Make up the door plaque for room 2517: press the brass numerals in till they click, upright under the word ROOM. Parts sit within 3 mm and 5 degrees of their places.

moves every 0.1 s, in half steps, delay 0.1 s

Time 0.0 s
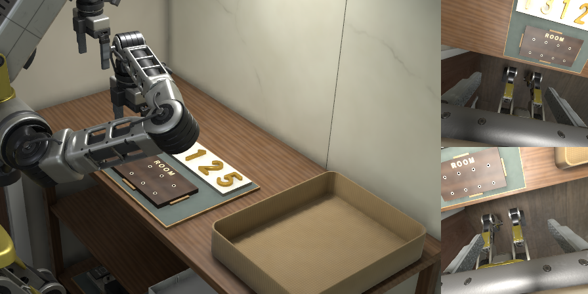C531 R454717623500600500561500421110e481674558 L422704694500600500561500421110e354657718

hold
B500500496
B500500486
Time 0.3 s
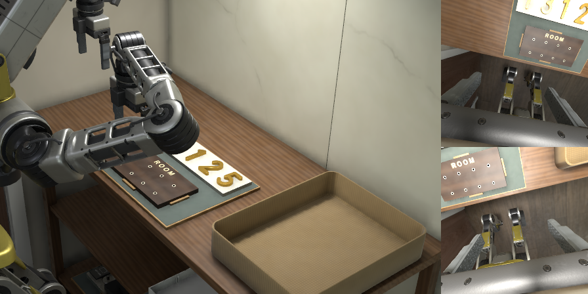C531 R454717623500600500561500421110e481674558 L422704694500600500561500421110e354657718

B500500473
B500500460
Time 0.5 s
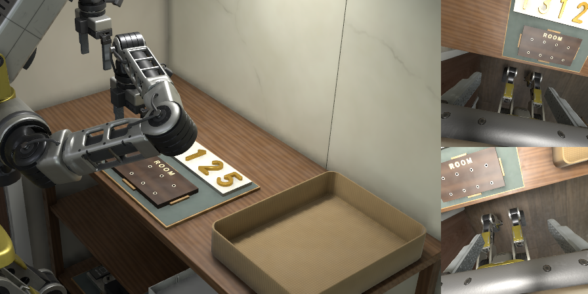C531 R455717621500600500559500419110e481674556 L424704693500600500559500419110e356657718

L502500498 B500500449
R500500498 B500500440
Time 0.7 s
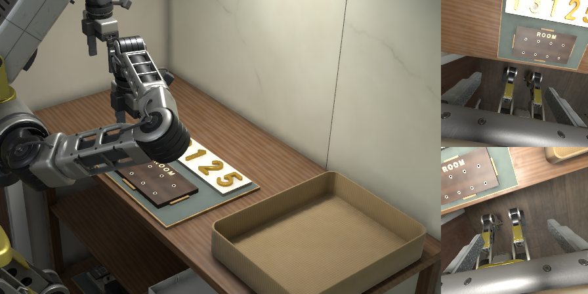C531 R455717615500600500553500415110e477674549 L430704689500600500553500415110e363657718

B500500433
R500500498 B500500428
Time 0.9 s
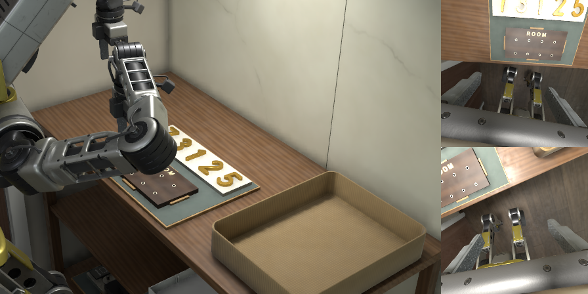C531 R456717607500600500545500411110e472674540 L438704683500600500545500411110e373657719

B500500426
L502500500 B500500427
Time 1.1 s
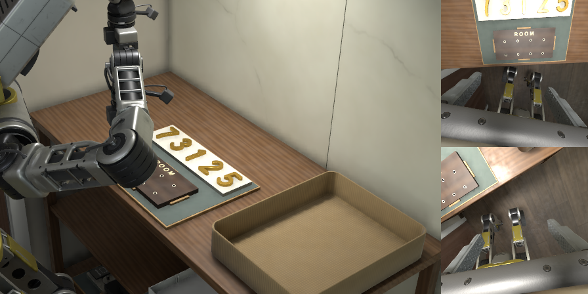C531 R455717597500600500534500406110e463674529 L446704674500600500534500406110e385657718

B500500430
L500500500 B500500436
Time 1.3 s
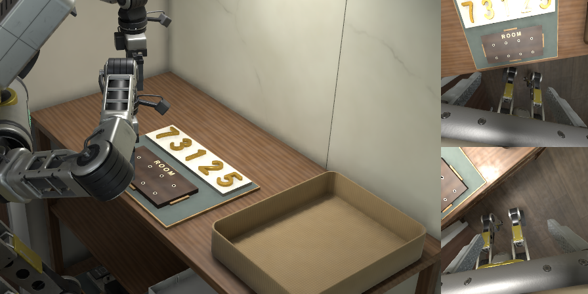C531 R453717588500600500524500403110e454674519 L453704665500600500524500403110e398657715

B500500444
B500500454
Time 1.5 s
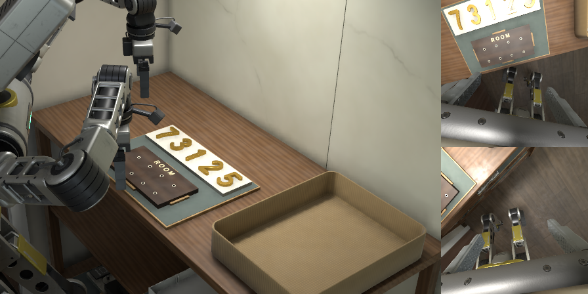C531 R451717580500600500514500401110e444674511 L458704657500600500514500401110e409657712

L498500502 B500500466
B500500478
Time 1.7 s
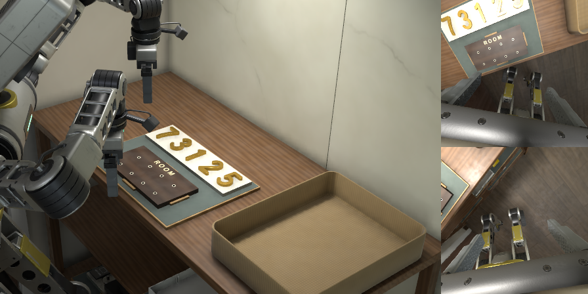C531 R449717574500600500508500400110e437674505 L461704651500600500508500400110e416657709

R500500502
L500500502
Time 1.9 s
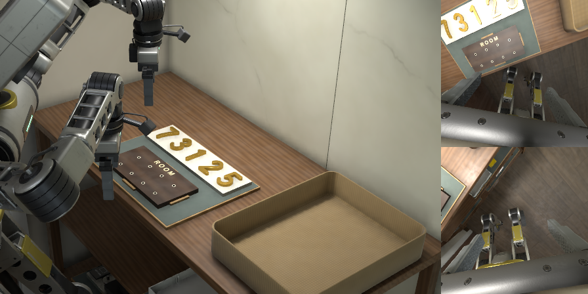C531 R448717572500600500505500400110e433674503 L462704649500600500505500400110e420657707

R502500502
hold
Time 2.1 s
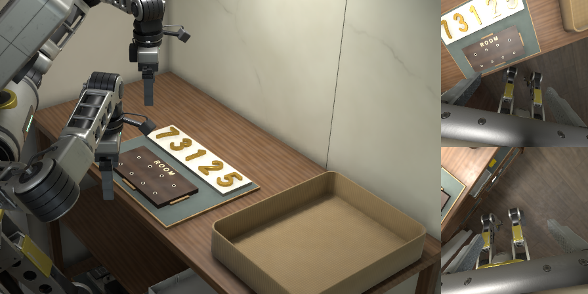C531 R448717573500600500505500400110e433674503 L462704649500600500505500400110e420657707

R500500500
hold
hold
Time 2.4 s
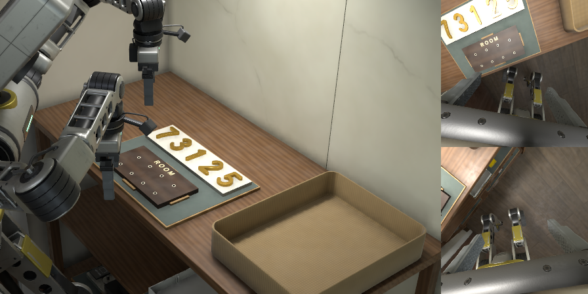C531 R448717573500600500505500400110e433674503 L462704649500600500505500400110e420657707

L513518512500508500473
L528540525500518500500
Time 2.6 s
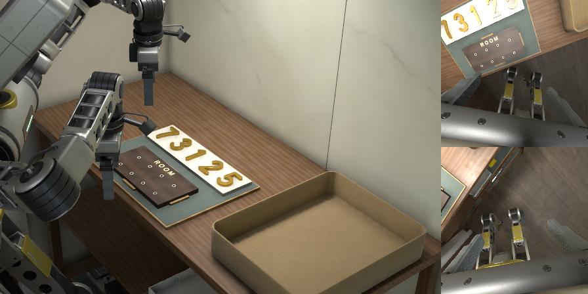C531 R448717573500600500505500400110e433674503 L463704650500600500504500400109e420657707

L543558538500528500500
L551570547500534500500
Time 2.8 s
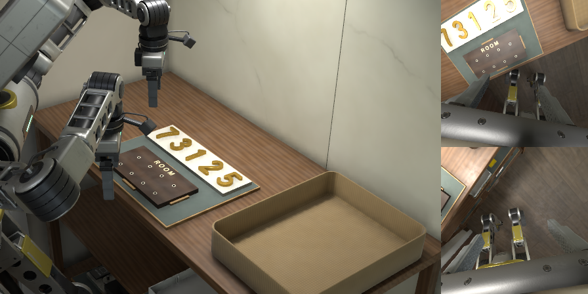C531 R448717573500600500505500400110e433674503 L466709653500600500496500400083e421660709

L556578552500536500500e517544521
L558582553500536500500e516544517
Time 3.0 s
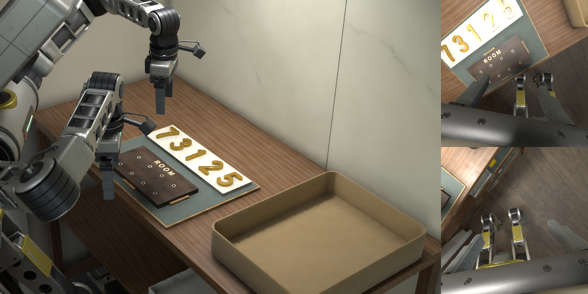C531 R448717573500600500505500400110e433674503 L472718659500600500482500402083e424666711

L558582555500536500500e517546513
L558584555500536498500e519546510
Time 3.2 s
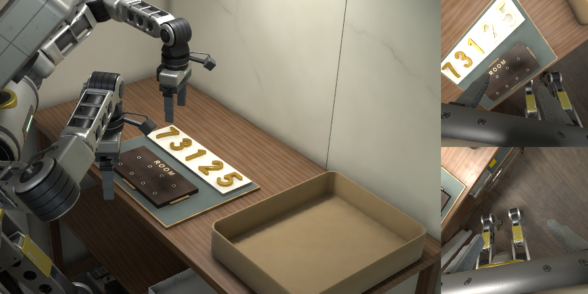C531 R448717573500600500505500400110e433674503 L479727665499600500469500405083e425670713

L560584555500536498500
L560584553502536500500
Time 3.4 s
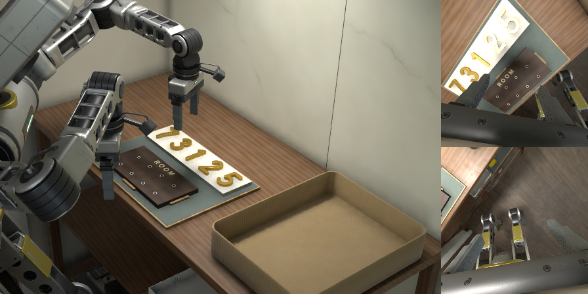C531 R448717573500600500505500400110e433674503 L485736671500600499456499410083e427676714

L558586551502536500500
L553588546500536498500
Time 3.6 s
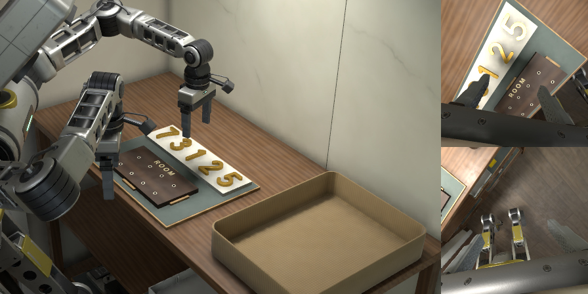C531 R448717573500600500505500400110e433674503 L492746677499600500444500417083e430681714

L540582537500534498500e521542492
L528572525500532498500e516530490
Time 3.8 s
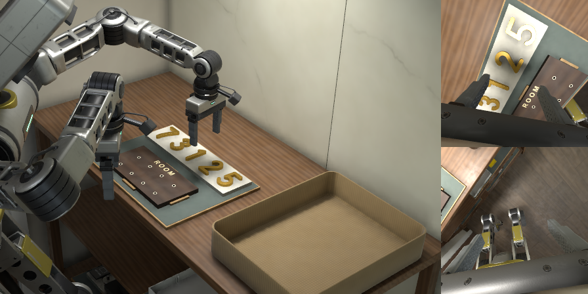C531 R448717573500600500505500400110e433674503 L497756682499600500434499425083e433687714

L515554511500524498500
L507538503500516500500
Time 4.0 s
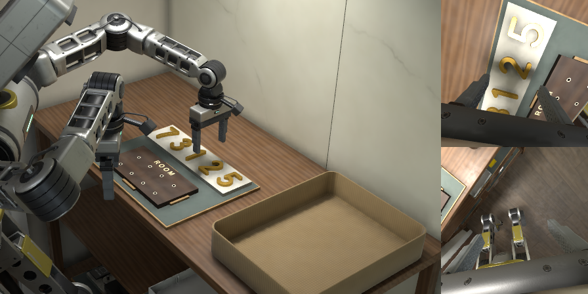C531 R448717573500600500505500400110e433674503 L499763684499600500426499433083e435690712

L502520500500508500500
L500506500
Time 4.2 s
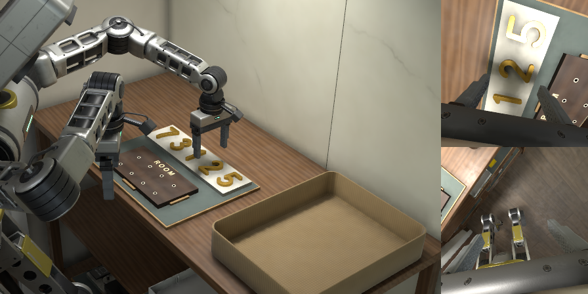C531 R448717573500600500505500400110e433674503 L500767684499600500422499437083e436693712

hold
hold
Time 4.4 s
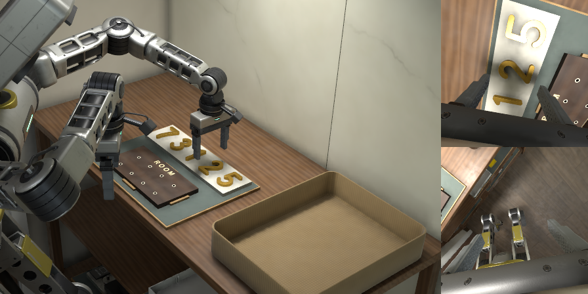C531 R448717573500600500505500400110e433674503 L500767684499600500422499437083e436693712

L503514495
L506528491500502500500
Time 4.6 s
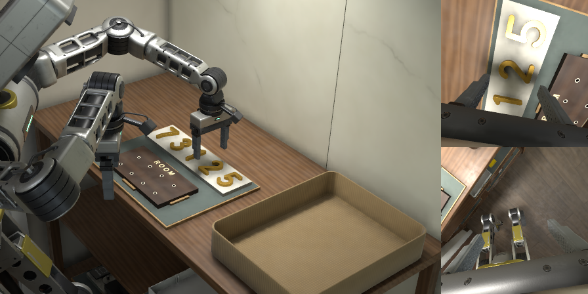C531 R448717573500600500505500400110e433674503 L500767684500600500422499437083e436693712

L508538490
L505542493
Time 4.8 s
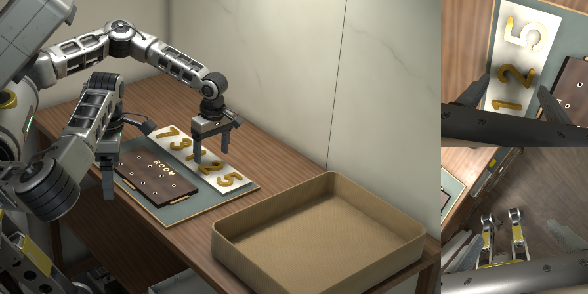C531 R448717573500600500505500400110e433674503 L501771683499600500422499438083e437695711

L502534498500502498500
L500522500
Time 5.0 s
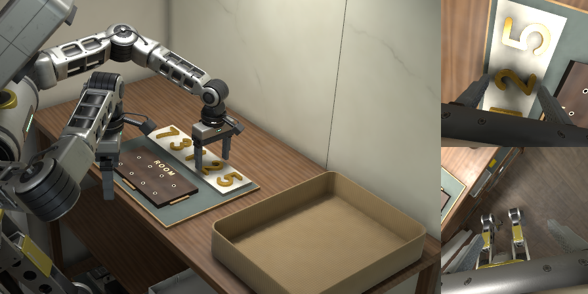C531 R448717573500600500505500400110e433674503 L501776683499600500421499438083e439697710

L500510500
hold
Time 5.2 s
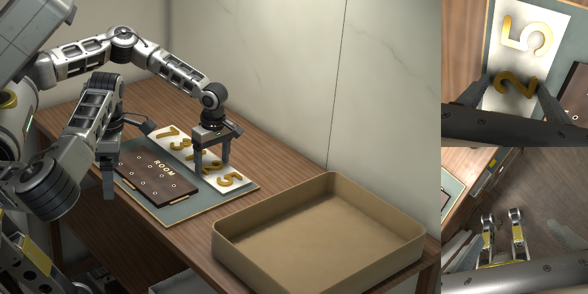C531 R448717573500600500505500400110e433674503 L501777683500600500421500439083e439698710

hold
L500500500500500500475
hold
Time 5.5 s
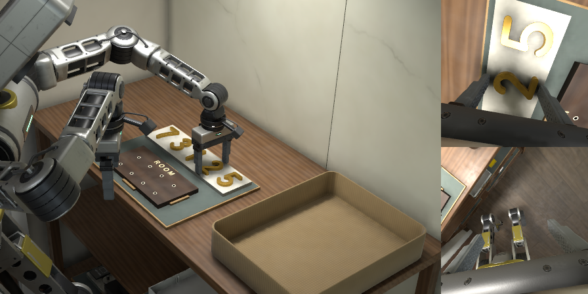C531 R448717573500600500505500400110e433674503 L501777683500600500421500439083e439699710

hold
hold
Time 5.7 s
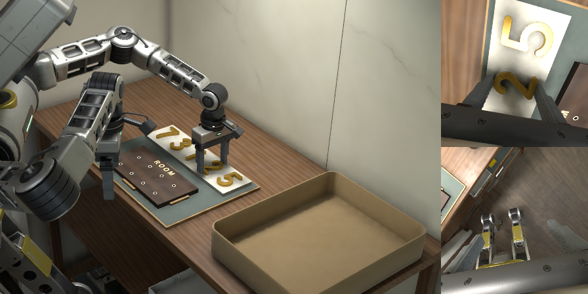C531 R448717573500600500505500400110e433674503 L501777683500600500421500439070e439699710

hold
hold
L500482500
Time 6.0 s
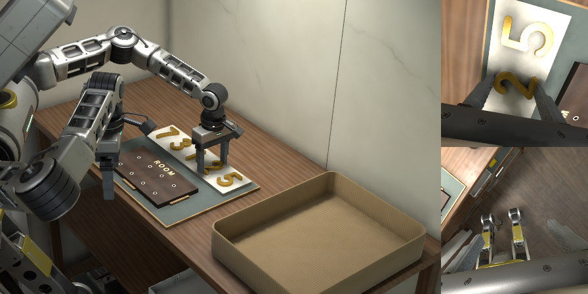C531 R448717573500600500505500400110e433674503 L501777683500600499421500439070e439699710

L496466499
L474456501e480468521
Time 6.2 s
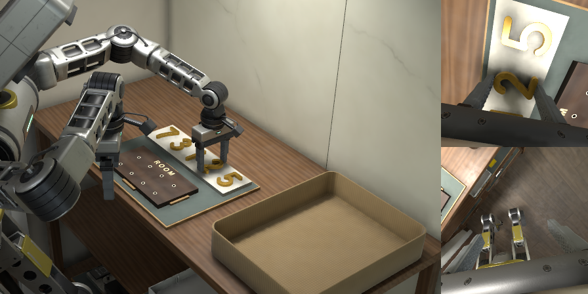C531 R448717573500600500505500400110e433674503 L501775683500600500421500439070e438698710

L448460507
L424472510
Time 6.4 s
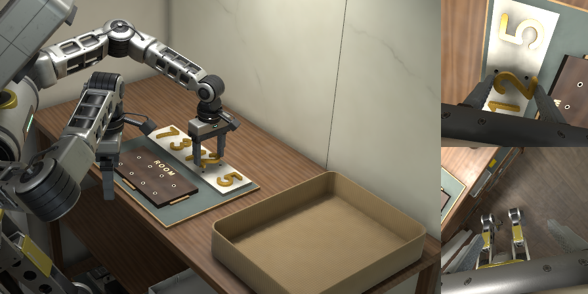C531 R448717573500600500505500400110e433674503 L497770683501600500421500439070e436695712

R500500500 L410488510500498502500
L406498509
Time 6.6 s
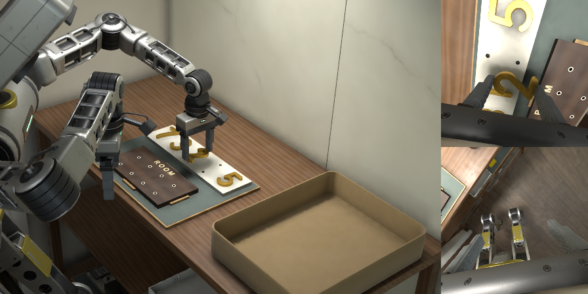C531 R448717573500600500505500400110e433674503 L488768684501600500421500438070e430692718

L404500510e434494546
L404500510
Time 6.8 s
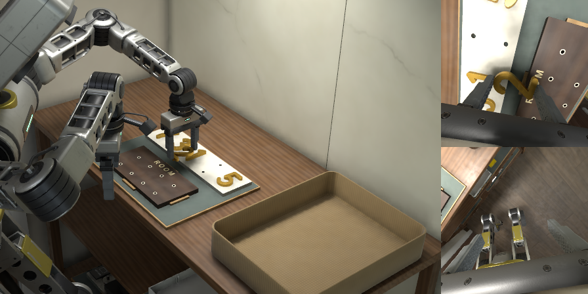C531 R448717573500600500505500400110e433674503 L478768685500600500422500438070e423692724

L404500510
L404502508
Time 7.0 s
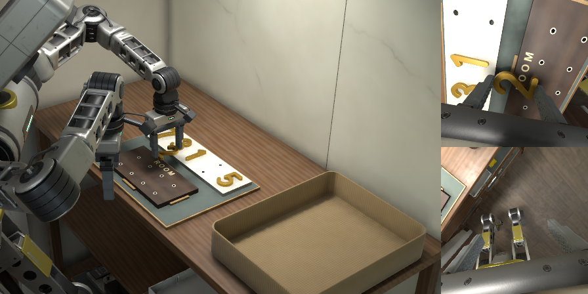C531 R448717573500600500505500400110e433674503 L467768686500600500422500438070e415692728

L408500509e421534535
L418504509e426532528
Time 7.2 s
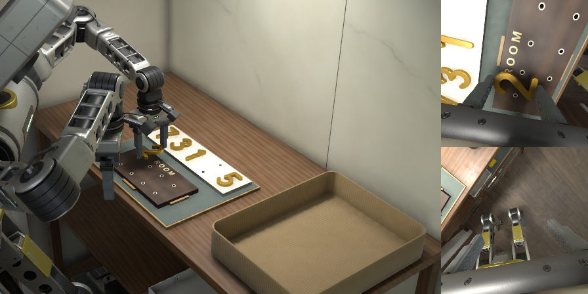C531 R448717573500600500505500400110e433674503 L457768687500600500422500438070e407694733

L430510508500498502500
L456514503
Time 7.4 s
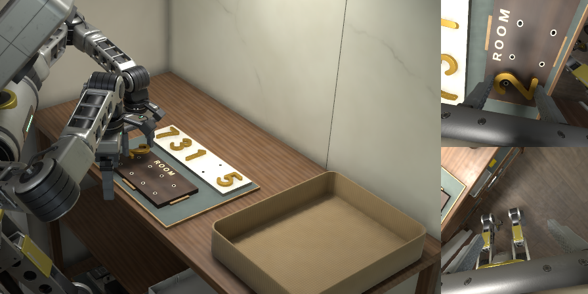C531 R448717573500600500505500400110e433674503 L448769688500600500422500438070e398698736

L476518503
L492512502
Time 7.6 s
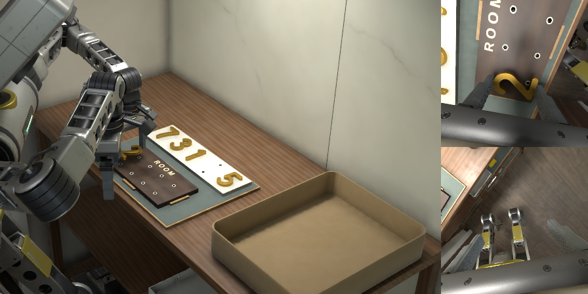C531 R448717573500600500505500400110e433674503 L444770688500600500422500437070e394700737

L498504500
hold
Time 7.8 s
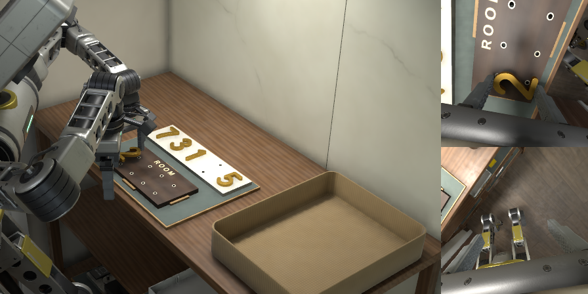C531 R448717573500600500505500400110e433674503 L443771688500600500422500437070e393700737

hold
L503508504500502500500
L503518505
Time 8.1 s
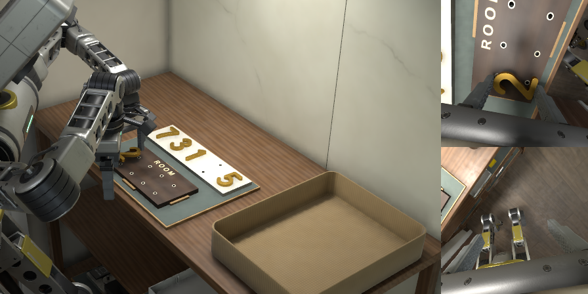C531 R448717573500600500505500400110e433674503 L443772688500600500422500437070e393700737

L501518504500502500500
L500514502
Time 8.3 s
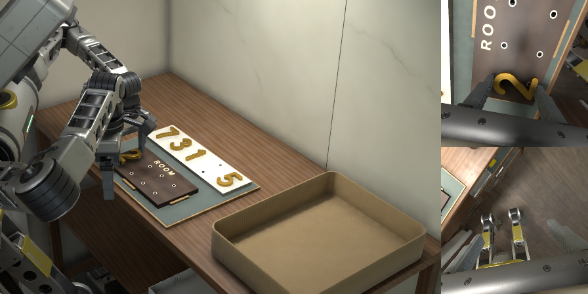C531 R448717573500600500505500400110e433674503 L443774689499600500421500438070e393701737

L500512500
L500510500
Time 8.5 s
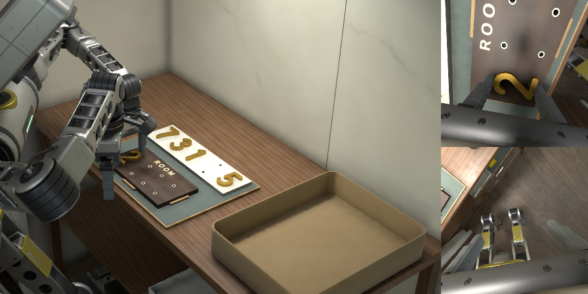C531 R448717573500600500505500400110e433674503 L443775689500600500421500438070e394701737

L500506500
hold
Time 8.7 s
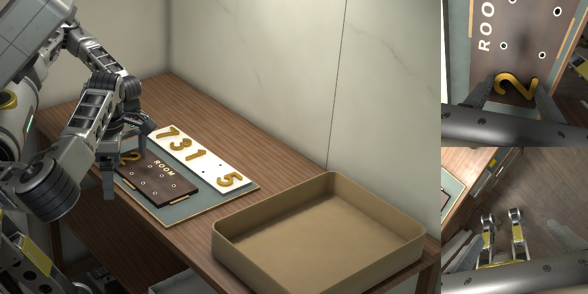C531 R448717573500600500505500400110e433674503 L443776689500600500421500438070e394701737

hold
L500510500
L500520500
L500526500
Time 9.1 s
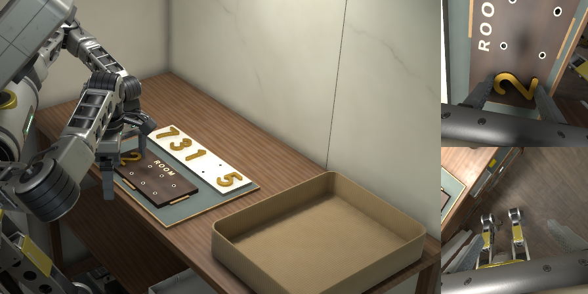C531 R448717573500600500505500400110e433674503 L444776689500600500421500438070e394701737

L500530500
L500530500
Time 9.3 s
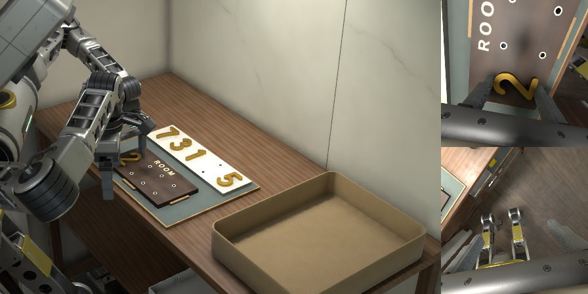C531 R448717573500600500505500400110e433674503 L443777689500600500421500438070e394701737

hold
hold
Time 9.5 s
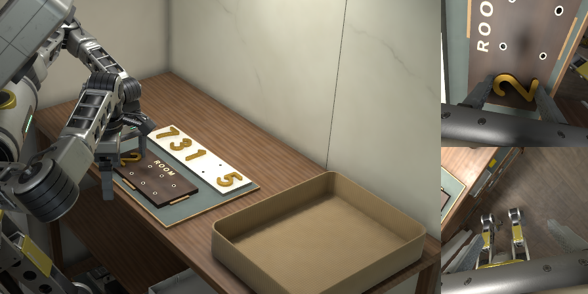C531 R448717572500600500505500400110e433674503 L444778689500600500421500439070e395701737

L498512500
L498502500500500500513
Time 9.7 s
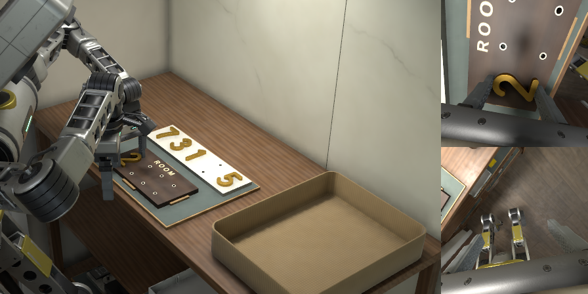C531 R448717572500600500505500400110e433674503 L444778689500600500421500439070e395701737

L498500500
hold
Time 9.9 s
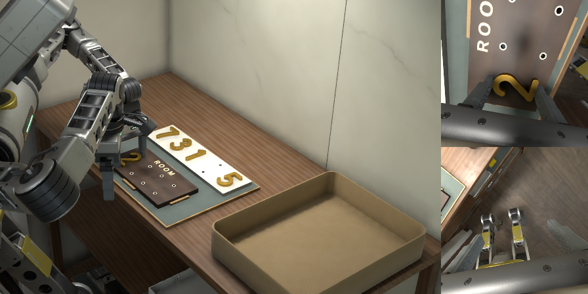C531 R448717573500600500505500400110e433674503 L444778689499600500421500439071e394701737

L500500500
hold
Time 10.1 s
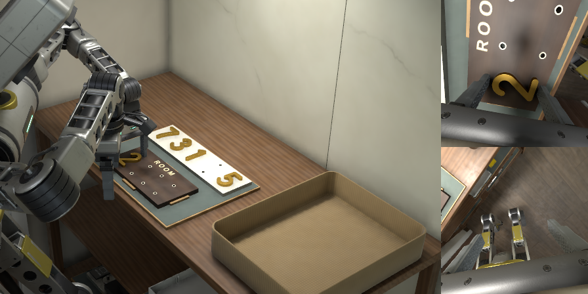C531 R448717573500600500505500400110e433674503 L443778689500600500421500439083e394702737

hold
L502482500
L508462498
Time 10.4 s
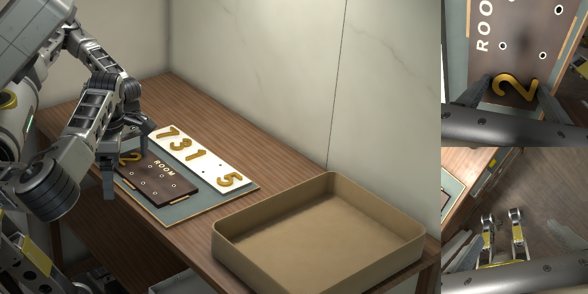C531 R448717573500600500505500400110e433674503 L443778689500600500421500439083e394701737

L531456492
L559460482
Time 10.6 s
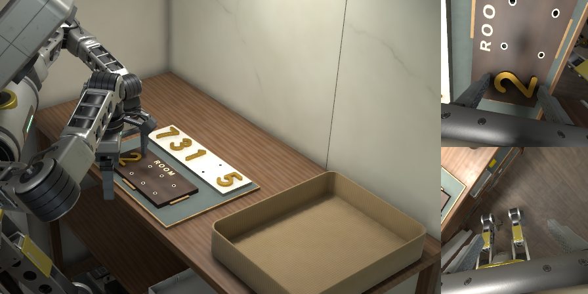C531 R448717573500600500505500400110e433674503 L444774689500600500421500439083e394701737

L584474472
L598490469
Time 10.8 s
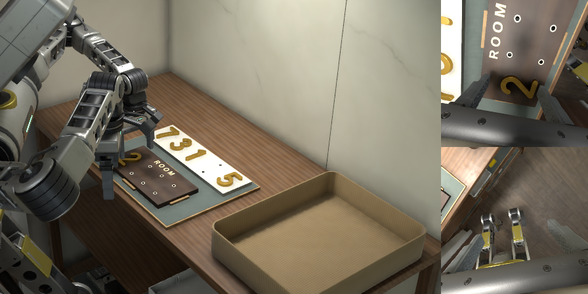C531 R448717573500600500505500400110e433674503 L450769687500600500421500439083e400698736

L604500468
L603502466
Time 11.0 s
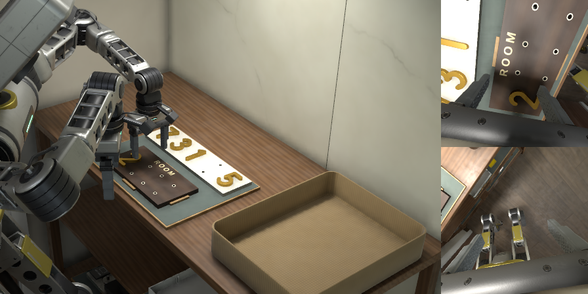C531 R448717573500600500505500400110e433674503 L461768684499600500421500439083e410696732

L603502466
L604502468500500498500
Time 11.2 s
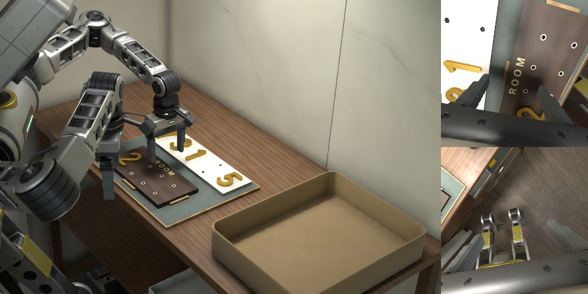C531 R448717573500600500505500400110e433674503 L473768680499600500421499439083e421695726

L604502468
L602502469e567502429
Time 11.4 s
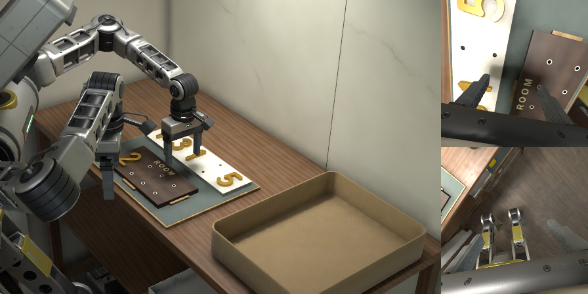C531 R448717573500600500505500400110e433674503 L484768676499600500421499439083e429695719

L598502471
L592502473
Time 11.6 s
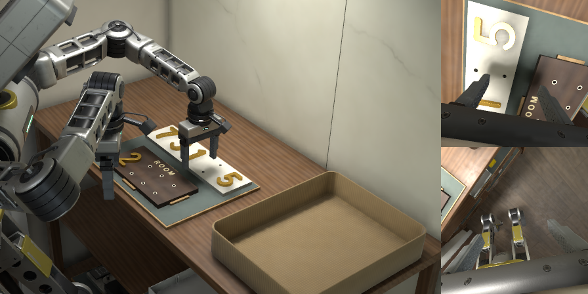C531 R448717573500600500505500400110e433674503 L495768673499600500421499439083e437696711

L573502479
L552502487
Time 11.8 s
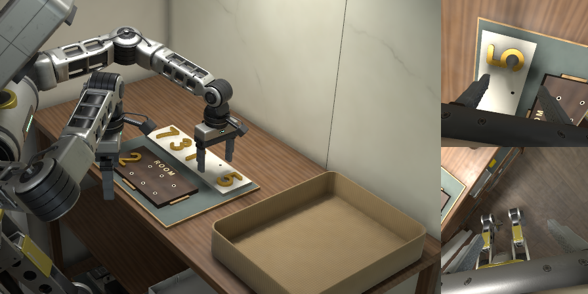C531 R448717573500600500505500400110e433674503 L506768669499600500421499439083e444698702

L528500496
L508500500
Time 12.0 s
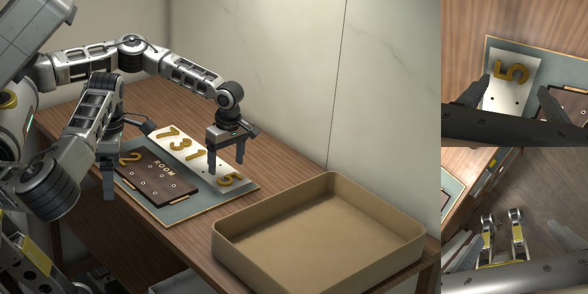C531 R448717573500600500505500400110e433674503 L512768668499600500421499439083e447700696

hold
hold
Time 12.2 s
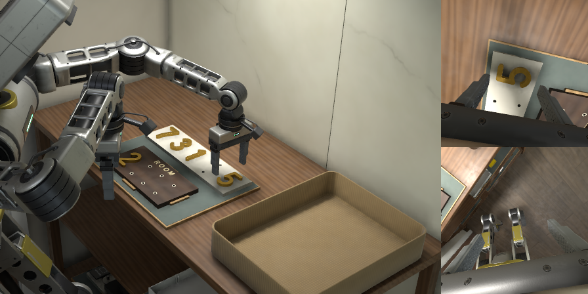C531 R448717573500600500505500400110e433674503 L513768668500600500421500439083e448700695

hold
hold
L500524500
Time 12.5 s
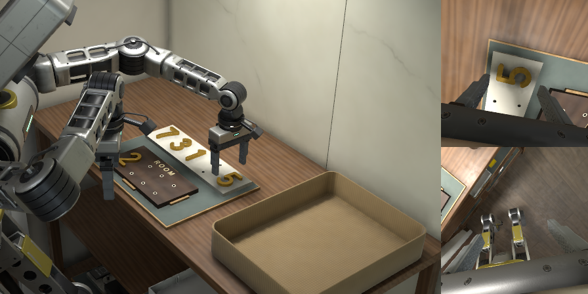C531 R448717573500600500505500400110e433674503 L513768668500600500421500439083e448700695

L502546500
L502544500
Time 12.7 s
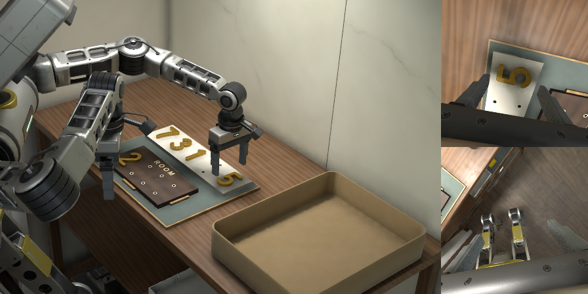C531 R448717573500600500505500400110e433674503 L513770668500600500421500439083e448701695

L500530500
L500516500
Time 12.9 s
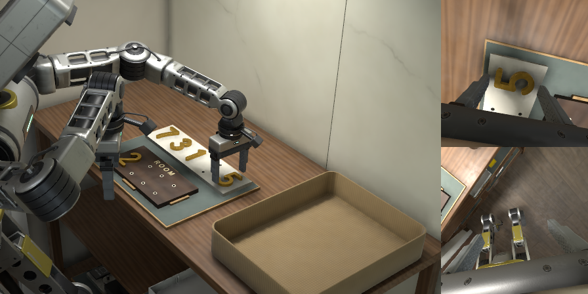C531 R448717573500600500505500400110e433674503 L513776668500600500421500439083e448704694

hold
hold
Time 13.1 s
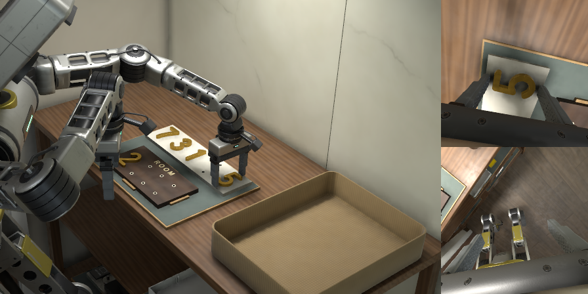C531 R448717573500600500505500400110e433674503 L513778668500600500421500439083e448705694

L500498500500500500476
hold
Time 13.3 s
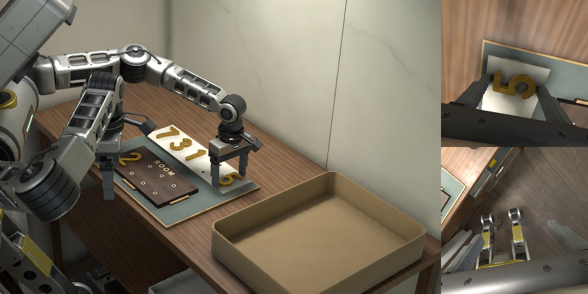C531 R448717573500600500505500400110e433674503 L513778668500600500421500439083e448705694

hold
hold
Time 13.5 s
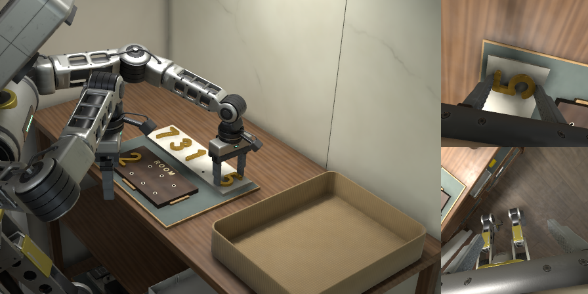C531 R448717573500600500505500400110e433674503 L513778668500600500421500439070e448705694

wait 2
L500482500
Re500500500 L494466501e496474509
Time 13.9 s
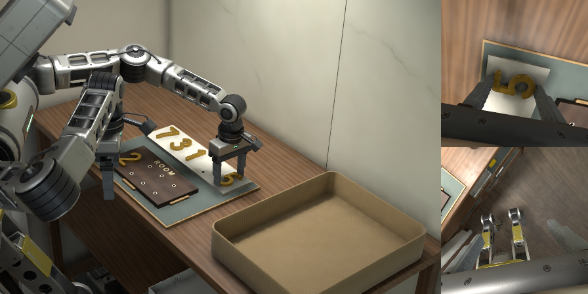C531 R448717573500600500505500400110e433674503 L513778668500600500421500439070e448705694

L470456504
L445458509
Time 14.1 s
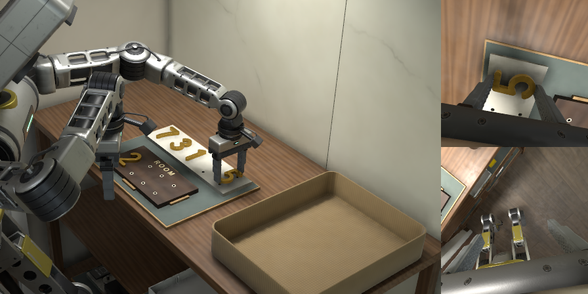C531 R448717573500600500505500400110e433674503 L512774668500600500421500439070e448702695

L421474514
L407490515e448474572
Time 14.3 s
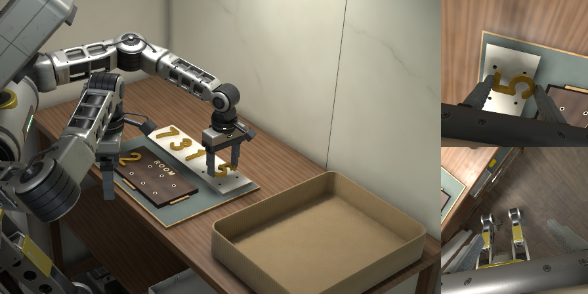C531 R448717573500600500505500400110e433674503 L507769669500600500421500439070e444698701

L401498516
L399498517
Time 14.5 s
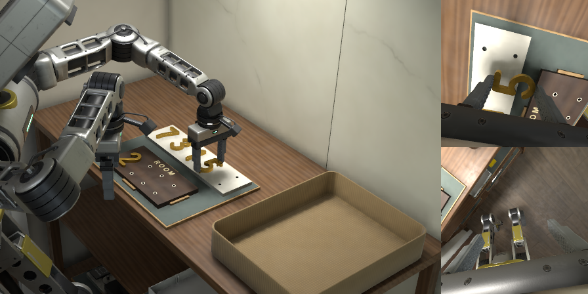C531 R448717573500600500505500400110e433674503 L496768670500600500421501439070e438696710

L399500517
L401500516
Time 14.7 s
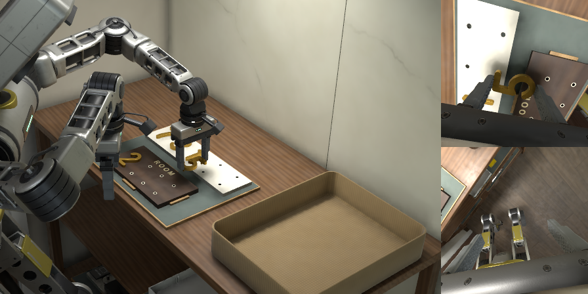C531 R448717573500600500505500400110e433674503 L485768672500600500421500439070e432694717

L401500516
L401502516e434500544
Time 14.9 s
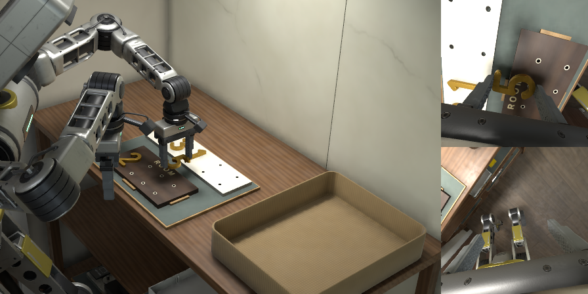C531 R448717573500600500505500400110e433674503 L475768674500600500421500439070e425695723

L411506514
L429508513
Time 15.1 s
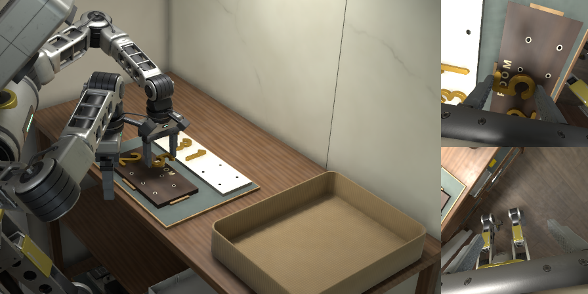C531 R448717573500600500505500400110e433674503 L463768676500600500421500439070e417695728

L455514509
L476518503
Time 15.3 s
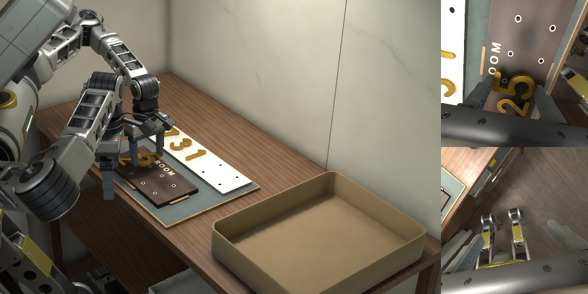C531 R448717573500600500505500400110e433674503 L455769677500600500421500439070e411696731

L490512500
hold
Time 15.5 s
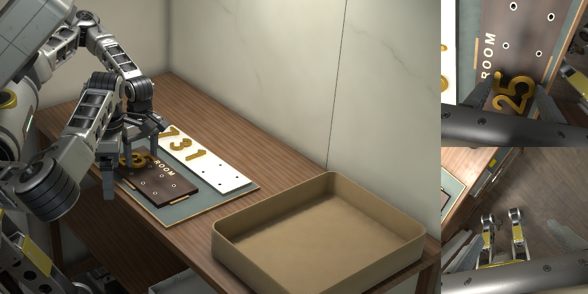C531 R448717573500600500505500400110e433674503 L453771677500600500421500439070e409697732

hold
hold
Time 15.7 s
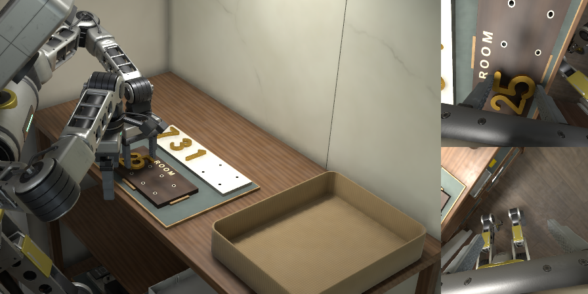C531 R448717573500600500505500400110e433674503 L452771677500600500421500439070e409697732

L502510502
L502518502
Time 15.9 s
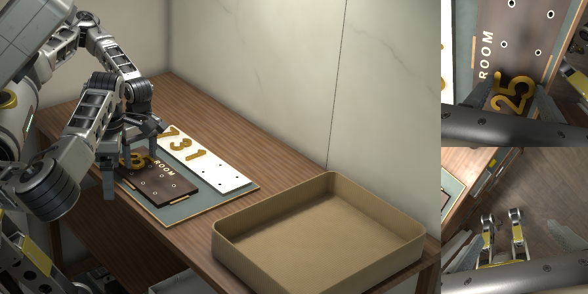C531 R448717573500600500505500400110e433674503 L452772677500600500421500439070e409697732

L502518500500498500500
L502514500
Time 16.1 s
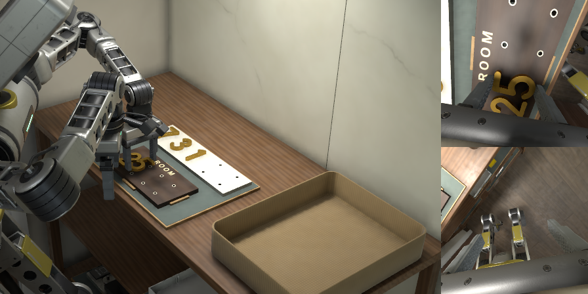C531 R448717573500600500505500400110e433674503 L452774678500600500421500438070e410698732

L500512500
L500510500
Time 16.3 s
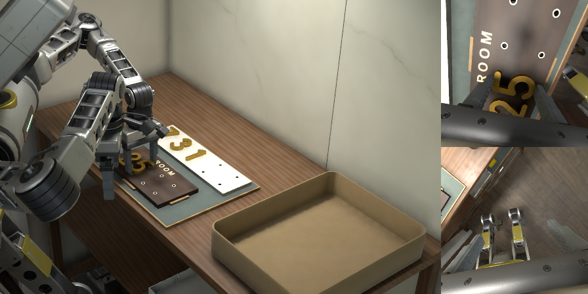C531 R448717573500600500505500400110e433674503 L453775677500600500422500438070e410698732

L500506500
hold
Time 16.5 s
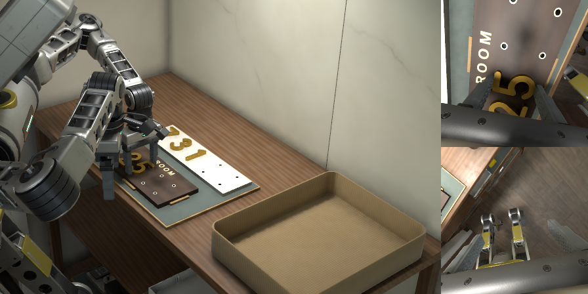C531 R448717573500600500505500400110e433674503 L452776677500600500422500438070e411699732

hold
L500510500
L500520500
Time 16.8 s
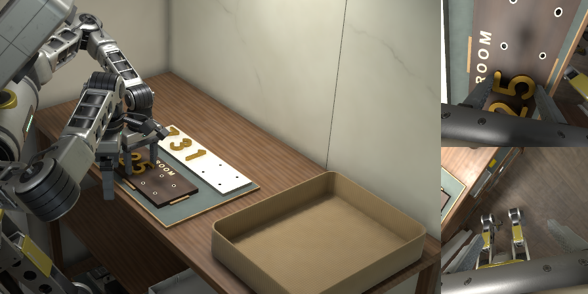C531 R448717573500600500505500400110e433674503 L452777677500600500422500438070e411699732

L500526500
L500530500
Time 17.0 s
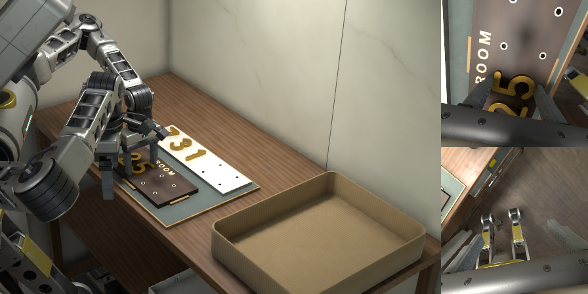C531 R448717573500600500505500400110e433674503 L452777677500600500422500438070e411699732

L500530500
hold
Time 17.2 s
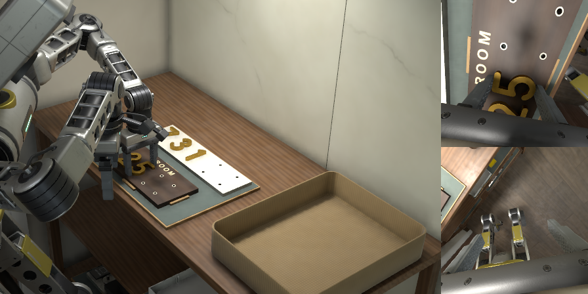C531 R448717572500600500505500400110e433674503 L452777677501600501422501438070e411699731

hold
L498514500
L500502500498500502513
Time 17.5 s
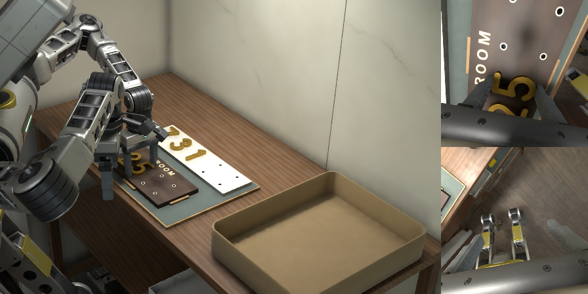C531 R448717572500600500505500400110e433674503 L452778677501600501422501438070e411699731

L500500500
hold
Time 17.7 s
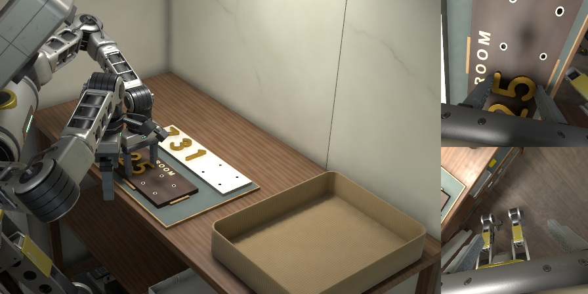C531 R448717573500600500505500400110e433674503 L453778677500600501422501438071e411700731

hold
hold
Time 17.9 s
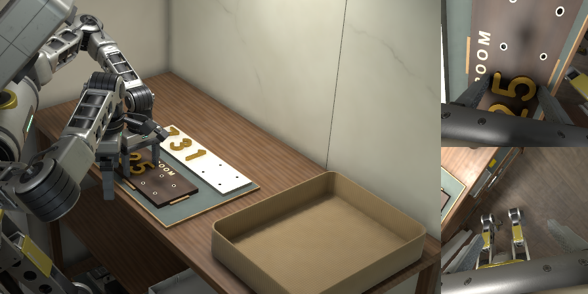C531 R448717573500600500505500400110e433674503 L453778677500600500421500438083e411700731

hold
L500484500
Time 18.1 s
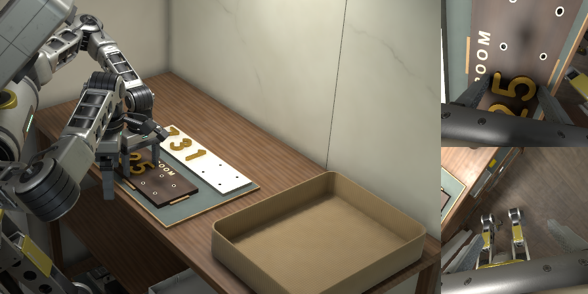C531 R448717573500600500505500400110e433674503 L453778677500600500422500438083e411700732

L503466504e491484504
L523456512e496480501
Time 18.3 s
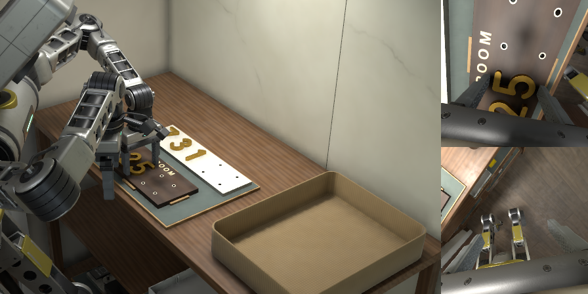C531 R448717573500600500505500400110e433674503 L453775677500600500422500438083e411699732

L546460523e504484497
L567474535e516488490
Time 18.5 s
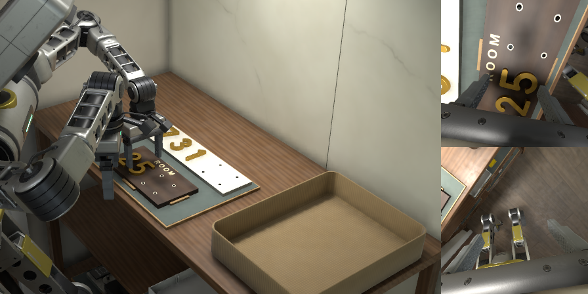C531 R448717573500600500505500400110e433674503 L456770679500600500422500438083e410697732

L578490543
L585498544
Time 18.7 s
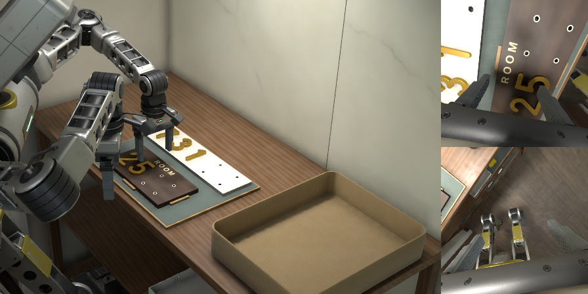C531 R448717573500600500505500400110e433674503 L464768684500600500422500438083e412696731

L585502544
L580502543500502498500
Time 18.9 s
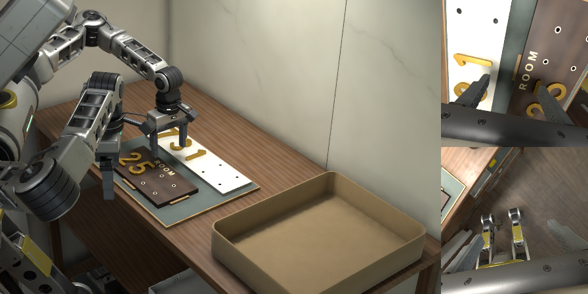C531 R448717573500600500505500400110e433674503 L473768689499600500422499438083e415695729

L574502540
L559502531
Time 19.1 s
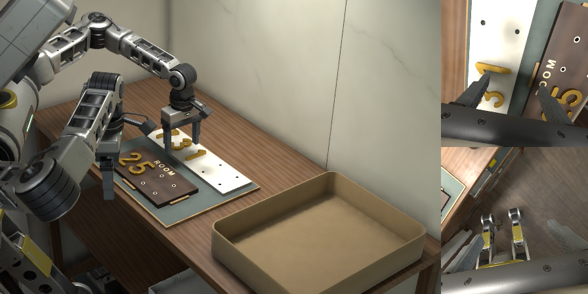C531 R448717573500600500505500400110e433674503 L482768693499600499421499439083e419696727

L541502522e523496483
L521502512
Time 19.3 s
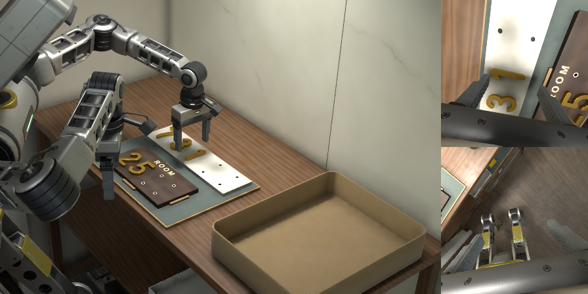C531 R448717573500600500505500400110e433674503 L488768696499600499421499439083e423697725

hold
L500500500
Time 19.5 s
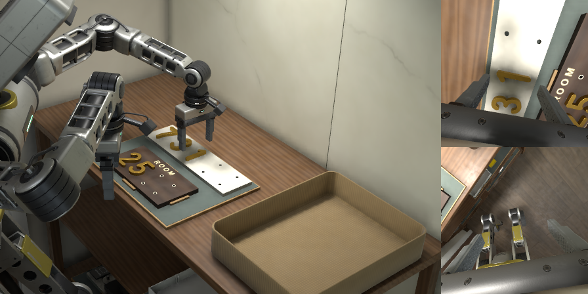C531 R448717573500600500505500400110e433674503 L489768697500600500421500439083e424696723

hold
L500504500
L502524500
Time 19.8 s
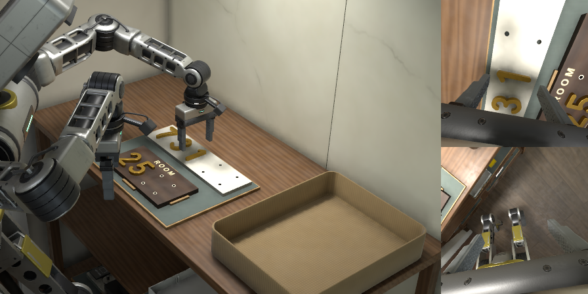C531 R448717573500600500505500400110e433674503 L489768697500600500421500439083e424696723

L502544502
L500542502
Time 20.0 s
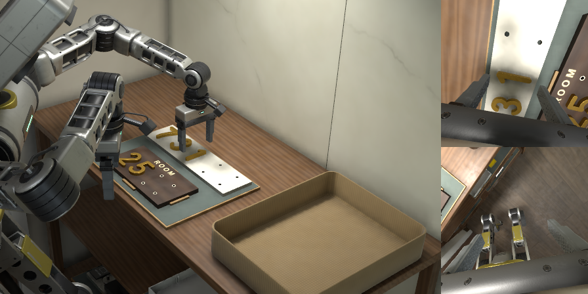C531 R448717573500600500505500400110e433674503 L490771697500600500421500439083e425697723

L500530500
L500516498
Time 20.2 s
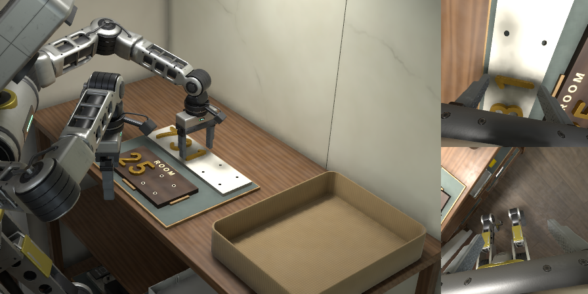C531 R448717573500600500505500400110e433674503 L490776698500600500421500439083e426699723

hold
L500500500
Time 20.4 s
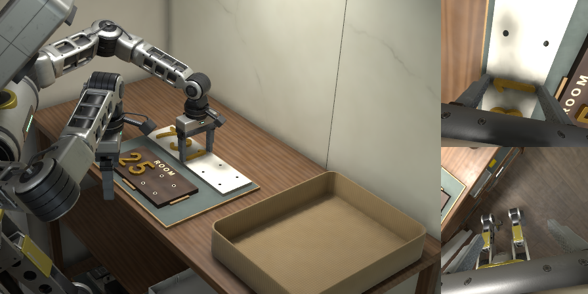C531 R448717573500600500505500400110e433674503 L490778697500600500421500439083e426700722

L500500500500500500476
hold
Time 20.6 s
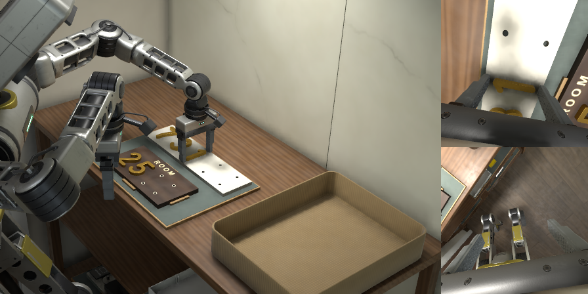C531 R448717573500600500505500400110e433674503 L490778697500600500421500439083e426700722

hold
hold
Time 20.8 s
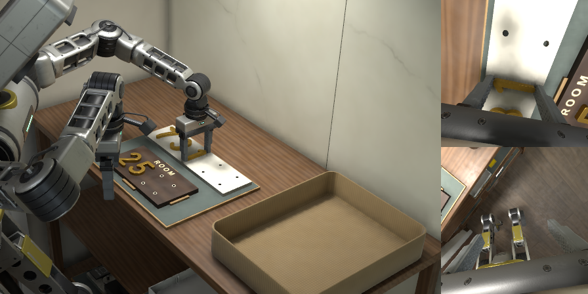C531 R448717573500600500505500400110e433674503 L490778697500600500421500439070e426700722

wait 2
L500482500
L497462496
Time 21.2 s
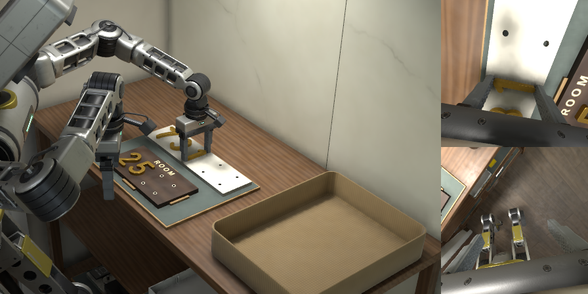C531 R448717573500600500505500400110e433674503 L490777697500600500421500439070e426700722

L479454476
L456460454
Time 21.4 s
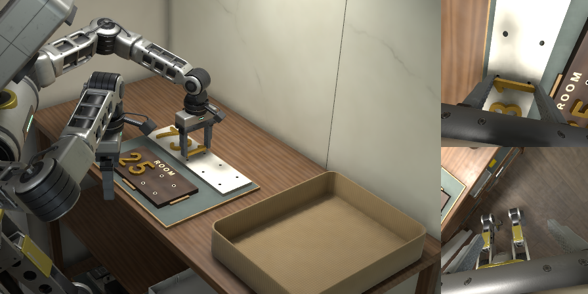C531 R448717573500600500505500400110e433674503 L489772696500600500421500439070e425698723

L440476437e484480510
L432492426
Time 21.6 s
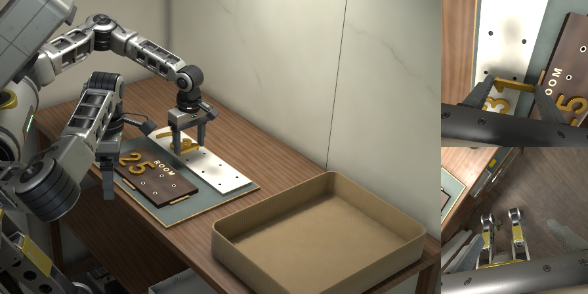C531 R448717573500600500505500400110e433674503 L483768690501600500421500439070e423696725

L428498421
L429500423
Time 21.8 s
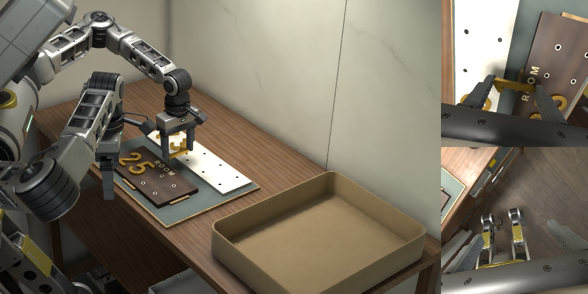C531 R448717573500600500505500400110e433674503 L475768682500600500421500439070e421695725

L435504432
L445510442
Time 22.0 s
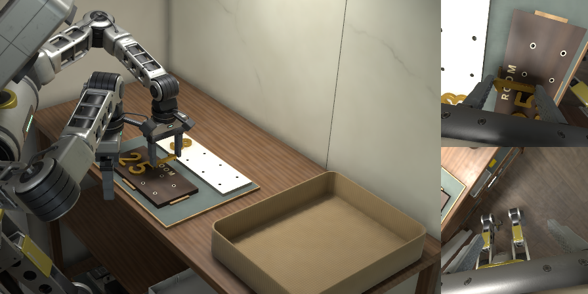C531 R448717573500600500505500400110e433674503 L468768673501600500421500439070e421694725

L466516462
L481518479
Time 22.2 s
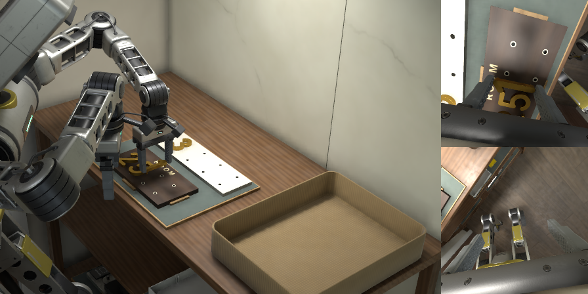C531 R448717573500600500505500400110e433674503 L462769668500600500421500439070e422695725

L492512491
hold
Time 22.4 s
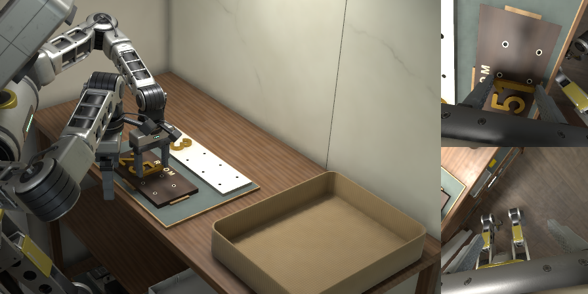C531 R448717573500600500505500400110e433674503 L461771666500600500421500439070e423695724

hold
L500508502e502494498
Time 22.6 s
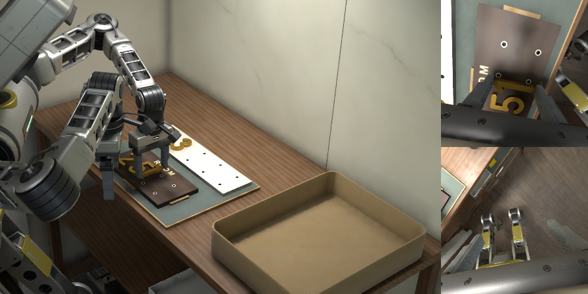C531 R448717573500600500505500400110e433674503 L461771666500600500421500439070e423695724

L500516502500502500500
L502518500
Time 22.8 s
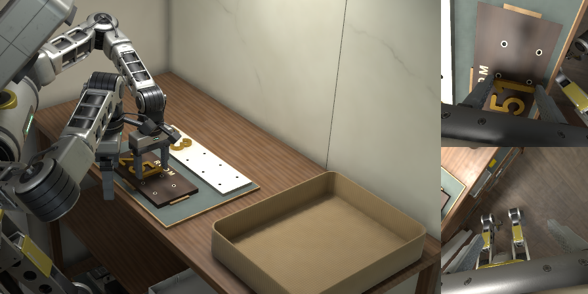C531 R448717573500600500505500400110e433674503 L461773666500600500421500439070e424695724

L502516500
L500512500
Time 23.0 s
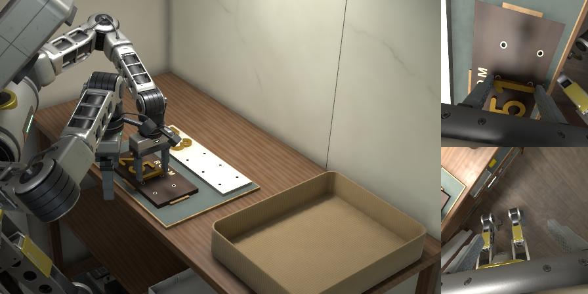C531 R448717573500600500505500400110e433674503 L461775666500600500420500439070e424695723

L500510500
hold
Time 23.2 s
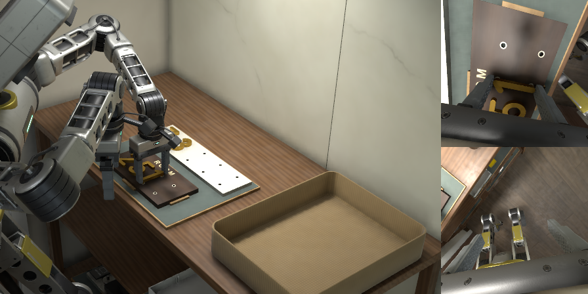C531 R448717573500600500505500400110e433674503 L461776666500600500420500439070e424696723

hold
hold
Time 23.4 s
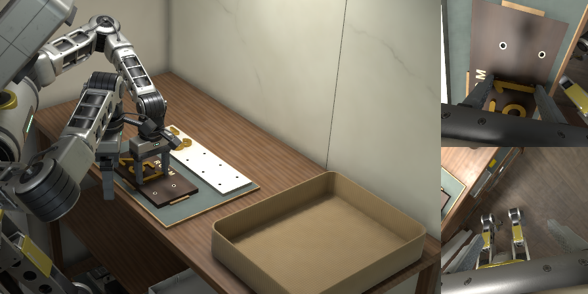C531 R448717573500600500505500400110e433674503 L461777666500600500420500439070e425696723

L500510500
L500518500
L498526500
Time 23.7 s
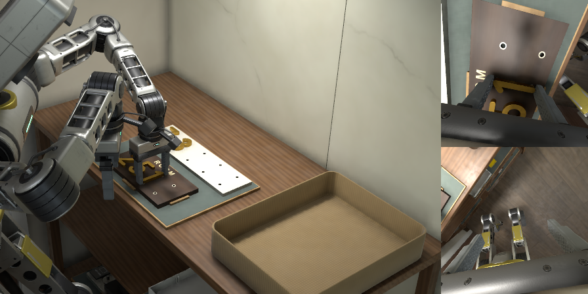C531 R448717573500600500505500400110e433674503 L461777666500600500420500439070e425697723

L498532500
L498530502500500502500
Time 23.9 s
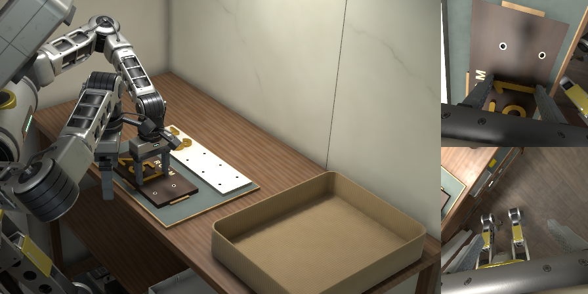C531 R448717573500600500505500400110e433674503 L461777666501600500421501439071e425697723

hold
L498524502
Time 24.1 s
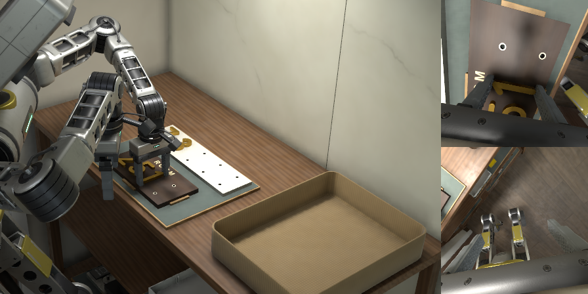C531 R448717572500600500505500400110e433674503 L461778666500600500421500439070e425697723

hold
L498522502
L498512502
L498502502500500502512
L498500502
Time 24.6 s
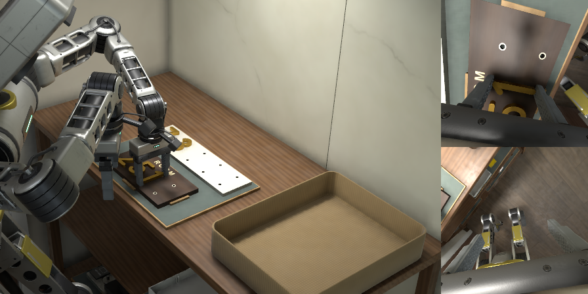C531 R448717573500600500505500400110e433674503 L461778666500600500421500439070e425697723

hold
hold
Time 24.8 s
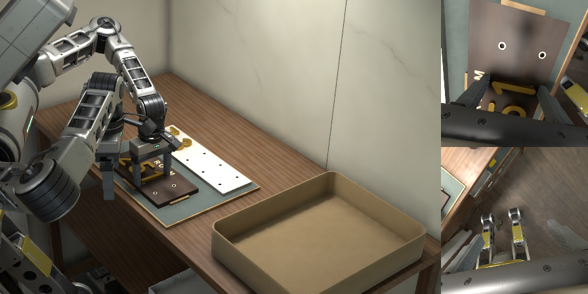C531 R448717573500600500505500400110e433674503 L461778666500600500420500439082e425697723

L500498500
L500486500
L500474500500500500497
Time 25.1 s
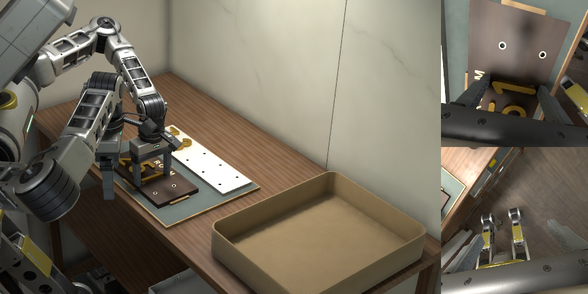C531 R448717573500600500505500400110e433674503 L461778666499600500421500439082e425697723

L502480500
hold
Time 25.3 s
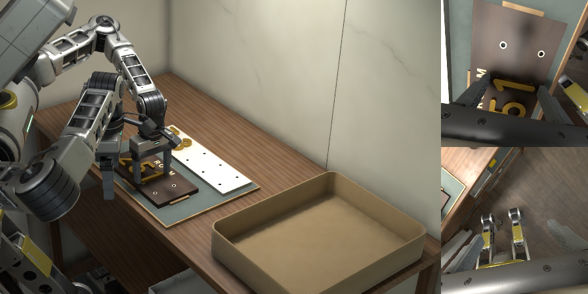C531 R448717573500600500505500400110e433674503 L461775666500600500421500439079e424696723

hold
L500500500500500500471
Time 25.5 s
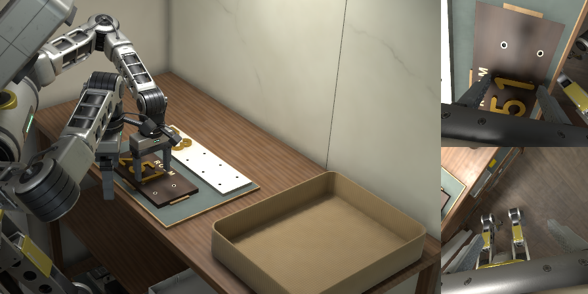C531 R448717573500600500505500400110e433674503 L461774666500600500421500439079e424696723

hold
hold
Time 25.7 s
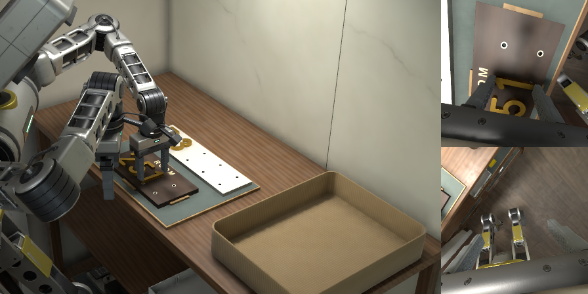C531 R448717573500600500505500400110e433674503 L461774666500600500421500439051e424696723

hold
L500502500
L500512500
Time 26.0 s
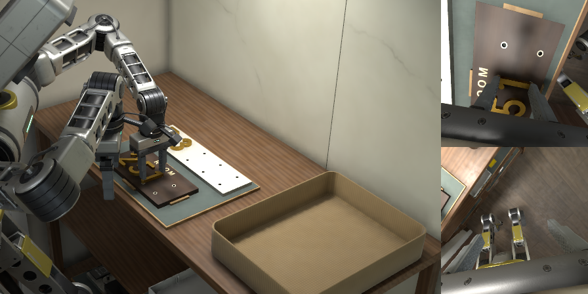C531 R448717573500600500505500400110e433674503 L461774666500600500421500439050e424696723

L500522500
L500526500
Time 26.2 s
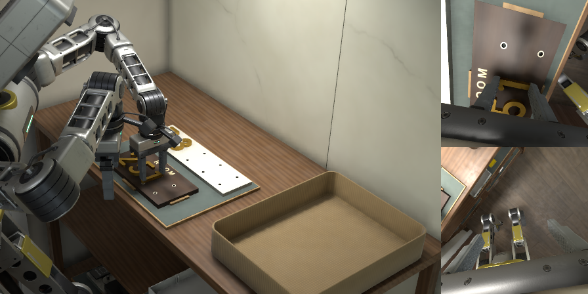C531 R448717573500600500505500400110e433674503 L461775666500600500421500439050e424696723

L500534502500500500500
L498536502
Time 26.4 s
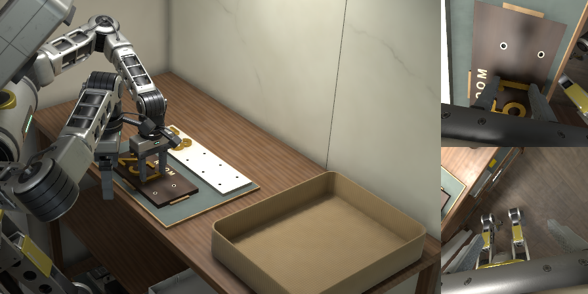C531 R448717573500600500505500400110e433674503 L461775666500600500420500439050e425697723

hold
hold
hold
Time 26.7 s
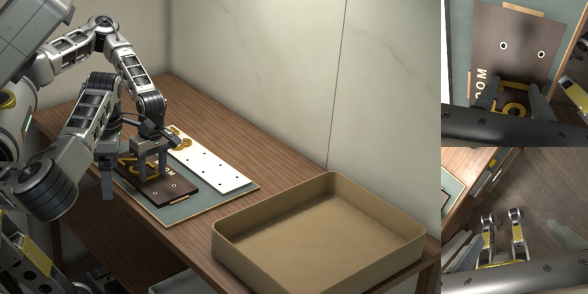C531 R448717572500600500505500400110e433674503 L461775666500600500420500439050e425697723

L500500502e496492503
L500468510500500500532e487480507
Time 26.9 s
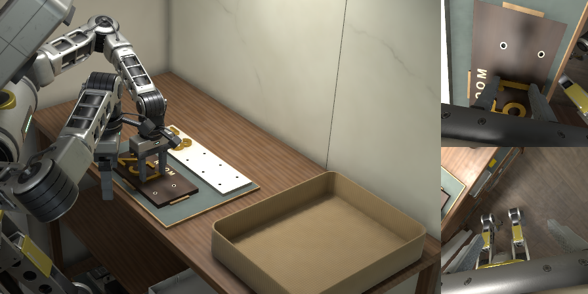C531 R448717572500600500505500400110e433674503 L461775666500600500420500439050e425697723

L504454538
L506462570
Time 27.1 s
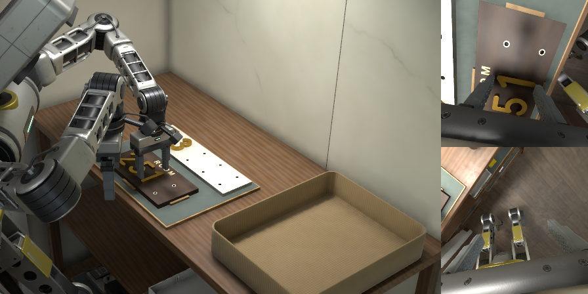C531 R449717573500600500505500400110e433674503 L462771668500600500420500439081e423695724

L509482594
L509494602
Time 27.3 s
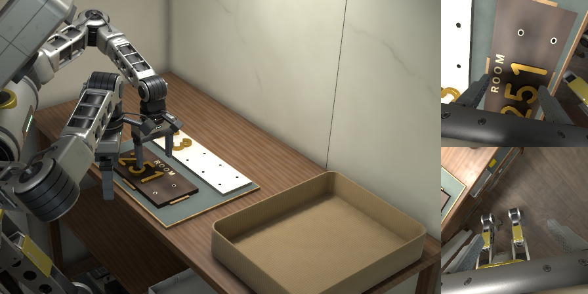C531 R448717573500600500505500400110e433674503 L462768677500600500420500439082e417694728

L510500606500498500500
L510502608
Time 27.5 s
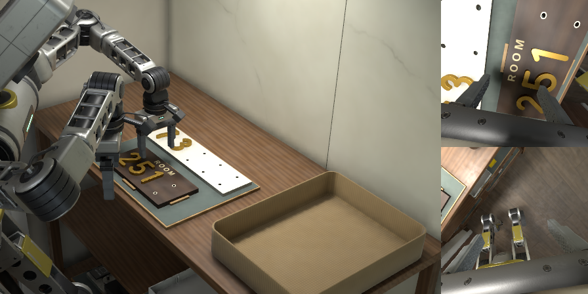C531 R448717573500600500505500400110e433674503 L463768689500600500421500439082e410696732

L510504606
L509502604
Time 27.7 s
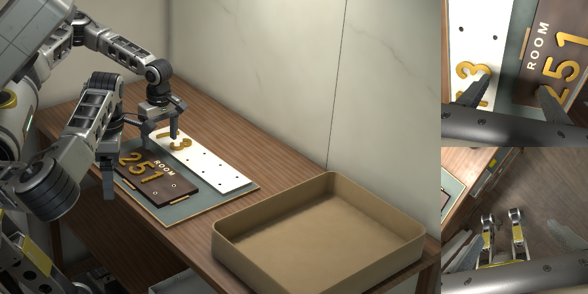C531 R448717573500600500505500400110e433674503 L464768701500600499421500439082e403698734

L509502600e471504508
L507502594e482498504
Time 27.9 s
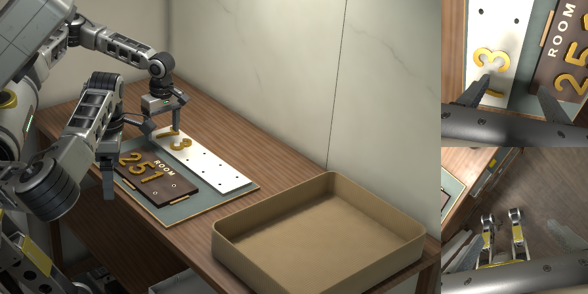C531 R448717573500600500505500400110e433674503 L465768712500600499421500439082e399699736

L507502574
L505502552
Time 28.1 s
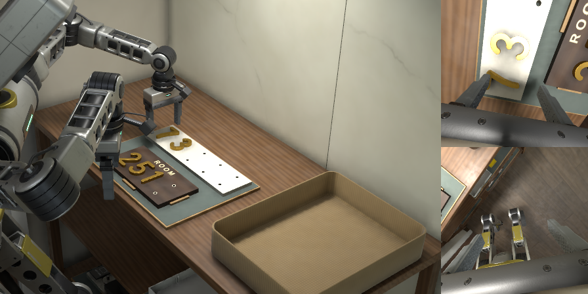C531 R448717573500600500505500400110e433674503 L466768722500600499421500439082e397699736

L502500528
hold
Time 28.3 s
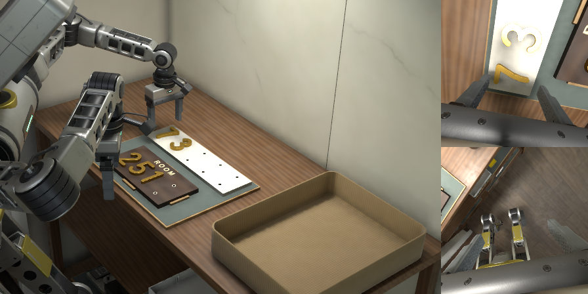C531 R448717573500600500505500400110e433674503 L466769727500600500421500439082e396699737

L502500500
hold
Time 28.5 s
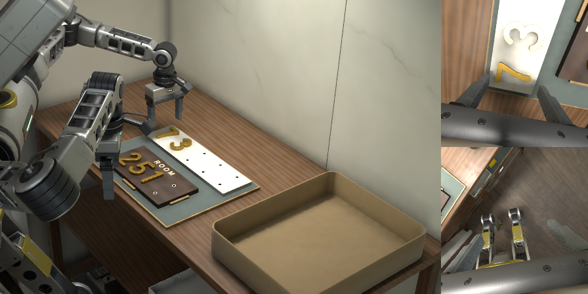C531 R448717573500600500505500400110e433674503 L466768727500600500421500439082e396699737

L500504500
L502524500
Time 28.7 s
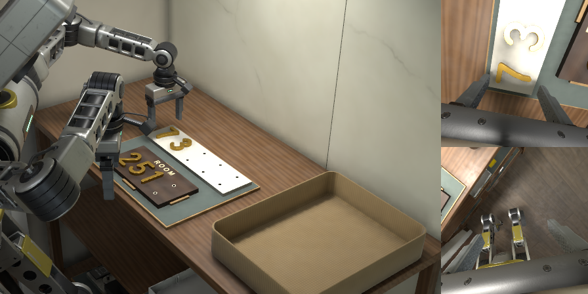C531 R448717573500600500505500400110e433674503 L466768727500600500421500439082e396699737

L504544497
L504544497
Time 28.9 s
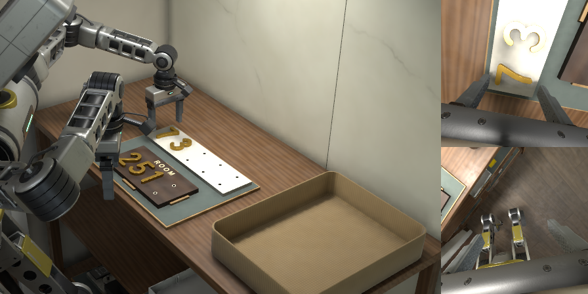C531 R448717573500600500505500400110e433674503 L467772727500600500421500439082e397700736

L502532500
L500516500
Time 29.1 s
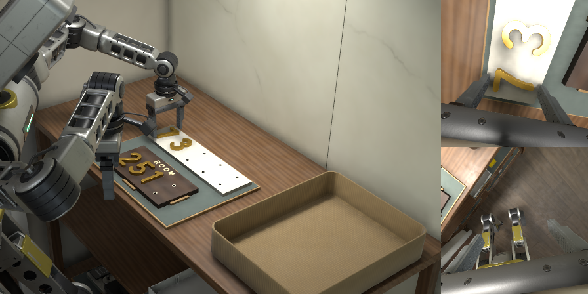C531 R448717573500600500505500400110e433674503 L467776727500600500421500439082e398700736

hold
hold
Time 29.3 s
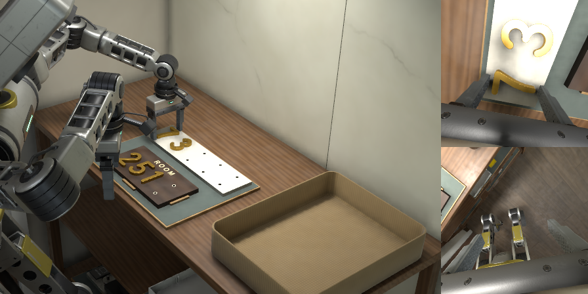C531 R448717573500600500505500400110e433674503 L467778727500600500421500439082e399701736

L500500500500500500476
hold
hold
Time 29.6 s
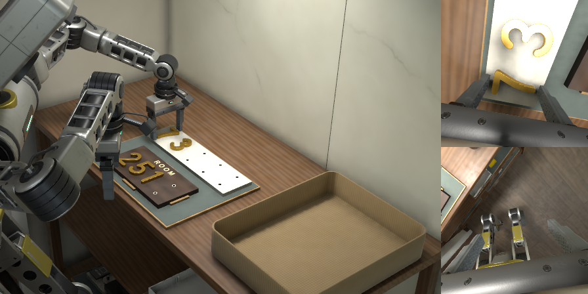C531 R448717573500600500505500400110e433674503 L467778727500600500421500439071e399701736

hold
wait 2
L502482500
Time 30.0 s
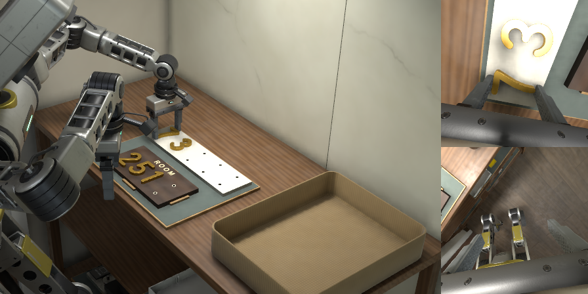C531 R448717573500600500505500400110e433674503 L467778727500600500421500439070e399701736

L501464496
L500456471
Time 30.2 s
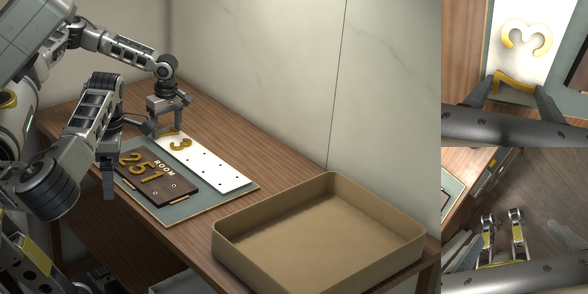C531 R448717573500600500505500400110e433674503 L467776727500600500421500439070e398701736

L500460443
L504474420
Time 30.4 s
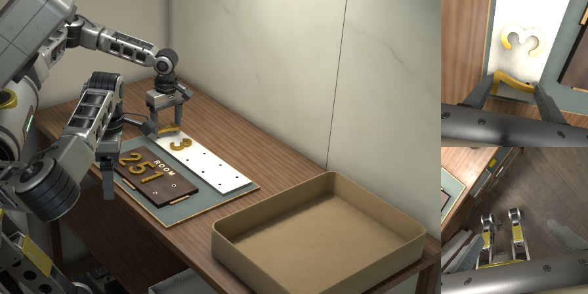C531 R448717573500600500505500400110e433674503 L467772724500600500421500439070e398700736

L505490405e532484489
L504498401
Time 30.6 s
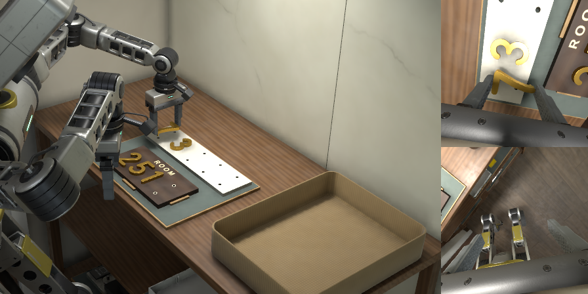C531 R448717573500600500505500400110e433674503 L467768716500600500421500439070e400699736

L504498399
L504500399
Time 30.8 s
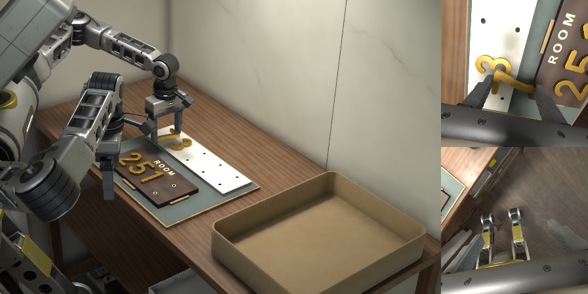C531 R448717573500600500505500400110e433674503 L468768705500600501421500439070e404697734

L504500399
L502500402e559482467
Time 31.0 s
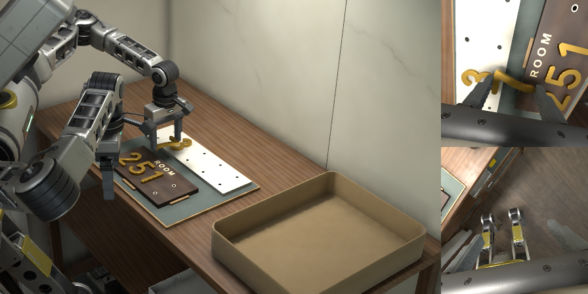C531 R448717573500600500505500400110e433674503 L468768694500600500421500439070e410696732

L504500401
L504500399
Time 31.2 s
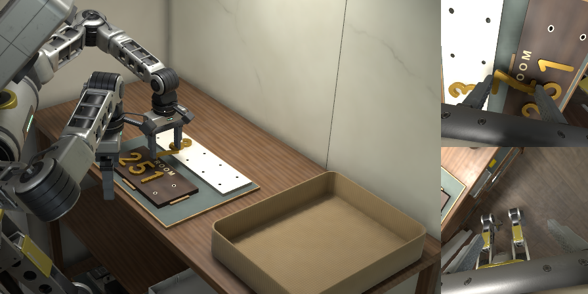C531 R448717573500600500505500400110e433674503 L469768683500600500421500439070e416694728

L502500402
L503504414
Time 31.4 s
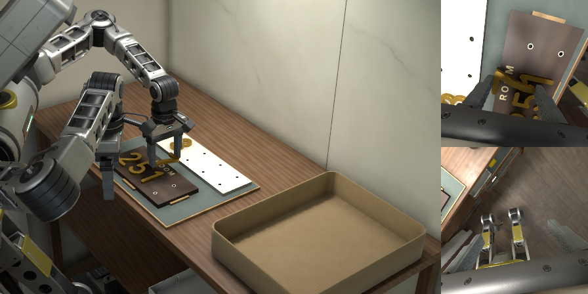C531 R448717573500600500505500400110e433674503 L469768671500600500421500439070e424693723

L503508428
L502514453e532496467
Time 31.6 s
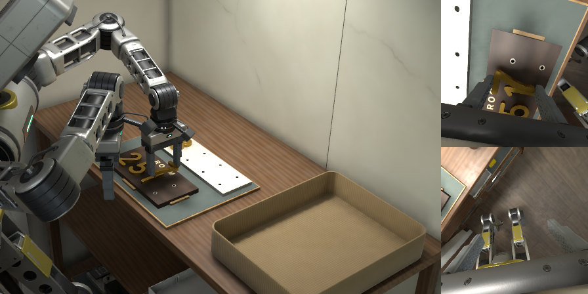C531 R448717573500600500505500400110e433674503 L469769662500600500421500439070e430693718

L501518475e518498480
Le507502492
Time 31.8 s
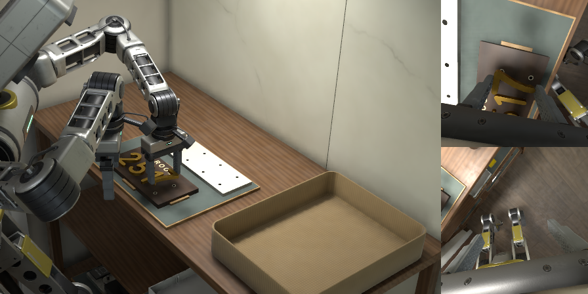C531 R448717573500600500505500400110e433674503 L470770656500600500421500439070e434693714

L500504500
hold
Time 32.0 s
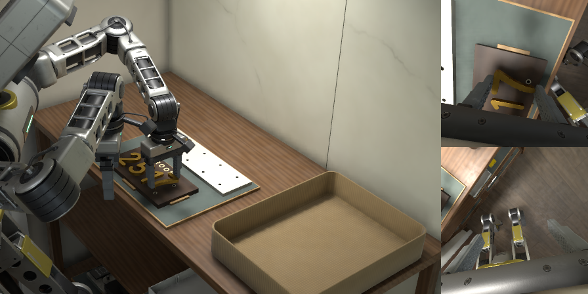C531 R448717573500600500505500400110e433674503 L470772654500600500421500439070e435693713

hold
L500508500
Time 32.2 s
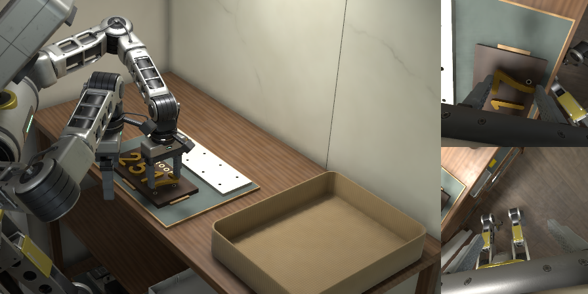C531 R448717573500600500505500400110e433674503 L470772654500600500421500439070e435693713

L502518500
L502518500
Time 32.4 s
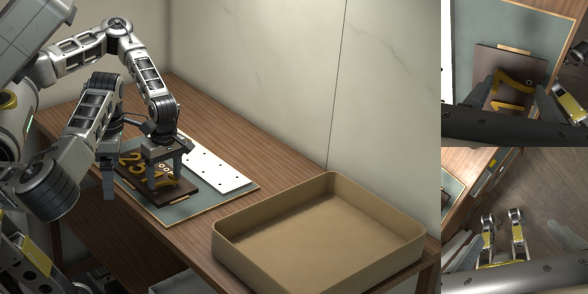C531 R448717573500600500505500400110e433674503 L470773655500600500421500439070e435694713

L500514500
L500512500
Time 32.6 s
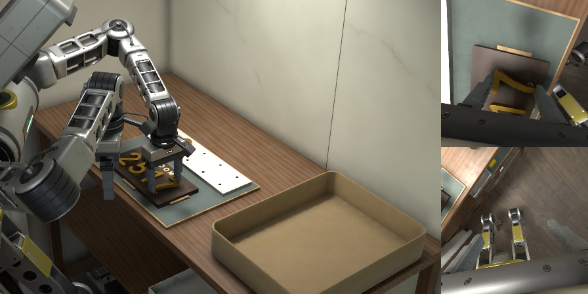C531 R448717573500600500505500400110e433674503 L470775654500600500421500439070e436695713

L500510500
L500506500
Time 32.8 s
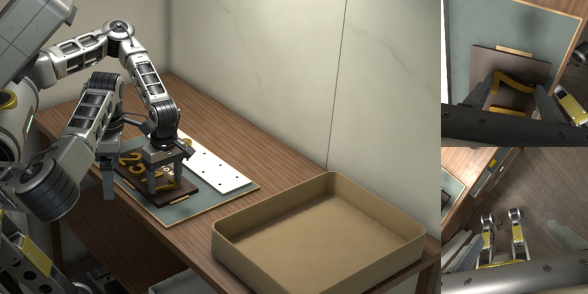C531 R448717573500600500505500400110e433674503 L470776655500600500421500439070e436695713

hold
hold
L500500500500500500512
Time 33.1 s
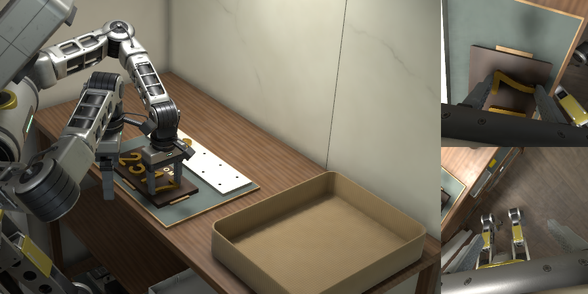C531 R448717573500600500505500400110e433674503 L470777655500600500421500439070e436696713

hold
hold
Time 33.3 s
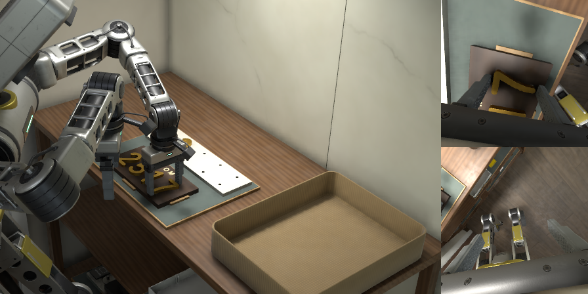C531 R448717573500600500505500400110e433674503 L470777655500600500421500439082e436696713

hold
L500494500
L500484500
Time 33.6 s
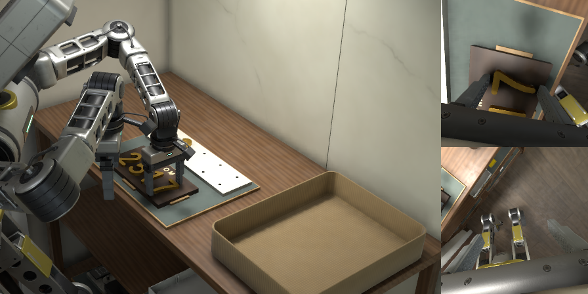C531 R448717573500600500505500400110e433674503 L470777655500600500421500439082e436696713

L500482500500500500497
L500490502
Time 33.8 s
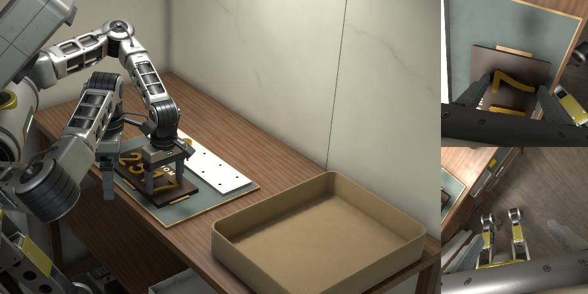C531 R448717573500600500505500400110e433674503 L470775655500600500421500439082e436695713

hold
hold
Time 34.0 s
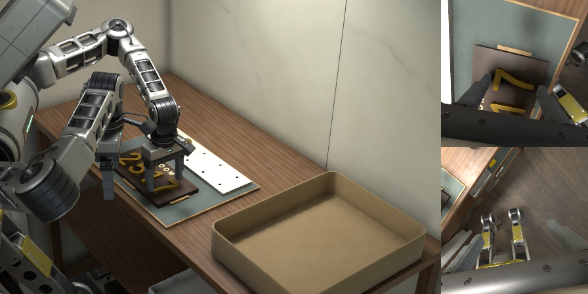C531 R448717573500600500505500400110e433674503 L470774655500600500421500439079e435695713

L500500500500500500471
hold
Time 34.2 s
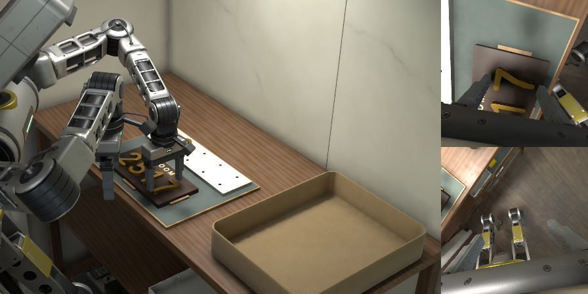C531 R448717573500600500505500400110e433674503 L470774655500600500421500439079e435695713

hold
hold
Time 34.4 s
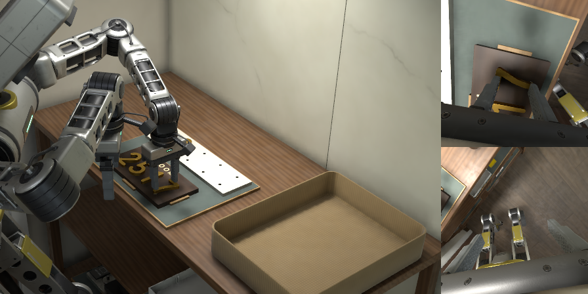C531 R448717573500600500505500400110e433674503 L470774655500600500421500439050e435695713

L500502500
L500512500
L500524500
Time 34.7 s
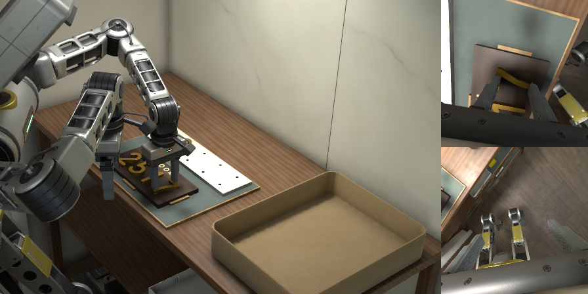C531 R448717573500600500505500400110e433674503 L470774655500600500421500439050e435695713

L500526500
L500534500
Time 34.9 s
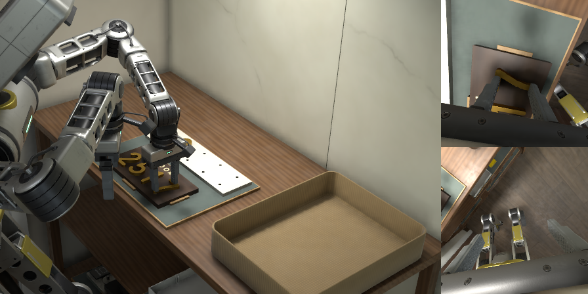C531 R448717573500600500505500400110e433674503 L470775655501600500421500439050e436695713

L500536500
hold
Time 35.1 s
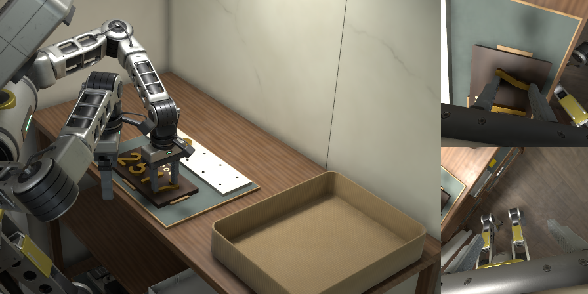C531 R448717573500600500505500400110e433674503 L470775655500600500421500439050e436696713

hold
L500500500
L500464502500500500532
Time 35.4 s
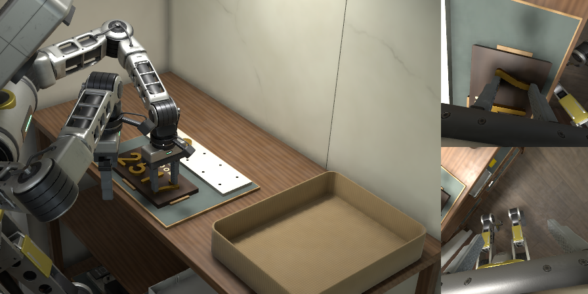C531 R448717573500600500505500400110e433674503 L470775655500600500421500439050e436696713

L495428505e482460512
L484414513
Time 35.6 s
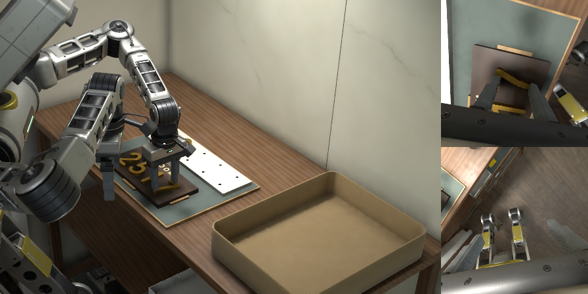C531 R449717573500600500505500400110e433674503 L470773655499600500421500439050e435695713

L471422528
L458430541
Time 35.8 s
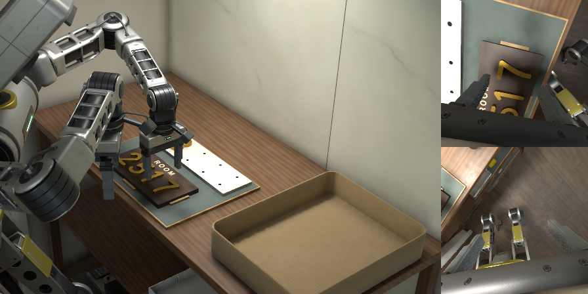C531 R448717573500600500505500400110e433674503 L469763656500600500421500439082e432690715

L445438552
L442446555
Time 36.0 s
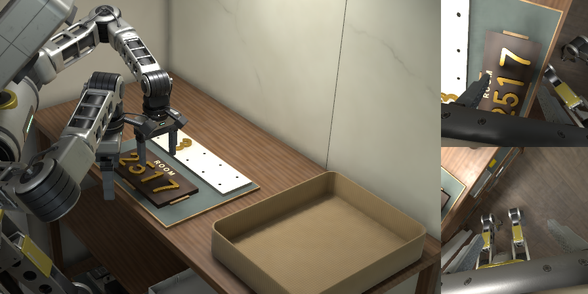C531 R448717573500600500505500400110e433674503 L464755661500600500421500439082e426687721

L444450553
L449454549
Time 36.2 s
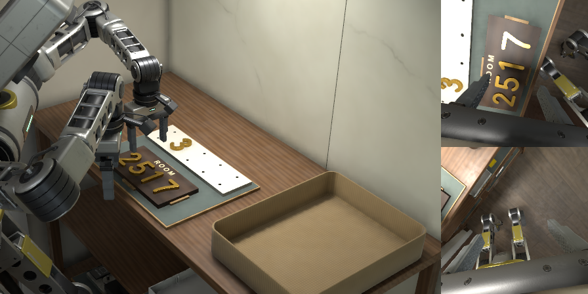C531 R448717573500600500505500400110e433674503 L458749667501600500421500439082e417687726

L459464539
L471474528
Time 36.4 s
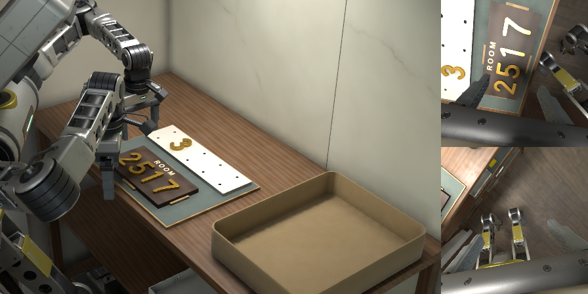C531 R448717573500600500505500400110e433674503 L452744672501600500421500439082e409688731

L485488515
L495496505
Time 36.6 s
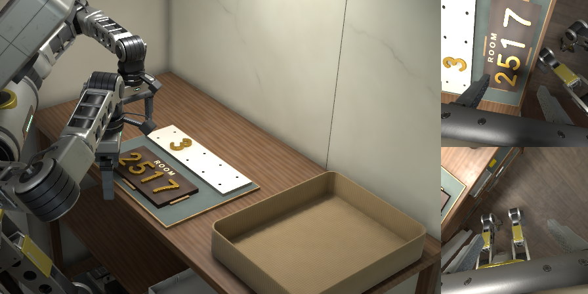C531 R448717573500600500505500400110e433674503 L448741675501600500421500439082e404689733

hold
hold
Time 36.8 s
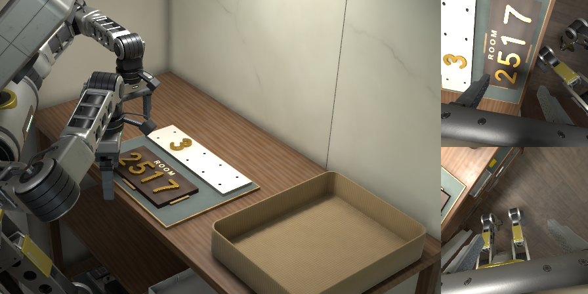C531 R448717573500600500505500400110e433674503 L448740676500600500421500439082e404689733

hold
hold
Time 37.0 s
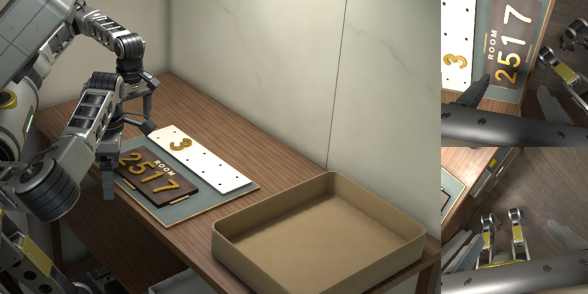C531 R448717573500600500505500400110e433674503 L448740676500600500421500439082e404689733

hold
hold
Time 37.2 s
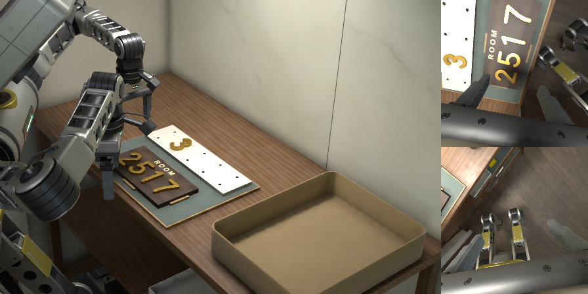C531 R448717573500600500505500400110e433674503 L448740676500600500421500439082e404689733

hold
hold
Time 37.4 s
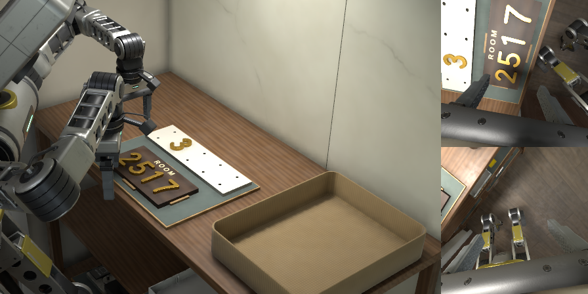C531 R448717573500600500505500400110e433674503 L448740676500600500421500439082e404689733

done
